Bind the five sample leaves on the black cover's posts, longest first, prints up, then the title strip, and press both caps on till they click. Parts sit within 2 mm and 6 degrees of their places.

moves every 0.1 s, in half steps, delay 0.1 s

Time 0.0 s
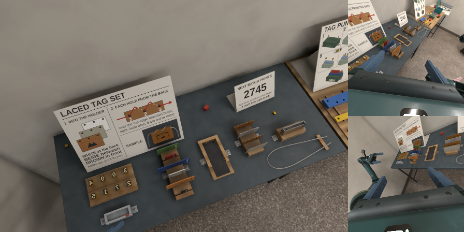C563 R597664250416537540553543573110e673712235 L470676251561545565573499432110e439716176

hold
B504501502
B515502507
B530504513
B544506519
B554508524
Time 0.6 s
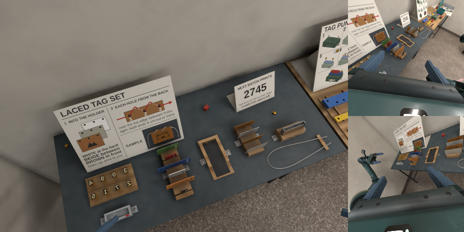C563 R592664258415537538551543574110e669712243 L465676256559545567575500434110e437716179

B560509527
B561509528
B557508526
B550507523
B538505517
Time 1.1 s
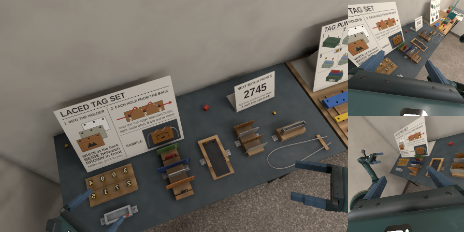C563 R569664291412537528543543579110e646712286 L443677276552545572581499442110e422716198

B524503511
B510502505
hold
hold
hold
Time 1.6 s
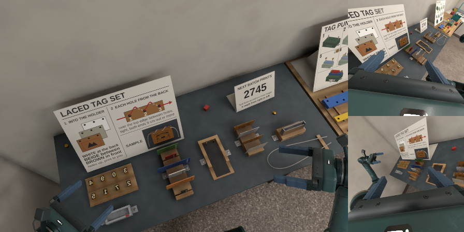C563 R564664296411537527542543580110e641712294 L439676279551545573582499443110e419716201

hold
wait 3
L503502503500502500500
L509504508499506502500
L517504514499508502500e498492509
L521506518500512503500e498490509
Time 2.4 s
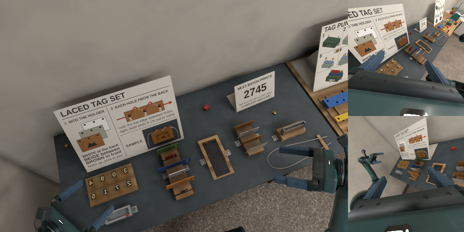C563 R564664297411537527542543580110e641712294 L440677280552546572581500441110e419716202

L526510522499514504500e497486510
L533514526498518506500e497486516
L539516528498520506500e498484521
L541518532498522506500e498482521
L544524532496524505500e498478521
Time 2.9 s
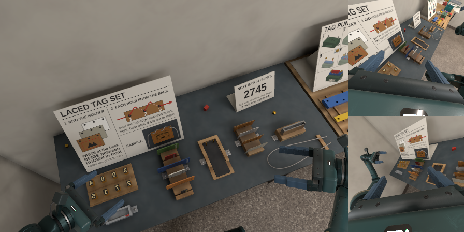C563 R564664297411537527542543580110e641712294 L447680286559549564573502431110e418713205

L545526533495524506500e498476521
L545530530496524507500e499476526
L544532529496524507500e498470521
L541536529496522507500e497468519
L535538527494520508500e499468520
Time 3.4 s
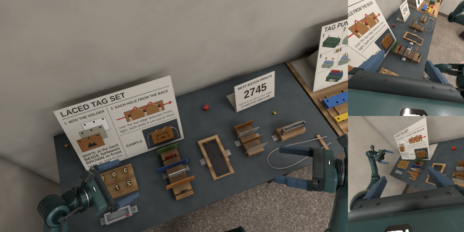C563 R564664297411537527542543580110e641712294 L459687294569555548556502417110e418706212

L530540523494518508500e500468521
L523542522495516509500e500466518
L517544520495514509500e500468513
L511542517495512509500e499466510
L506540515496510507500e499466507
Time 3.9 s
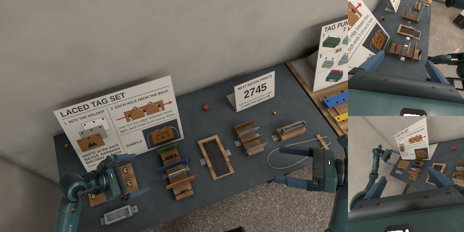C563 R564664297411537527542543580110e641712294 L466698301571562534542501409110e417698217

L500538513496508507500e501472508
L497538510496504507500e500474506
L494534508496504507500e499474504
L489528507496502507500e499478504
Re499500502 L488524505496502505500e502482504
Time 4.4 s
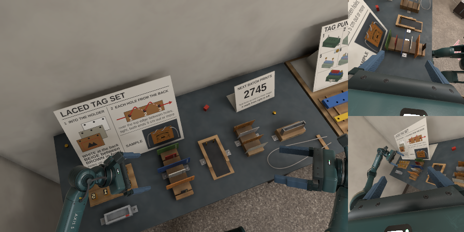C563 R564664297411537527542543580110e641712294 L465709304568568527536500407110e418689219

L490518505499502504500e502482504
L493514502499500504500e500488497
L496508502e500494500
L497506500499500502500e500496497
hold
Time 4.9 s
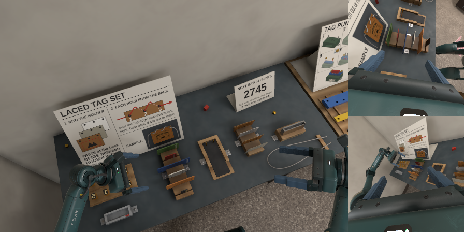C563 R564664297411537527542543580110e641712294 L463712305566571525535500407110e418686219

L500500500
hold
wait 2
R496500502503500500500
R492500504504498498500
R485498506507498498500e500492503
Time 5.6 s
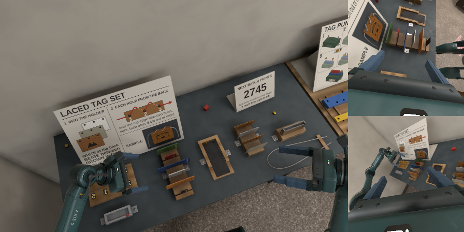C563 R563664297411537527542542581110e641712294 L463713305566571525535500406110e418686219

R478498508510498498500e503488503
R471500510514496496500e503484503
R466502513518496494500e502482504
R463502516521496494500e502480504
R457504516524494494500e502478504
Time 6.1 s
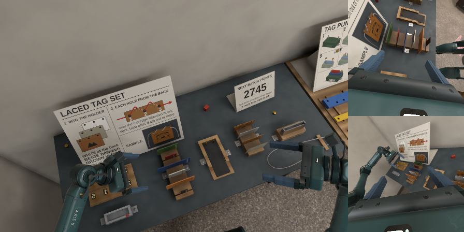C563 R555664300412537529540528587110e641707295 L463713305566571525535500406110e418686219

R455506519525494492500e502474504
R451510521529494490500e505474504
R451516521532494490500e507474501
R451520524535492490500e506472500
R452524525536492488500e508472499
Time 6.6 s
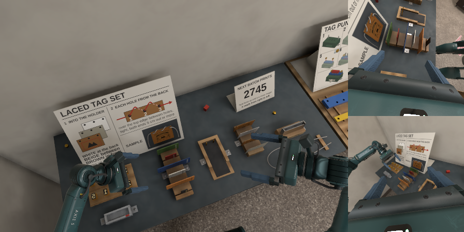C563 R544667304413537532536504593110e642702296 L463713305566571525535500406110e418686219

R454530527538490485500e506472500
R458534525540490484500e506474500
R464538527540490484500e508472496
R468542525540490484500e514470493
R474544525540488484500e512474492
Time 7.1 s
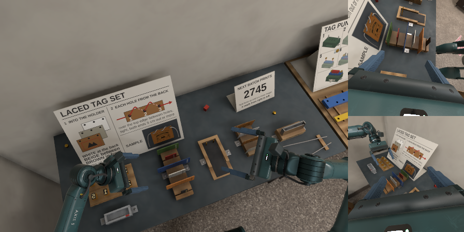C563 R532675311415536537526467591110e643695296 L463713305566571525535500406110e418686219

R478546523540488484500e511478493
R483550523538488483500e511480493
R488552521535486483500e513478490 Le500502500
R494548516533486483500e515480489
R498550514533488483500e511484491
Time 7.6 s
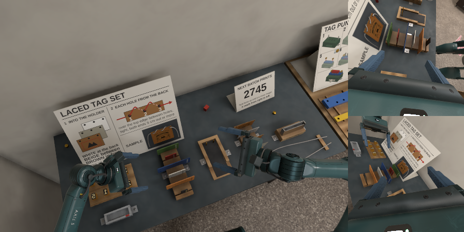C563 R527689317415536539506433574110e647687293 L463713305566571525535500406110e418686219

R500548513530488486500e511486491
R502544510527486486500e512482489
R506540508524488487500e508486491
R506536505520490488500e509492492
R506532502516490490500e505494494
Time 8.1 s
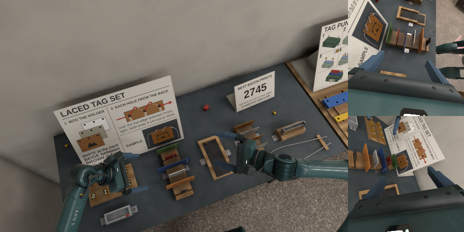C563 R527699319415536539491418557110e649684291 L463713305566571525535500406110e418687219

R506528502512492492500e508494494
R506520502511494493500e504494495
R504516501507496495500e503498497
R501508498504496498500e498498499
R501504498501498498500
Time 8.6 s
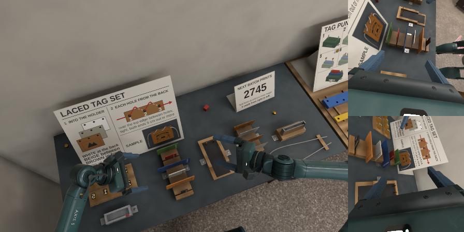C563 R529706319415537537483414547110e651683290 L463713305566571525535500406110e418687219

hold
hold
hold
R498504496500500500466 L503504503500500500460
R498508493 L509510505500500500460
R499510492500498500500 L515516507500500500460
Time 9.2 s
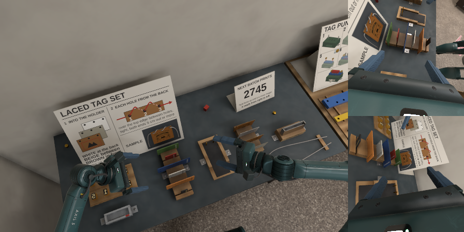C563 R529706319415537537482413547103e651683290 L464713305566571525535500406106e418687219

R499508492 L516518509500500500460
L516520509500498500460
L518522510500498500460
L518520510500500500460
L518520510498500499460
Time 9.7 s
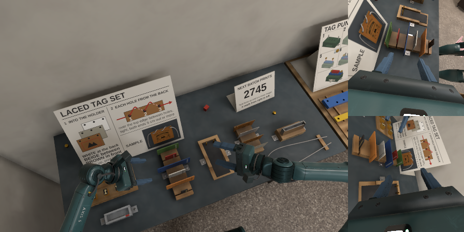C563 R529707317415537536482413547076e651684290 L469719308566571525536500407056e419689222

L516520509498498499466
L518520510
L521522510e504500511
L521522510
L521522510
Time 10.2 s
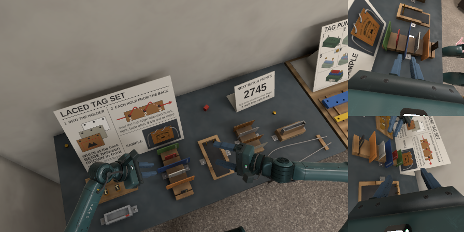C563 R529707317415537536482413547076e651684290 L473724310566571525537499407022e420690224

L524526509
L524526509
L522524508
L516518506
L512512505500500500478
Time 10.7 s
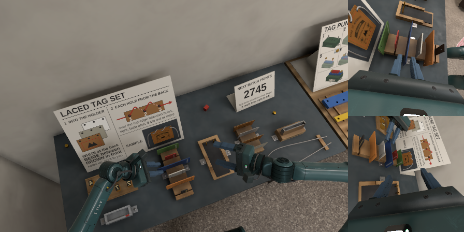C563 R529707317415537536482413547076e651684290 L479730313566571525537499407022e422692228

hold
hold
hold
L500496500
L500482500
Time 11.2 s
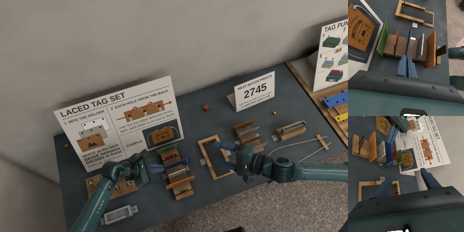C563 R529707317415537536482413547076e651684290 L480731313566571525537499407003e422693229

L500460500
L504434501498500499500
L516416506494500498500
L545426517480500493500
L575446529466500487500
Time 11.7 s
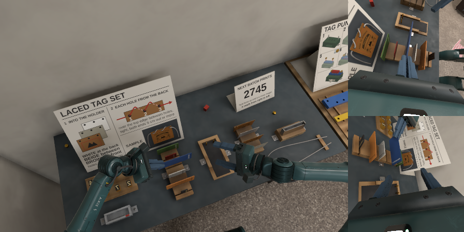C563 R529707317415537536482413547076e651684290 L482716314567571523537495407003e423688230

L595468536458500485500
L600474537456498484500e582486592
L591482532462498486500e579488577
L572486527471498488500
L550490518479500490500
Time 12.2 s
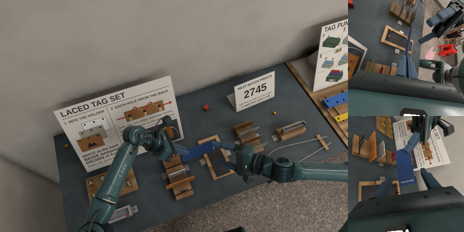C563 R529707317415537536482413547076e651684290 L505708323576565498533458416003e441683252

L529494512487500494500
hold
L504500501
L500500500
hold
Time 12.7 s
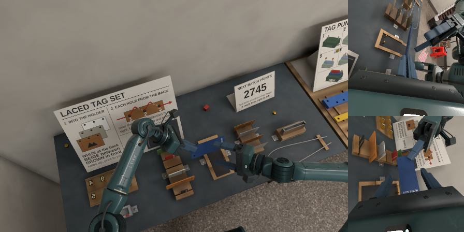C563 R529707317415537536482413547076e651684290 L511707325579561493532450419003e449683258

hold
hold
R486508507
R470514514
R459520521
R458520522
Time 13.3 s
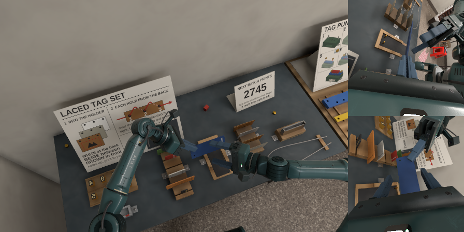C563 R524709319414537536482413547076e648685292 L511707325579561493532450419003e449683258

R467516517
R479508509500500500460
R492504504500500500460
R497502500500500500460
R500500500500500500460
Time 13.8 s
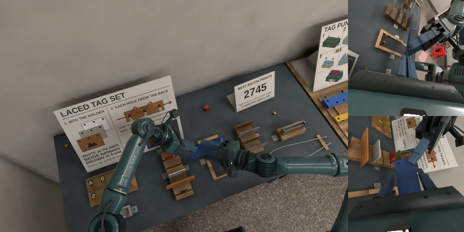C563 R518712322414537536482413547058e641687298 L511707325579561493532450419003e449683258

R501500498500500500460
R501500498500500500490
R501500498500500500490 L500498500500500500520
R501502498500500500490
hold
hold
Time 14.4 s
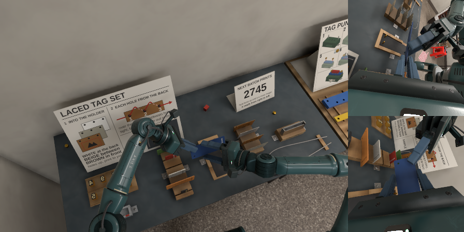C563 R518712322415537536482413547055e641687298 L511707325579561493532450419013e449683258

R499498502 L497500500
L480488502
L462476502
L447476489506498502500
R501500498499502502500 L439488473515500504500
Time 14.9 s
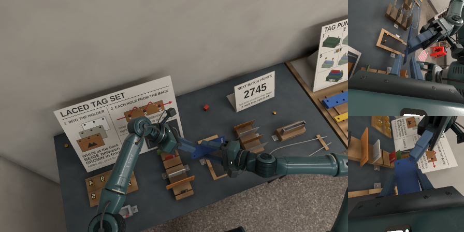C563 R518712322414537536482413547055e641687298 L505704325579562493532450419023e446682256

R506502500490512505500 L436510451522500508500
R512506502481526507500 L441528437528500510500
R516510503471540512500 L443540428529500512500
R519512503465548517500e486526507 L444540427529502512500e426514398
R523514504460552519500e481520510 L446540428529502512500e436514396
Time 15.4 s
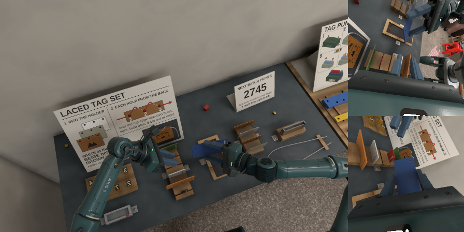C563 R521713323421538548500422562055e640693298 L490709310573568508536473411023e425684234

R523512504460554519500e474518515 L447538429528502510500e446514397
R523514501462554517500e467518517 L454532440524500509500
R524516502462554517500e462514517 L463524453519500508500
R526520501462554517500 L477516468513502506500
R524526499462554517500 L486510480507502504500
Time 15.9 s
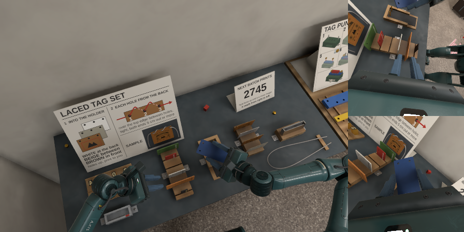C563 R527717323440546565540448575055e634696301 L479717296567571523538495407023e416687214

R524534499462554517500 L494506492
R524542497460554519500 L497502497
R524548497462552517500
R522546495465548517500
R519540496470542514500e482516503
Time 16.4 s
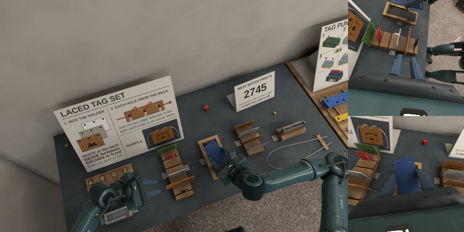C563 R534727323466565568582485555055e624704304 L477719293566571525537499407023e415688210

R514532496475534511500
R510520498484522507500
R505514497489512504500
R503506500496506502500
R500502500
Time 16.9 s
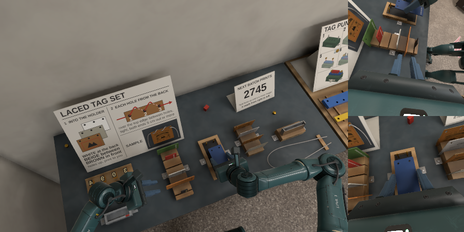C563 R537734322476574562593500536055e622706305 L477719293566571525537499407023e415688210

hold
hold
hold
R493498515 L506506502501500498500
R487498528 L512514505
R483500535 L516520506
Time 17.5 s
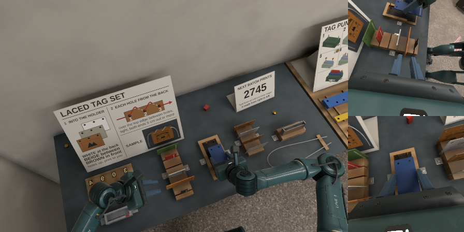C563 R536734324476574563593500536055e622706305 L478719293566571526537499407023e415688210

R484502534 L520524504
R488502527 L522524505
R491502516 L519522505
R495504509 L513516506
R498506506 L509510502
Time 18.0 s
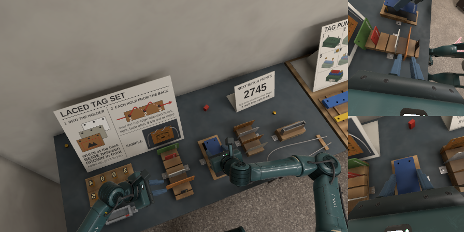C563 R532734331476574563593500536055e619706306 L483725295566571525537499407023e416690213

R499508502 L504504501
R500508500
R500508500
R502508501
R500506500
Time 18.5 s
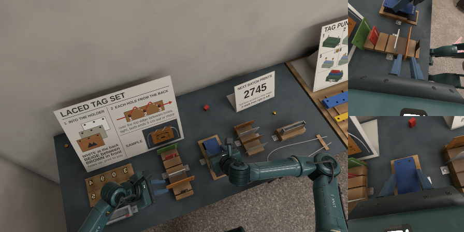C563 R532736331476574563593500536055e619707305 L483726295566571525537499407023e416690214

hold
hold
hold
R500504500 L504504501
R501508498 L507510504
R501512498 L515516504
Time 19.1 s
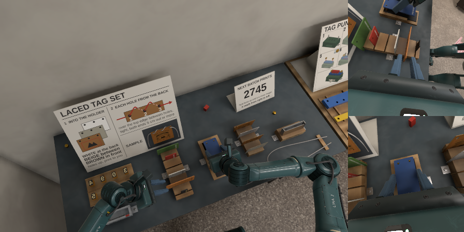C563 R532737331476574563593500536055e619708305 L484727296566571525537499407023e416691215

R501510498 L516518506
R500506500 L516516506
L516514506
L512512505
R500500500500500500512 L506508502501500498478
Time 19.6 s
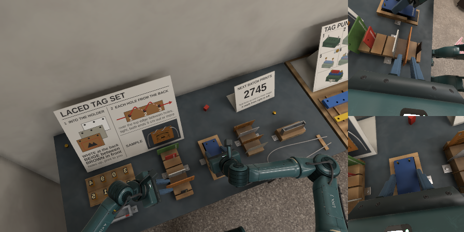C563 R532739331476574563593500536055e620709305 L488731297566571525537499407023e417692217

hold
L500500500500500500500
hold
R501498498 L500498500
R501482496 L500490500
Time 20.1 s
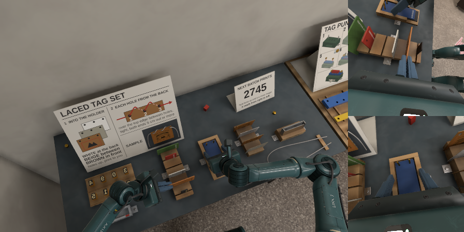C563 R532739331476574563593500536067e620709305 L488731297566571525537499407003e417692218

R502462494501498498509 L500476500
R501448490510486495500 L500460500
R502444488521474491500 L502448501
R502448486531456485500 L505442507496500499500e505470512
R499454486541444479500e549468489 L510442513494500498500
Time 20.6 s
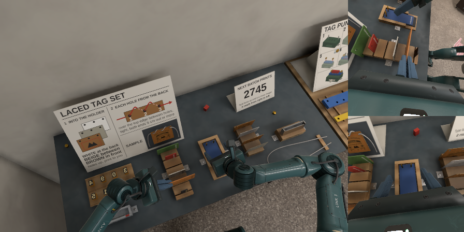C563 R533728329471569566588491548076e621704306 L488722297566570525537499407003e417690218

R499458486545438478500 L519452524488500495500
R499458483546436479500 L528464534482500493500
R498462480546434479500 L539478546475500492500
R498460480546436479500 L546484554474498491500
R497460479548436477500 L546486557472498490500
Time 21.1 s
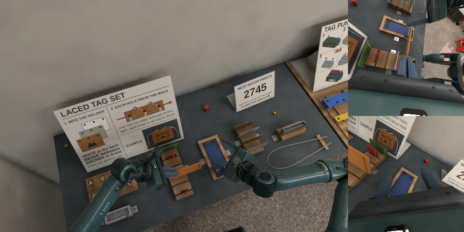C563 R532716324440546565540447575076e640696298 L497712308571569513536480409003e426684235

R498460477546436476500 L546488557472500490500
R499460476546434476500e556460458 L546488554474500491500
R498464477545438481500 L543488552476500491500
R492472485537448484500 L536488544479498490500
R485486493527462486500 L530492536482498493500
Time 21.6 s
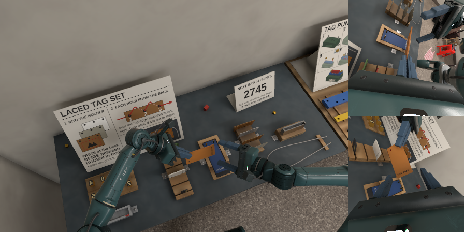C563 R532707318419537545493418557076e651690290 L507708320577564498533458416003e439684251

R480496502516478493500 L519496524488500495500
R481504504 L511496515494500498500
R487506502 L505498507
hold
R500500500
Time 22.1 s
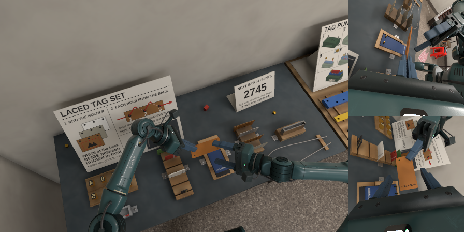C563 R528707318415537537483413547076e650688291 L511707325579561493532450419003e448684258

hold
hold
R489508507
R476516513
R465522517
R463522519 L500500500498500499500
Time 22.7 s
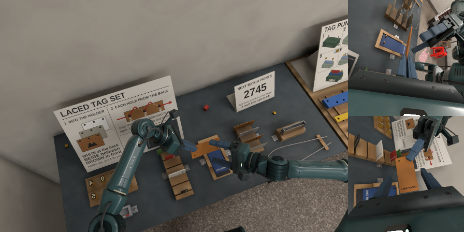C563 R525709320415537537483413547076e648689293 L511707325579561493532451419003e448684258

R471516515
R482508509502500501460
R493502502502500501460
R499500502500500500460
R500500500500500500460
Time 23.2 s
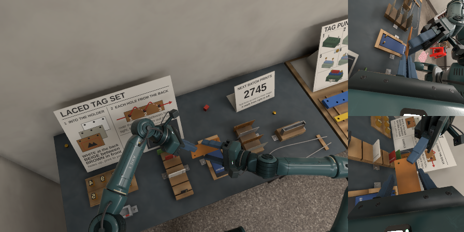C563 R519712322414536537483413547056e642691297 L511707325579561493532450419003e448684258

R500502500500500500460
R500502500500500500490
R500500500500500500490 L500498500500500500520
R500500500500500500490
hold
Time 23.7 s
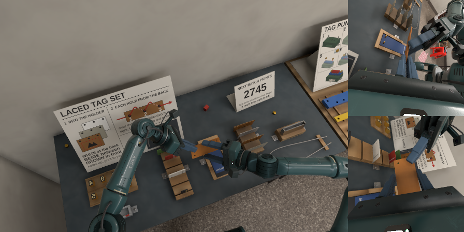C563 R519712322414536537483413547055e642691297 L511707325579561493532450419014e448684258

hold
L497500500
L482488503
L462476505500498500510
L435472503503492503500
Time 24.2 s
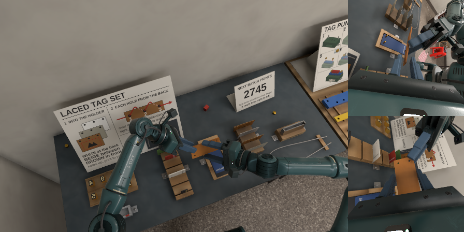C563 R519712323414536537483413547055e642691297 L507705326579561493532450420023e448683257

R501500498498502499500 L410478498505484507500
R504502501490514502500 L389494492509472511500
R509506502479526509500 L376510489511464512500e416490419
R513510503471540515500 L367518484512460513500
R519512503465548517500 L364518485512458513500
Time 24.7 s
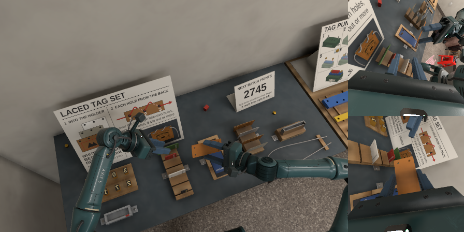C563 R521712323418537544493418557055e641693297 L481704324573567515553458426033e434680246

R520514504462552517500e480524512 L364520485514458514500
R522514505460554519500e471514515 L364518485514458514500
R521512502460554519500e465516517 L362516483514458514500
R523514501462554517500e463516519 L362518483514458514500
R523520501462554517500 L362516483514458514500
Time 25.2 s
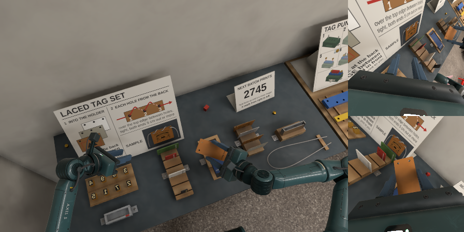C563 R526716324438545564537445575055e635700300 L445708319552571548582475449033e419681222

R523526501462554517500 L361518482512458513500
R523536498460554519500 L359518481512456513500
R523542498462554517500 L359518481514456514500
R521546497462552517500 L362516483514458514500
R521546497465548517500 L370518487512462513500e497504466
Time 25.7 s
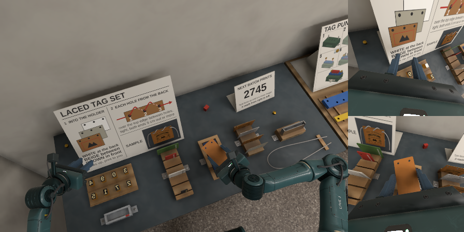C563 R533725324465563569580482558055e624707304 L405714313516567572599492486033e414685202

R518540497470542514500 L385524497511466512500
R514532496475534511500 L403528510511470509500
R508520496484522507500 L426540526508478506500
R504514498490514505500 L444546542505484504500
R503506500496506502500 L468550557503492503500
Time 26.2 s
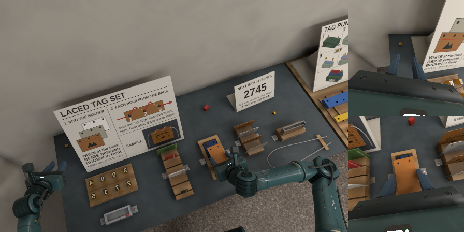C563 R536733323476574563593499536055e620712304 L381722317493562578600499509033e414688206

L483552564502496501500
L494548560
L499538551
L502526535
L500518521
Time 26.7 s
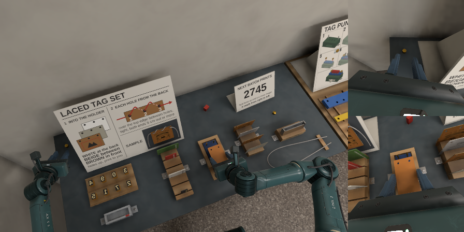C563 R536733323477574563594500535055e620712304 L378732329491562578599500511033e418693220

hold
hold
L502500501
hold
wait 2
R494500513
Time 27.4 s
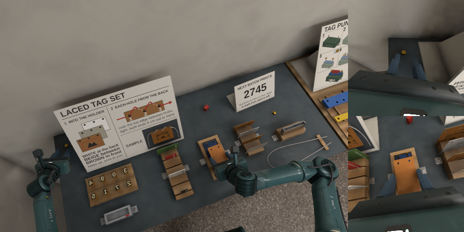C563 R536733323477574563594500535055e620712304 L378734331491562578599500511033e420694224

R489500525
R487502531
R487504528499500502500
R489504522
R494504516
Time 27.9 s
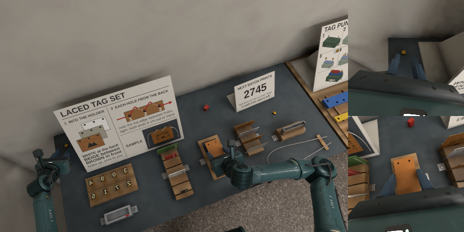C563 R533734330476575562594500535055e618712304 L378734331491562578599500511033e420694224

R495504509
R499506504
R499508502
R500510500
R500510500
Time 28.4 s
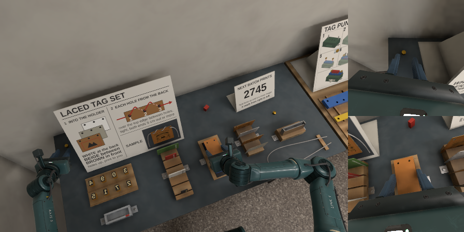C563 R532735331476575562594500535055e618713304 L378734331491562578599500511033e420694224

R500508500
hold
R500502500
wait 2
R500504500
R500510500
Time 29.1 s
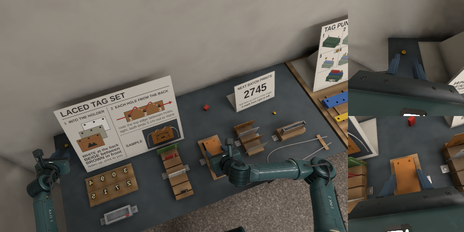C563 R532737331476575562594501535055e618713304 L378734331491562578599500511033e420694224

R500512500
R500510500500500500512
hold
R500502500
hold
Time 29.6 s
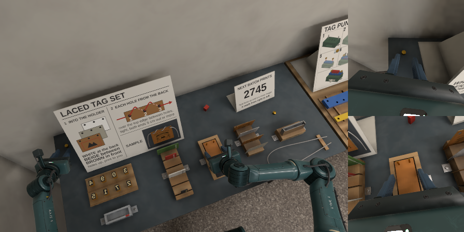C563 R532739331476575562594501535067e619714303 L378734331491562578599500511033e420694224

R500496500
R501480496
R499460492501496496540
R491450489506482484540
R479454490512466471540e476454519
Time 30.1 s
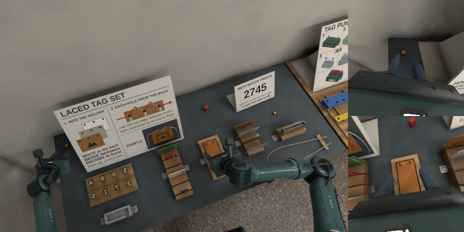C563 R532732330476575562592496540076e617711305 L378734331491562578599500511033e420694224

R467464493518450457533
R458474494521440447500
R455478494522436443500
R455478494523432441500
R457478495522434443500
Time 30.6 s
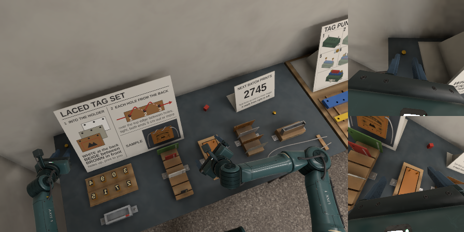C563 R522725328477573564547450573109e607698310 L378734331491562578599500511033e420694224

R455478494523432441500
R454480493523434441500
R455482494523434441500
R455490494522434440500
R455498494522434440500
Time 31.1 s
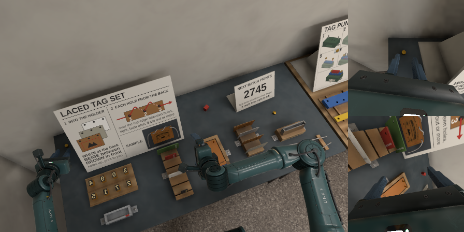C563 R511721326476571566476430567109e598687310 L378734331491562578599500511033e420694224

R455504494523434438500
R455508494525436440500
R455508494525436440500
R455508494523436438500
R455506494523438441500
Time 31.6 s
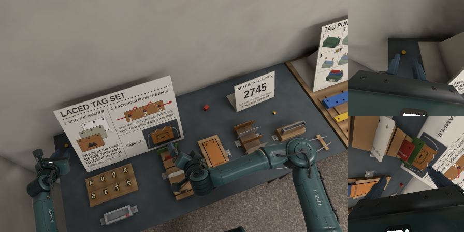C563 R499722324475570567415451519109e586677309 L378734331491562578599500511033e420694224

R458508494522440443500
R465506494520448451500
R470506495516458459500
R480504496510472472500
R487502497507482482500
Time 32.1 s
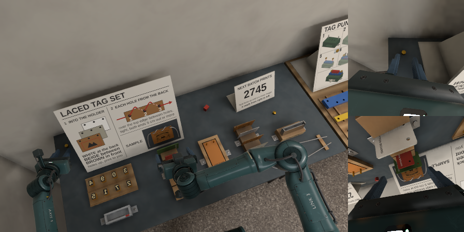C563 R489725323474568568405496468109e575670304 L378734331491562578599500511033e420694224

R494500500504492493500
hold
R500500500
hold
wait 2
R495516512
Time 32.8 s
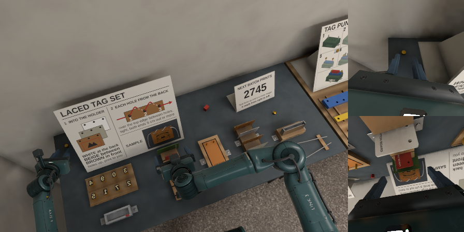C563 R489725323474568568407500464109e574670304 L378734331491562578599500511033e420694224

R491534524
R489546532
R487546534
R491534526
R494518516500500500460
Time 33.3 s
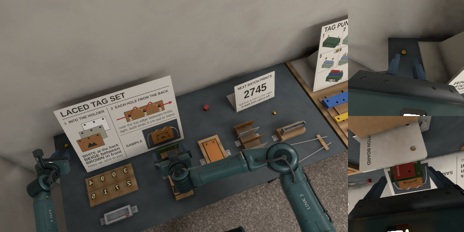C563 R486735330474568568406500465109e572676305 L378734331491562578599500511033e420694224

R496506507500500500460
R499502502500500500460
R500500500500500500460
R500500500500500500460
R500500500500500500490
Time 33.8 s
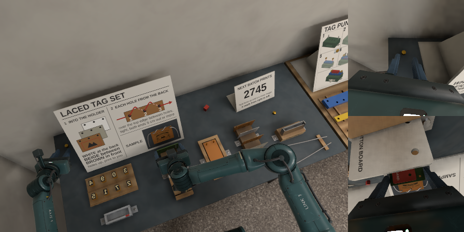C563 R485735331474568568406500465090e572677305 L378734331491562578599500511033e420694224

R500496500500500500490
R500482500500500500490
R501460498499502502500
R505436497495504503500
R515426497488508505500
R535448496470522514500
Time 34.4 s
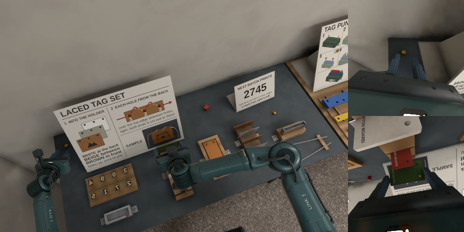C563 R486726330474570567406498466090e573673304 L378734331491562578599500511033e420694224

R556480492454536521500
R569502490443546528500
R571508487439548529500
R573510488436548530500
R571510487436548530500
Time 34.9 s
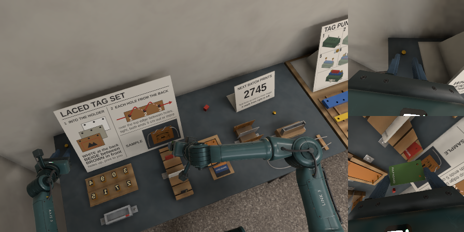C563 R504722328476591534406470514090e593675309 L378734331491562578599500511033e420694224

R568514487439548529500
R568518487439548529500
R567526489437548528500
R567532489437548528500
R564536489439548529500
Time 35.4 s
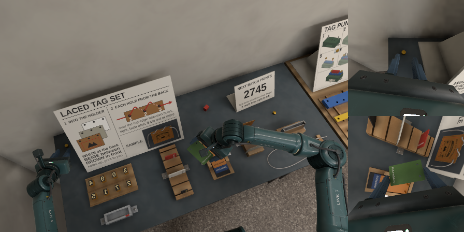C563 R522727325459591495433473569090e617688308 L378734331491562578599500511033e420694224

R562532492443544528500
R552528494451538524500
R539522497460530519500e559526471
R528514498474520512500
R518508500484512507500
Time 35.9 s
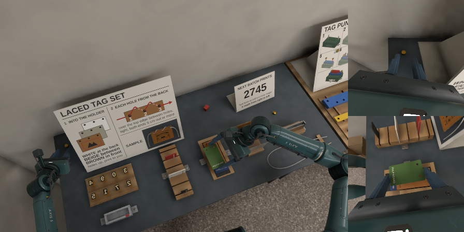C563 R533733323439576478461496592090e633697302 L378734331491562578599500511033e420694224

R508504499492506504500
hold
hold
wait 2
R498500512500498500500
R495500525
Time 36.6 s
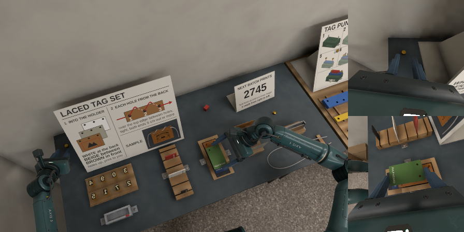C563 R535733323436573476465500594090e636698300 L378734331491562578599500511033e420694224

R494502532498498499500
R494504532
R497504526
R499504517501498498500
R499504510
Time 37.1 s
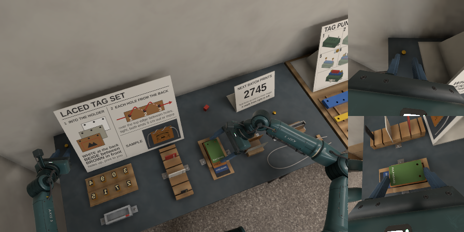C563 R534734330437573475463501593090e631699302 L378734331491562578599500511033e420694224

R499506504500500500500
R499508502
R500508500
R500508500
R500510500
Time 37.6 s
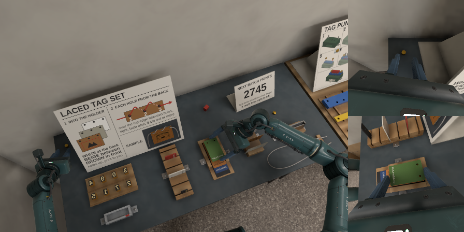C563 R534736332437573474463501593090e630700303 L378734331491562578599500511033e420694224

hold
hold
hold
R500504500
R500510500500500500512
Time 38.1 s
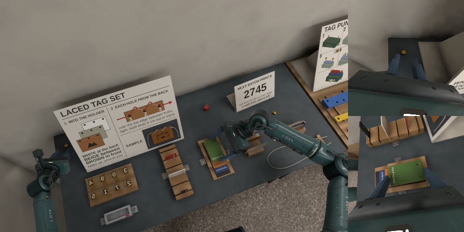C563 R534737332437573474463501593090e630700303 L378734331491562578599500511033e420694224

hold
hold
hold
R500496500
R503480500
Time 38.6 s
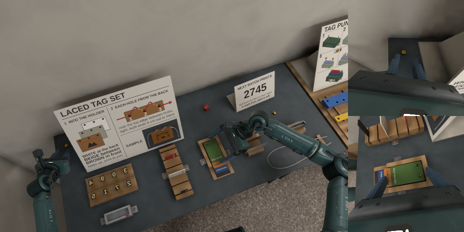C563 R533738332437573474463501593102e630700303 L378734331491562578599500511033e420694224

R504460498504496498489
R495452488518486491500
R481454476531474485500
R464464462548462477500
R452472452560454472500
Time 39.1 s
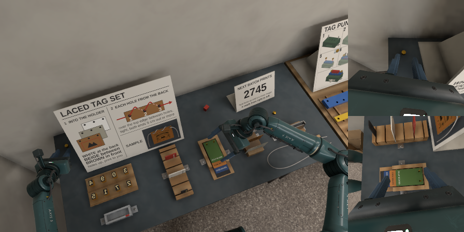C563 R532728328446582480451489587091e629695304 L378734331491562578599500511033e420694224

R447476448565450469500e432440521
R444476448568448469500e425436518
R445480451567448470500e419442513
R445488451565448469500e413448507
R445498451565448469500e403448500
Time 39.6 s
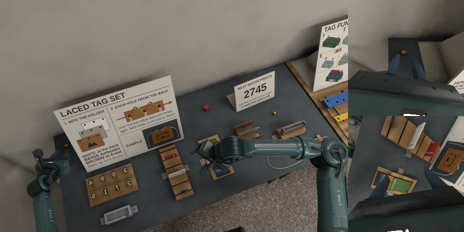C563 R518723315472595516414467539091e611680309 L378734331491562578599500511033e420694224

R442506451567448470500
R442508454564450470500
R444508455561454471500
R450506457555460475500
R459504465544466482500
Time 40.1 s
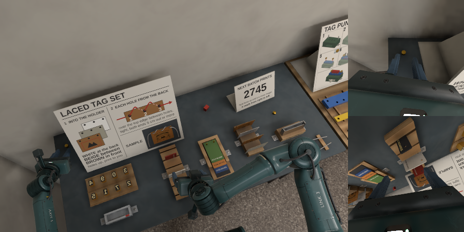C563 R502725301478576560403489478091e579667305 L378734331491562578599500511033e420694224

R472502477529476488500
R483502486518486491500
R492500494508494496500
hold
hold
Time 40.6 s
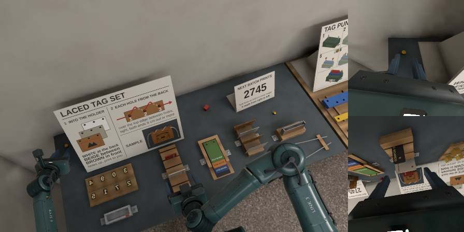C563 R498725298474568569406500465091e571665301 L378734331491562578599500511033e420694224

hold
hold
R497518513
R492534525
R490544533
R490542533
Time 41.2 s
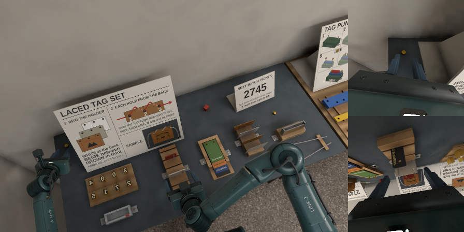C563 R496731302474568569406500465091e571668302 L378734331491562578599500511033e420694224

R494530526
R496518517500500500460
R496506507500498500460
R499502502500498500460
R501500498500500500460
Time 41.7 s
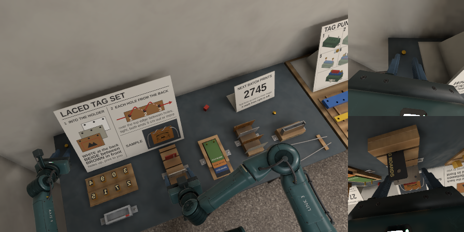C563 R495735306474568568407500464075e571671303 L378734331491562578599500511033e420694224

R500500500500500500460
R500500500500500500490
R500496500500500500490
R500482500500500500490
R500462500499502502500
R504438501495504503500
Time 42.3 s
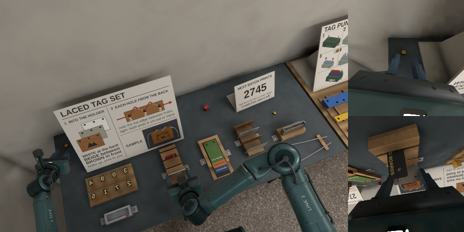C563 R495734306474568568407500464068e572670303 L378734331491562578599500511033e420694224

R513424503488510505500
R529444512470522514500
R546478520454536521500
R556502526443544528500
R556508526439546529500
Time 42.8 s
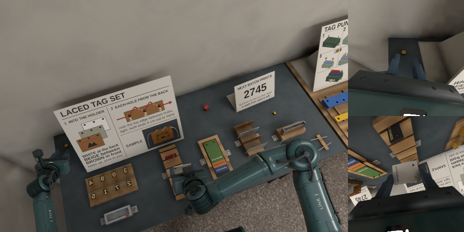C563 R502721309477581554403482486068e588668307 L378734331491562578599500511033e420694224

R557510525439548529500
R556510524437548528500
R555512525437548528500
R553516527436548530500
R553526527439548529500
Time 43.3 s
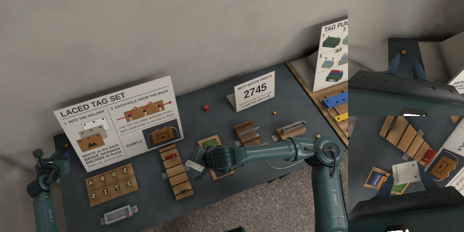C563 R517723316470594514416467543068e611681309 L378734331491562578599500511033e420694224

R553532527439548529500
R551534527440546528500
R548534527443544528500
R540530524451538524500
R533522520462530517500
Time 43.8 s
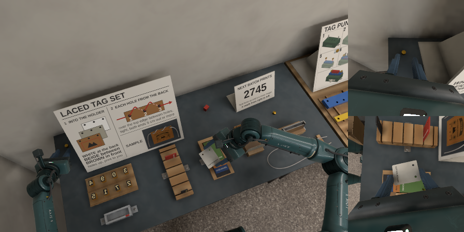C563 R529730322448584483448484584068e628693305 L378734331491562578599500511033e420694224

R522514514474520512500
R514510509484514507500
hold
hold
R500500500500500500500
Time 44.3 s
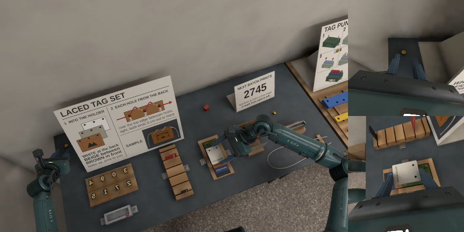C563 R534734325436573476464500593068e635699301 L378734331491562578599500511033e420694224

hold
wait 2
R497500513
R495500527
R494502535501498498500
R494502532
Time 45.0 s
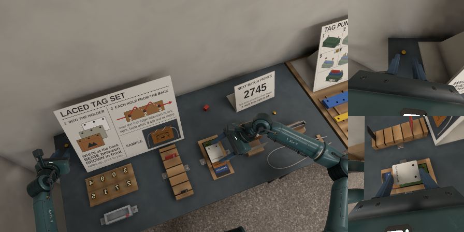C563 R534734328436573476464500593068e633699302 L378734331491562578599500511033e420694224

R495504525501500498500
R496504517
R499506510
R499506504
R500508500
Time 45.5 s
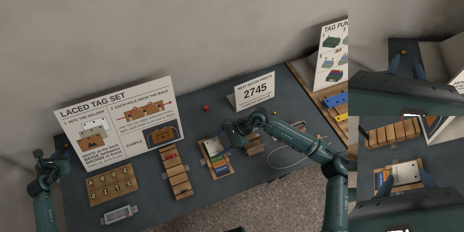C563 R533735334437574476464500593068e629699304 L378734331491562578599500511033e420694224

R500510500
R500510500
R500508500
hold
R500502500
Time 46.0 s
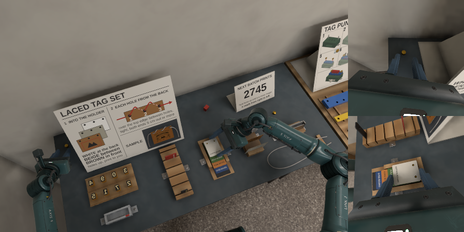C563 R532737334437574476464500593068e629700303 L378734331491562578599500511033e420694224

hold
hold
R500504500
R500508500498500499512
hold
hold
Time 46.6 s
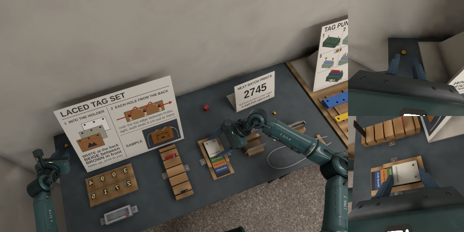C563 R532738334438574476464500593073e629700304 L378734331491562578599500511033e420694224

hold
R500498500
R503480500503500500500e506486500
R503460500504496498489e504472501
R492450494516486493500e487466510
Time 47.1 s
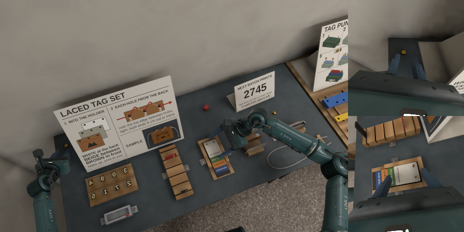C563 R533736334438575476464499593080e629699304 L378734331491562578599500511033e420694224

R478454486531474485500
R458462478549462476500
R446470470560452472500
R439474470565448469500
R439476473567450470500
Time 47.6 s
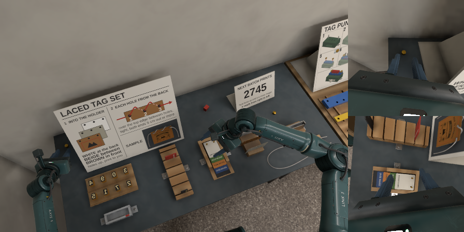C563 R524726329457590492435475572069e620689307 L378734331491562578599500511033e420694224

R438480471567448470500
R438488471565448469500
R437498473565448469500
R435504474567450470500
R435508474567450470500e414458485
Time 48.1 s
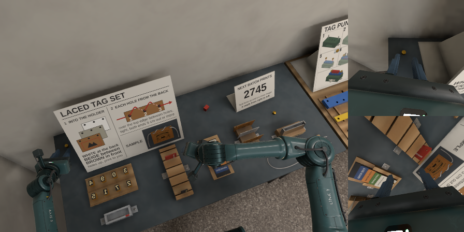C563 R508723321476591535406470514069e598676309 L378734331491562578599500511033e420694224

R435508474563452472500e415464480
R444506476553458474500
R456504481542468481500
R469502487530478486500
R481500492518486491500
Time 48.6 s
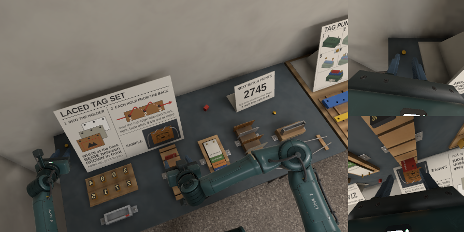C563 R493725315475570567406497467069e576668304 L378734331491562578599500511033e420694224

R493500496
R497500497
R500500500500500500500
R500500500
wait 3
R495518512
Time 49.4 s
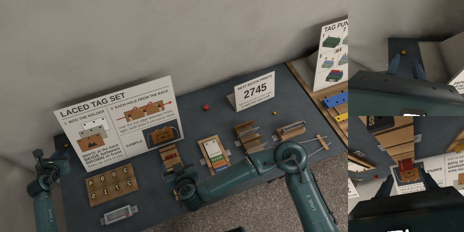C563 R492725315474568569407500464069e574667303 L378734331491562578599500511033e420694224

R492536525
R490548533497500500500
R489546532
R492534525
R494518516500498500460
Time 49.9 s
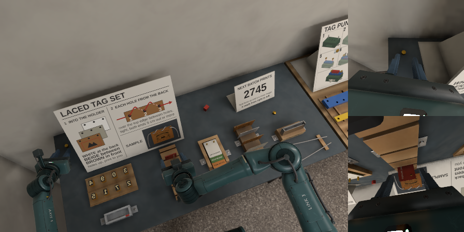C563 R489734321474568568406499465069e573673304 L378734331491562578599500511033e420694224

R498506509500498500460
R500502503500500500460
R500500500500500500460
R498500499500500500460
R498500499500500500490
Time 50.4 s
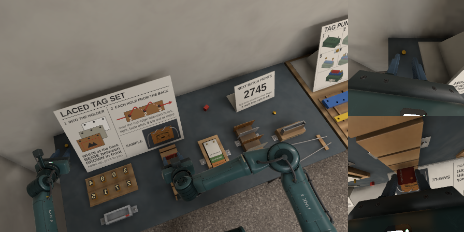C563 R489736322473569568407499464046e573674305 L378734331491562578599500511033e420694224

R500496500500500500490
R500482500500500500490
R501460498
R506436500495504503500
R513426500486510507500
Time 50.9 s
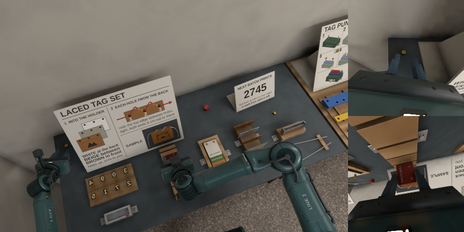C563 R489730322473569568407499464046e574672304 L378734331491562578599500511033e420694224

R531448503470522514500
R550480506454536521500
R564502507444544526500
R566508506439548529500
R564508504437548528500
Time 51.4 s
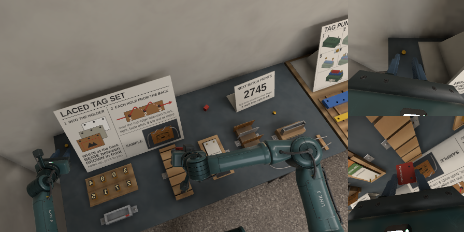C563 R502722324476587542404473502046e590672308 L378734331491562578599500511033e420694224

R563508506437548528500
R563512506437548528500
R561518505437548528500
R559526505439548529500
R560532506439548529500
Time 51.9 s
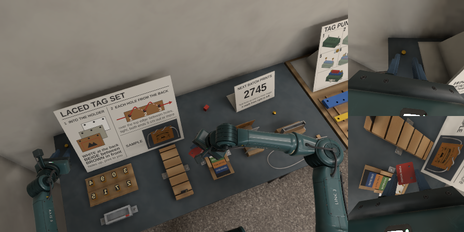C563 R518725325463593502426469559046e612684309 L378734331491562578599500511033e420694224

R559534508440546528500
R555532510441544526500
R545528509449538523500
R536522507460532519500
R525514505474522512500
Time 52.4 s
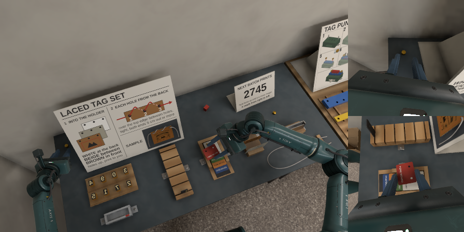C563 R530732327442579479456492590046e628695304 L378734331491562578599500511033e420694224

R516508503484512507500
hold
hold
R500500500500500500500
hold
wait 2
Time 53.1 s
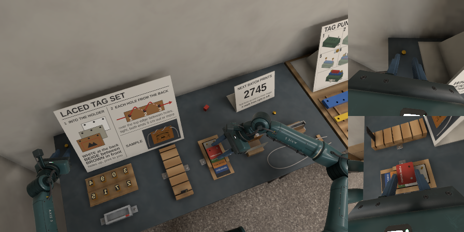C563 R533734328437573476464500593046e633698302 L378734331491562578599500511033e420694224

hold
hold
R500500497
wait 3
R498500514
R495500527
R493500533
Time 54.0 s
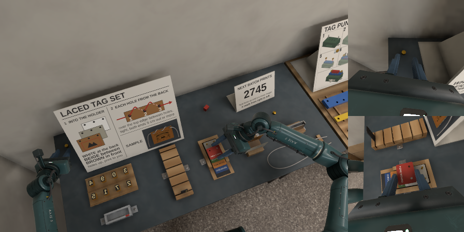C563 R533734328437573476464500593046e632698302 L378734331491562578599500511033e420694224

R493502530501500498500
R495504525
R496504517
R499506510
R499506504
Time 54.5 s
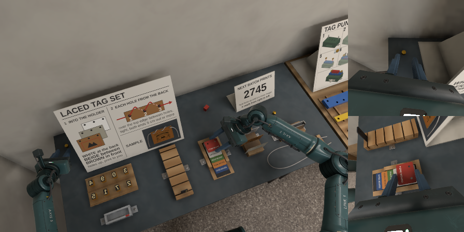C563 R531734336437574476464500593046e627699304 L378734331491562578599500511033e420694224

R500508503
R500508500
R500508500498500499500
R500508500
hold
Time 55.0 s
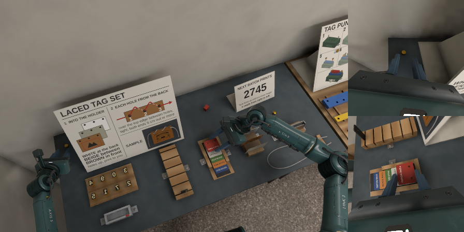C563 R531736336437574475464500593046e626699305 L378734331491561578599500511033e420694224

hold
R500500500
R500494500
R500488500
R500486500
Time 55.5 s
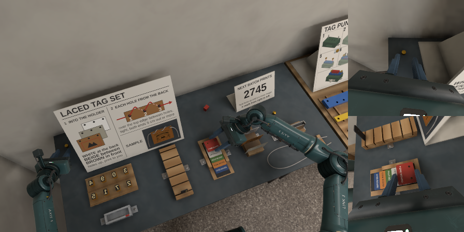C563 R531735336437574475464501593046e626699305 L378734331491562578599500511033e420694224

hold
R500498500
hold
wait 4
R499502502499500502500
R499502502496500502500
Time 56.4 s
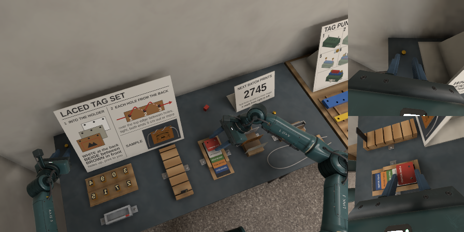C563 R531734336437574475464501593046e626698305 L378734331491562578599500511033e420694224

R499504502
R500506500
R500508500
R502508501
R502510501
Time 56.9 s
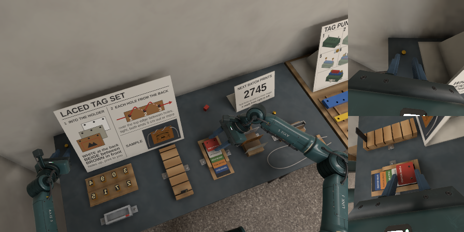C563 R531736337437573474464502593046e626700305 L378734331491562578599500511033e420694224

R500508500
R500504500
R500502500
hold
hold
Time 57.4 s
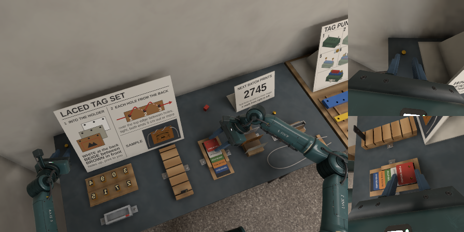C563 R531737337437573474464502593046e626700305 L378734331491562578599500511033e420694224

R500502500
R500504500500500500512
hold
hold
hold
R500496500
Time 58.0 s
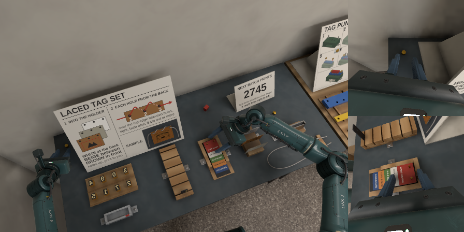C563 R531737337437573474464502593058e626700305 L378734331491562578599500511033e420694224

R503480500
R505460497504496498490e503476503
R498452480518486491500e502460504
R486454457534474484500
R473464436549460479500
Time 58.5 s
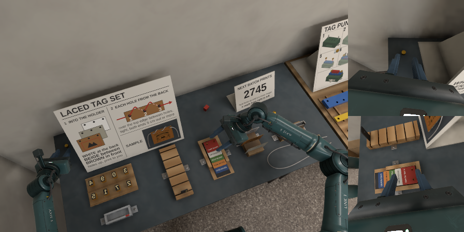C563 R531730334441578476458496591048e626696305 L378734331491562578599500511033e420694224

R465474423560452472500
R460478417565448469500
R459476416567448470500
R460482417567448470500
R457490417567448470500
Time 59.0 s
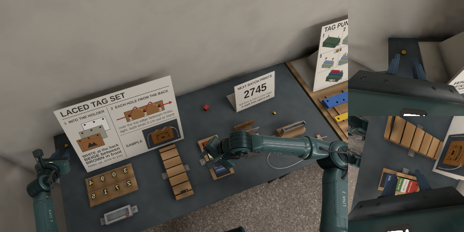C563 R522723313467594507420468552048e617682308 L378734331491562578599500511033e420694224

R456502419565448469500
R456508419565448469500
R456510421564450470500
R455508423563452472500
R460508432555458475500
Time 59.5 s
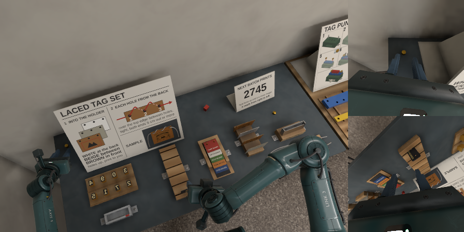C563 R511724292478584550403480491048e590668307 L378734331491562578599500511033e420694224

R467506446542466481500
R478504464529478488500
R485502477518486491500
R493500489508494496500
hold
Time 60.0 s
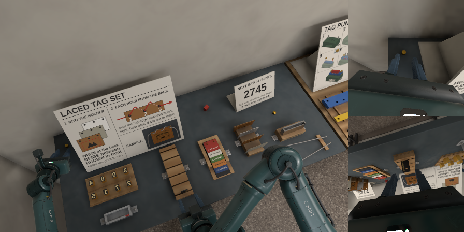C563 R505725281474568568407499464048e567661298 L378734331491562578599500511033e420694224

R500500500500500500500
hold
hold
R497516513
R494534526
R492544535
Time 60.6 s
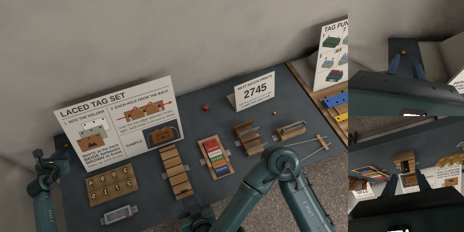C563 R504729284474568568407500464048e566663298 L378734331491562578599500511033e420694224

R492542535
R492532528
R494518516500500500460
R498506506500500500460
R499502502501500498460
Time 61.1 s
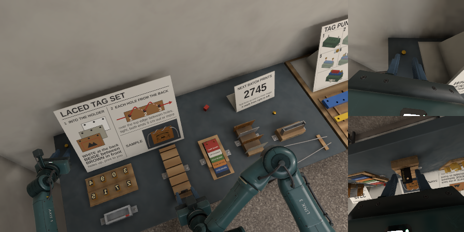C563 R502735289474568568406499465043e567667300 L378734331491562578599500511033e420694224

R500500500500500500462
R500500500
hold
R500496500
R500482500
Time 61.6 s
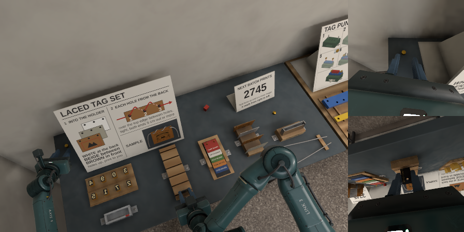C563 R502735289474568568407500465025e567667300 L378734331491562578599500511033e420694224

R500462500
R505436504496504502500
R509424511488510505500
R522446527470522514500
R536480544454534521500
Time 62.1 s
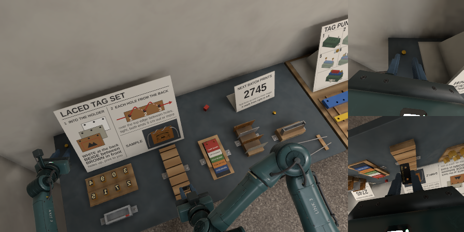C563 R504722291475572565405495469025e572661300 L378734331491561578599500511033e420694224

R546500554443544528500
R546508554439548529500
R546510554437548528500
R546508554439548529500
R543510555439548529500
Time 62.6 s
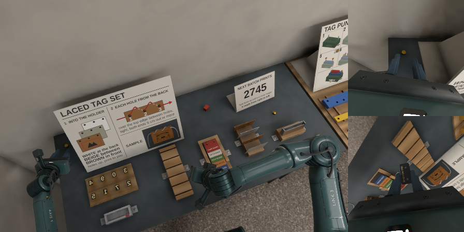C563 R516722306474593526409467526025e604674309 L378734331491562578599500511033e420694224

R540516555439548529500
R542526556439548529500
R542532556440548528500
R539534556440546528500
R535532555443544528500
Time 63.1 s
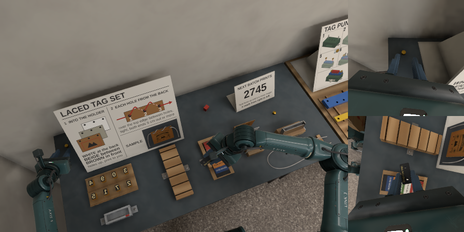C563 R527728321453588488440478577025e624690306 L378734331491562578599500511033e420694224

R531528547452538523500
R525522539462530517500
R516514527474520512500
R510510516484514507500e510508495
R505504507492508504500e508496496
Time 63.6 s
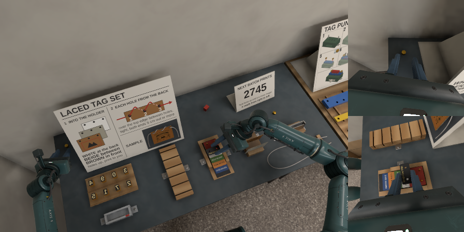C563 R532733330438574476462498593025e630697303 L378734331491562578599500511033e420694224

R502500501499502502500e504498498
hold
hold
hold
L497502503500492500500
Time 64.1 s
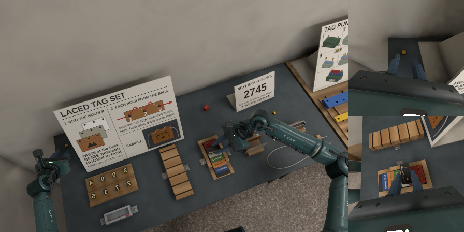C563 R532734330436573476464500593025e631697303 L378734331491562578599500511033e420694224

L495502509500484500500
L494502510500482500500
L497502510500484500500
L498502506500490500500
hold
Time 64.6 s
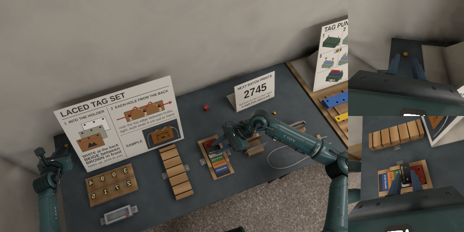C563 R532734330436573476464500593025e631697303 L377735333482562576597500524033e420692225

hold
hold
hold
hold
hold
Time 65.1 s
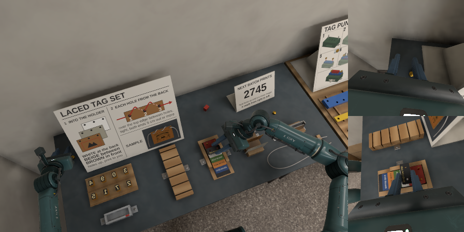C563 R532734330436573476464500593025e631697303 L377735333481562576597500524033e420692225

hold
hold
L509500486500504500500
L519500471500508500500
R500500500 L528498458500512500500
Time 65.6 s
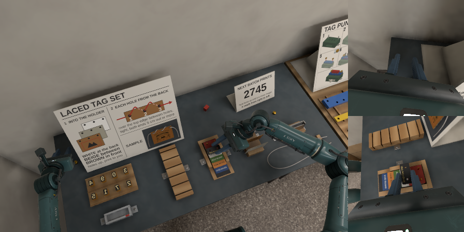C563 R532734330436573476464500593025e631697303 L378735332483562577597500522033e420692224

L532500453500514500500
L529500456500512500500
L524500465500510500500
L517500477500508500500
L509500486e496492483
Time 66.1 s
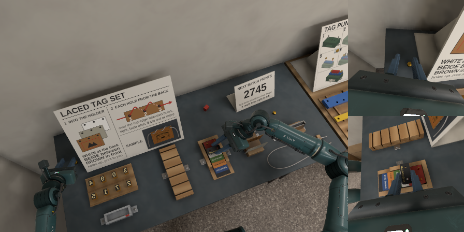C563 R532734330436573476464500593025e631697303 L385734321490562578599500513033e415691210

L505502494
hold
hold
hold
hold
L506496492488500498500
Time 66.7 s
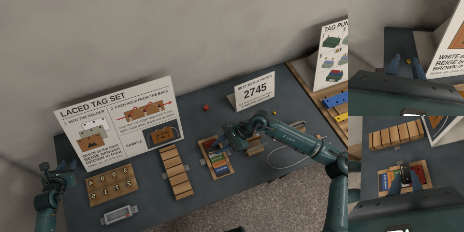C563 R532734330436573476464500593025e631697303 L386735320491562578599500512033e415690208

L513494485479500498500
L515492482474500499500
L511496483479500500500
L506498490487500500500
L503500497
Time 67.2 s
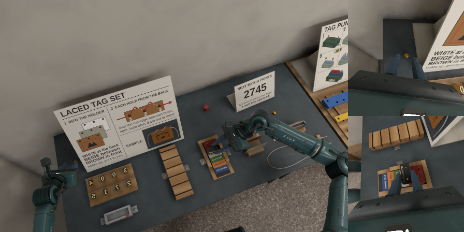C563 R532734330436573476464500593025e631697303 L389733317492574567599500511033e415686209

hold
hold
hold
R497500513 L501514514
R494498526 L501528527
R492500535497500500500 L501538533501500498500
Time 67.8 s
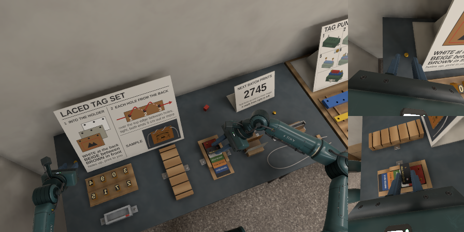C563 R532734331436573476464500593025e630697303 L389734317492574566599500511033e415686211

R493502533 L500534528
R494502526 L500528518
R496502517 L499518510
R499504510 L500510503
R500506506
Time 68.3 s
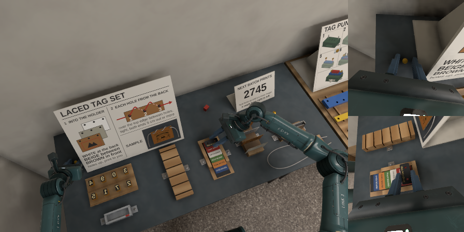C563 R530734338436573475464501593025e625698305 L389742323493574567599500511033e417690218

R499508502 L500502500
R499508502
R500510500
R500508500
R500506500
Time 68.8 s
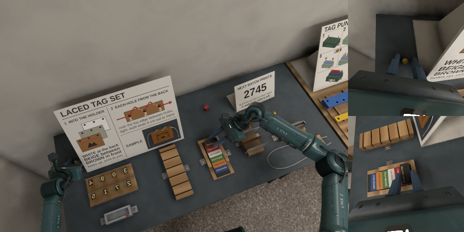C563 R530736339436573475464501593025e624699305 L389742323492574567599500512033e417690218

R500502500
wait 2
L500500500
R500500500 L498498499
L498496499
R500500500500500500512 L498494499500500500468
hold
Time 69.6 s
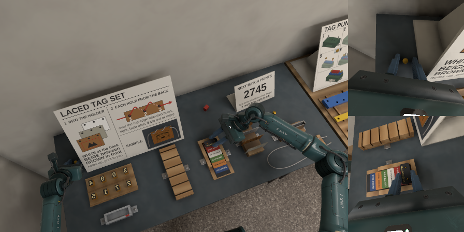C563 R530737339436573475464501593025e624699305 L389742323493574567599500511033e417690217

hold
hold
hold
hold
R500498500 L498496499
R504480501 L500482487
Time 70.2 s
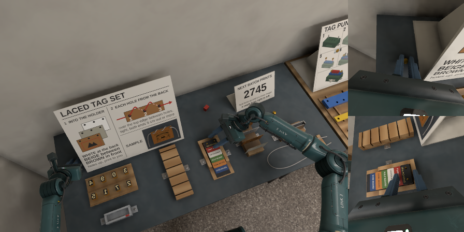C563 R530737339436573475464501593037e624699305 L389741323493574567599500511013e417690217

R510460503500504500495 L503464474
R521450510500520500500 L510442454
R530454517500538500500 L525432443
R542464525500556500500 L555442457
R549474528500568500500 L587462484499502502500
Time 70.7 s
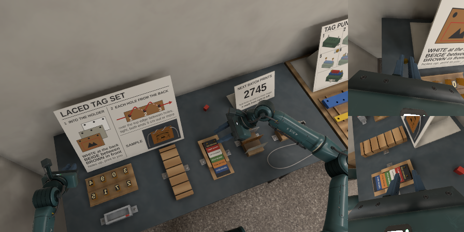C563 R535727342433573488482501598032e630695304 L393729313492574567599500512013e415685206

R554478532500576500500e568470460 L614482510e502482501
R555480531499576502500e557470464 L627490523500502500500e505480522
R556478529499576502500 L633494528501504498500e507482535
R558482528497576500500 L635494530e511482546
R559480529497578500500 L636494528500502500500e515480554
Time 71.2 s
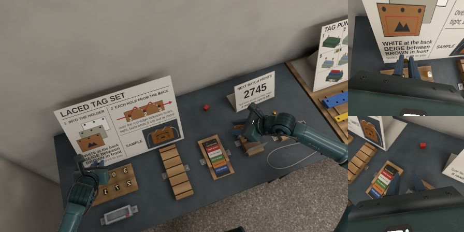C563 R551721350443574536554501584032e648687293 L427725318494574567600500509013e416679209

R559482529500576500500 L636494528500502500500e520482564
R561486530500576500500 L633494528501504498500e527482573
R561488530500578500500 L636494528e534480578
R561496530498578499500 L636494528e541480582
R559500532498576499500 L633494528500502500500e551486588
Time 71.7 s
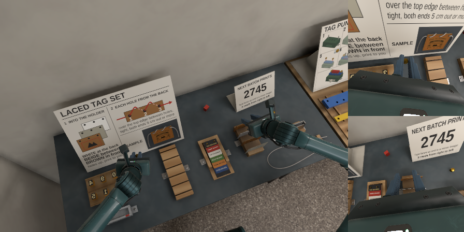C563 R567717358479574564595501530032e647684293 L463723326496574567600500507013e424674229

R560506535500578500500 L635494530500504500500e560486587
R558508533500578500500 L633492528501504498500e570482585
R559510532500578500500 L636492528
R558512531498576499500 L634494527500504500500
R556514529498576499500 L631498527
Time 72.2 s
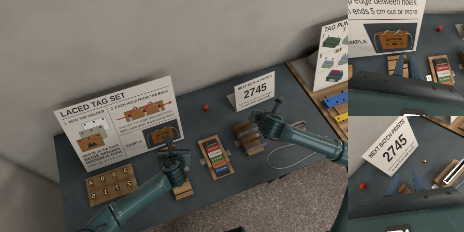C563 R582719368525574562592501462032e636683300 L498722334497574567600500504013e443671251

R555514528500576500500 L623502528e595498564
R555512525500576500500 L607512528501502498500e587504552
R553514524498576499500 L586524525
R549524523500566497500 L556534524
R544534519501552498500 L534536521
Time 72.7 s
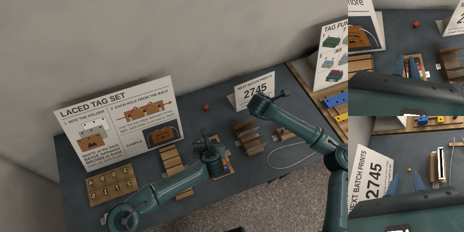C563 R595723374556575535553500415032e624684306 L522725340498575567600500503013e461672263

R534540513501530498500 L520530514
R521540510 L511518509
R510526506500502500500 L505508504
R504510501 L502502501
hold
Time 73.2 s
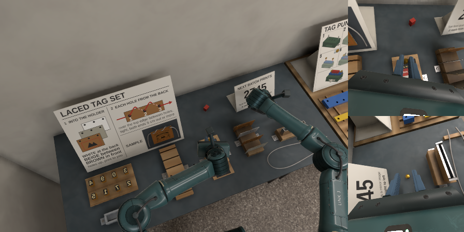C563 R601732377563574523535500406032e618689308 L526731343498574567600500503013e467677266

hold
hold
L495506493
L492512491
L492512494
L497508497
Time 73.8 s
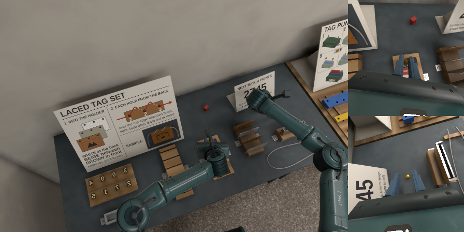C563 R601732377563574524536500407032e618689308 L525732342498574567600500503013e466677265

L498506499
L500508500
L500508500
L500508500
hold
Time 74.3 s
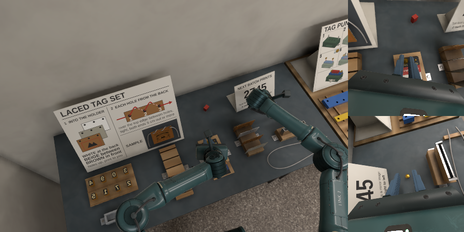C563 R601732377563574524536500407032e618689308 L525734342498574567600500503013e465678265

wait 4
L501500498
hold
hold
hold
L502502501
L502506501
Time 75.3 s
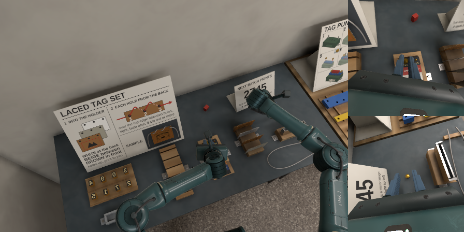C563 R601732377563574524536500407032e618689308 L525734342498574567600500503013e465678265

L502508501
L500510503
L502512504
L502516504
hold
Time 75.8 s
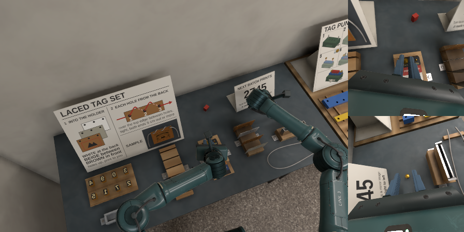C563 R601731377563574524536500407032e618689308 L525735342498574567600500503013e466679266

hold
L503510503
L502504501
L503500500
L501496498
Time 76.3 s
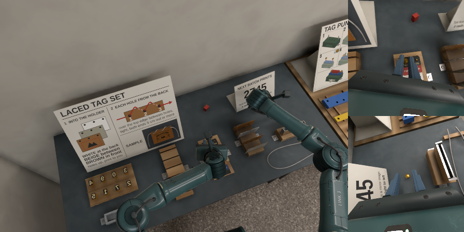C563 R601732377563574524536500407032e618689308 L525735342498574567600500503013e465679266

L503492500
L503490500
hold
hold
L500498500
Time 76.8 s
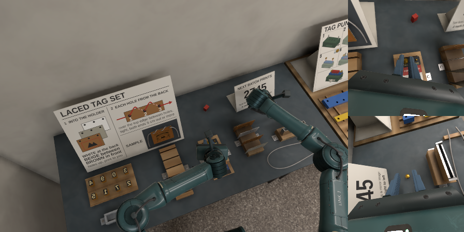C563 R601732377563574524536500407032e618689308 L525734342498574567600500503013e466678266

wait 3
L500502500
L500506500
L500508500
L500508500500500500510
hold
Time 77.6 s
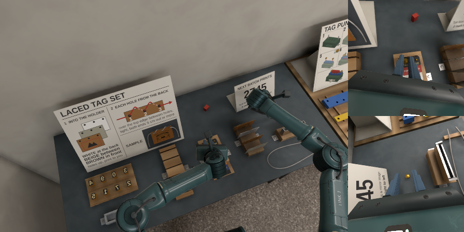C563 R601732377563574524536500407032e618689308 L525735342498574567600500503015e465679266

hold
hold
R500502500 L501498498
R502514501 L501482493
R505526504 L497464485e489470491
R508538506502498501500 L481446473
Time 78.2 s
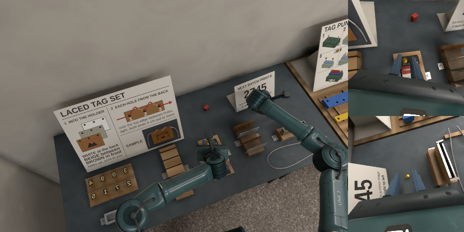C563 R601734377563574524536500407032e618689308 L525733341498574567600500503023e465678265

R509542505 L464438459
R509538505 L442436448
R507530504 L424436441
R504520501 L414438438
R501512498 L414438438499500502500e420464424
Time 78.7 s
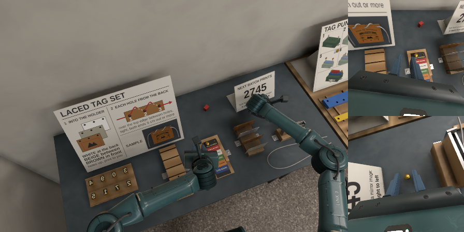C563 R603743378562575525536501407032e618693308 L512716328499574567600500503023e451668256

R500506500 L415440439
L421442441
L432452450
L444462461
L464476475
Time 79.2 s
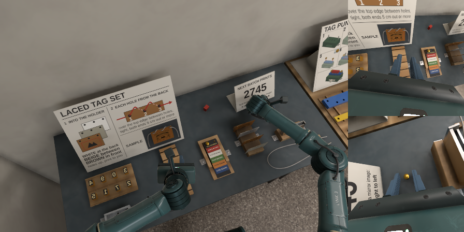C563 R604744378562575525536501407032e618694308 L492702313499574567600500502023e433662237

L479484485
L491494492
hold
hold
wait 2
R500504500
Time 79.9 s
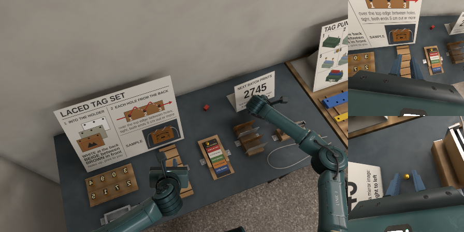C563 R604744378562575525536501407032e619694308 L488699310499574567600500502023e429662231

R500506500
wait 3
R500502500
R502500501
R502496501
R503494500500500500468
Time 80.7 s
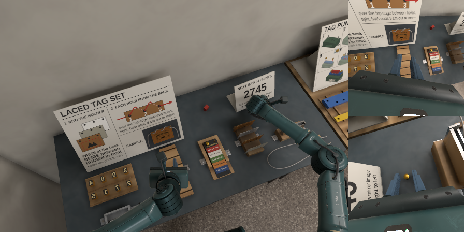C563 R604744378562574525536500407032e618694308 L488699310499574567600500502023e429662231

hold
hold
hold
hold
hold
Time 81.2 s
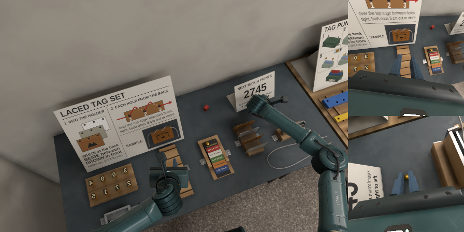C563 R604743378562574525536500407013e619694308 L488699310499574567600500502023e429662231

R497496500
R493478499
R484454494
R472424487
R459402484500496500500
R450404479500486500500
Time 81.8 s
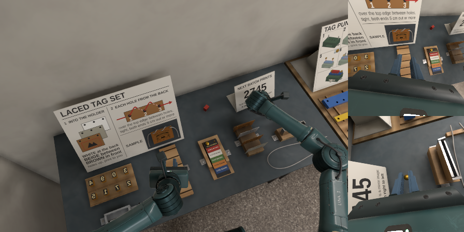C563 R600732377562574525537501407013e618690308 L488699310499574567600500502023e429662231

R444420476500474500500e503450497
R438450471498458499500e519454490
R433476467498444499500e532472487
R429498463498434499500e541490485
R424506462500426500500
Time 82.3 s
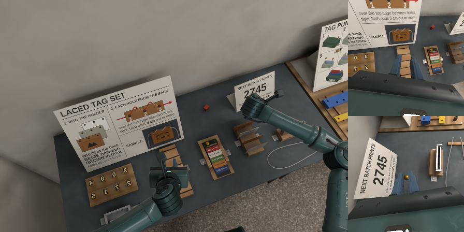C563 R582717368547574549572500430013e623679306 L488699310499574567600500502023e429662231

R420510461499422502500
R420510459497424500500
R418512457498422499500
R417510456500422500500
R419510453499424502500
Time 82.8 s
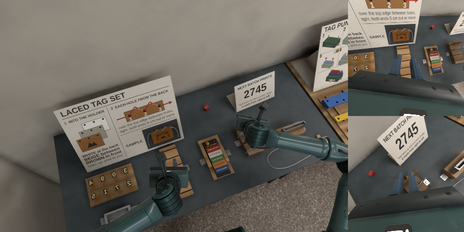C563 R561719356505574567600499494013e632681302 L488699310499574567600500502023e429662231

R419510450499422502500
R419510450500424500500
R422512453500428500500
R427522459500440500500
R436532470500456500500
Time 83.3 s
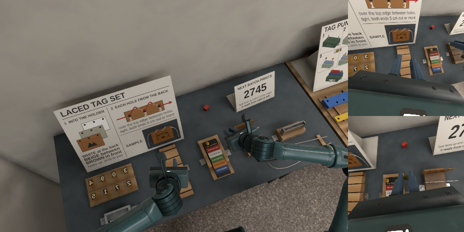C563 R541722343463574556583499555013e636684301 L488699310499574567600500502023e429662231

R447540482500472500500
R460544492499486502500
R476534498
R486522501500500500500
R494510500
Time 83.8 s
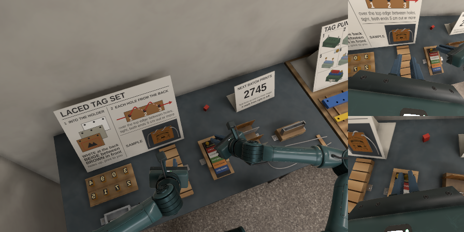C563 R531731341456574550575500566013e631688303 L488699310499574567600500502023e429662231

hold
R500500500
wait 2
R503504503
R506506505
R506508505
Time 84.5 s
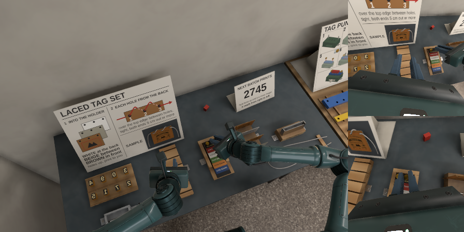C563 R531732341456574551575500566013e631689303 L488699310499574567600500502023e429662231

R503506503
R502508501
R500508500
R500508500
R500508500e499498502
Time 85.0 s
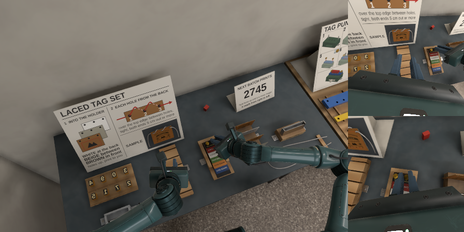C563 R532734341456574551575500566013e631690303 L488699310499574567600500502023e429662231

Re500494500
hold
L500500500
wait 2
R500504500
R499506502
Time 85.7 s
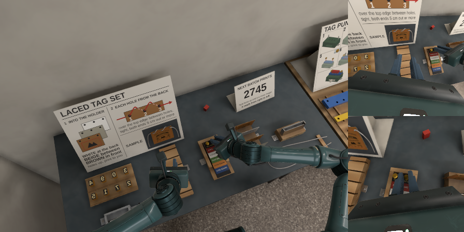C563 R532735341456574551575500566013e631689303 L488699310499574567600500502023e429662231

R499508502
R499510502
R497512503
R497516503
hold
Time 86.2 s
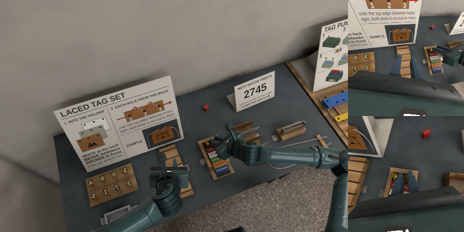C563 R532736342456574551575500566013e631690303 L489699310499574567600500502023e429662231

hold
R499510502
R500506500
R501500498
R501496498
R501492498
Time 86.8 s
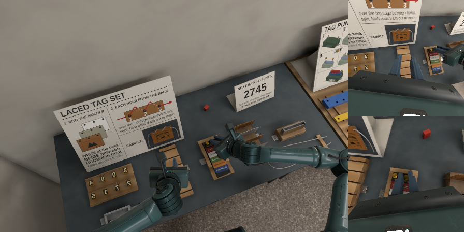C563 R532736342456574551575500566013e631690303 L488699310499574567600500502023e429662231

R500490500
R500492500
hold
hold
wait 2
R500504500
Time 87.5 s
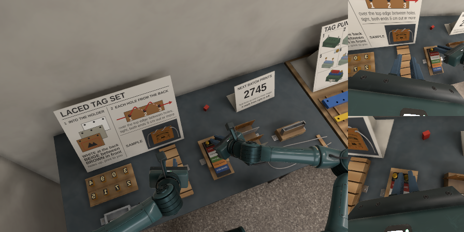C563 R532734342456574551575500566013e631689303 L488699310499574567600500502023e429662231

R500506500
R501508498
R501506498500500500510
hold
hold
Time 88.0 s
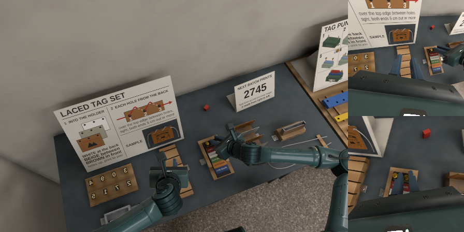C563 R532736341456574551575500566023e631690303 L488699310499574567600500502023e429662231

hold
R500498500
R505480494
R512456486
R525428479
R539410475e536462478
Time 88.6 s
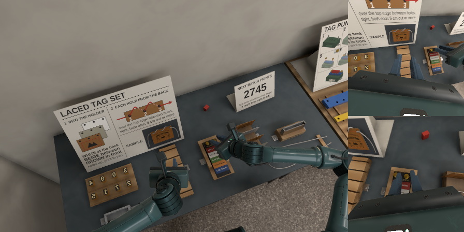C563 R534730340456574551575500566023e634687302 L488699310499574567600500502023e429662231

R550400472e550456469
R554398470499500502500
R549410473
R541426479
R529450488
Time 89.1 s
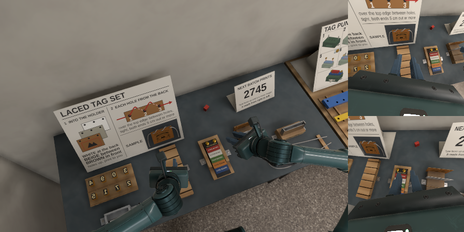C563 R545707333456574551576500566023e643679295 L488699310499574567600500502023e429662231

R518470491
R507486495
R501496498
R500500500
hold
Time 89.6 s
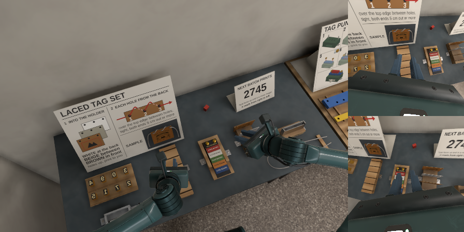C563 R550700331456574551576500566023e646677293 L488699310499574567600500502023e429662231

hold
hold
hold
hold
hold
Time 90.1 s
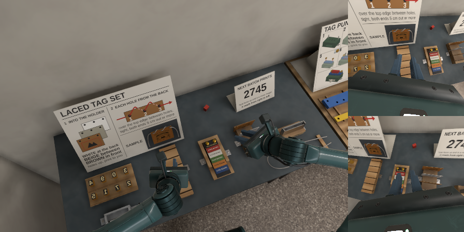C563 R550700331456574551576500566023e646677293 L488699310499574567600500502023e429662231

hold
hold
hold
hold
hold
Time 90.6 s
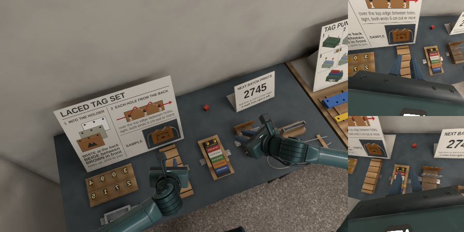C563 R550700331456574551576500566023e646677293 L488699310499574567600500502023e429662231

done
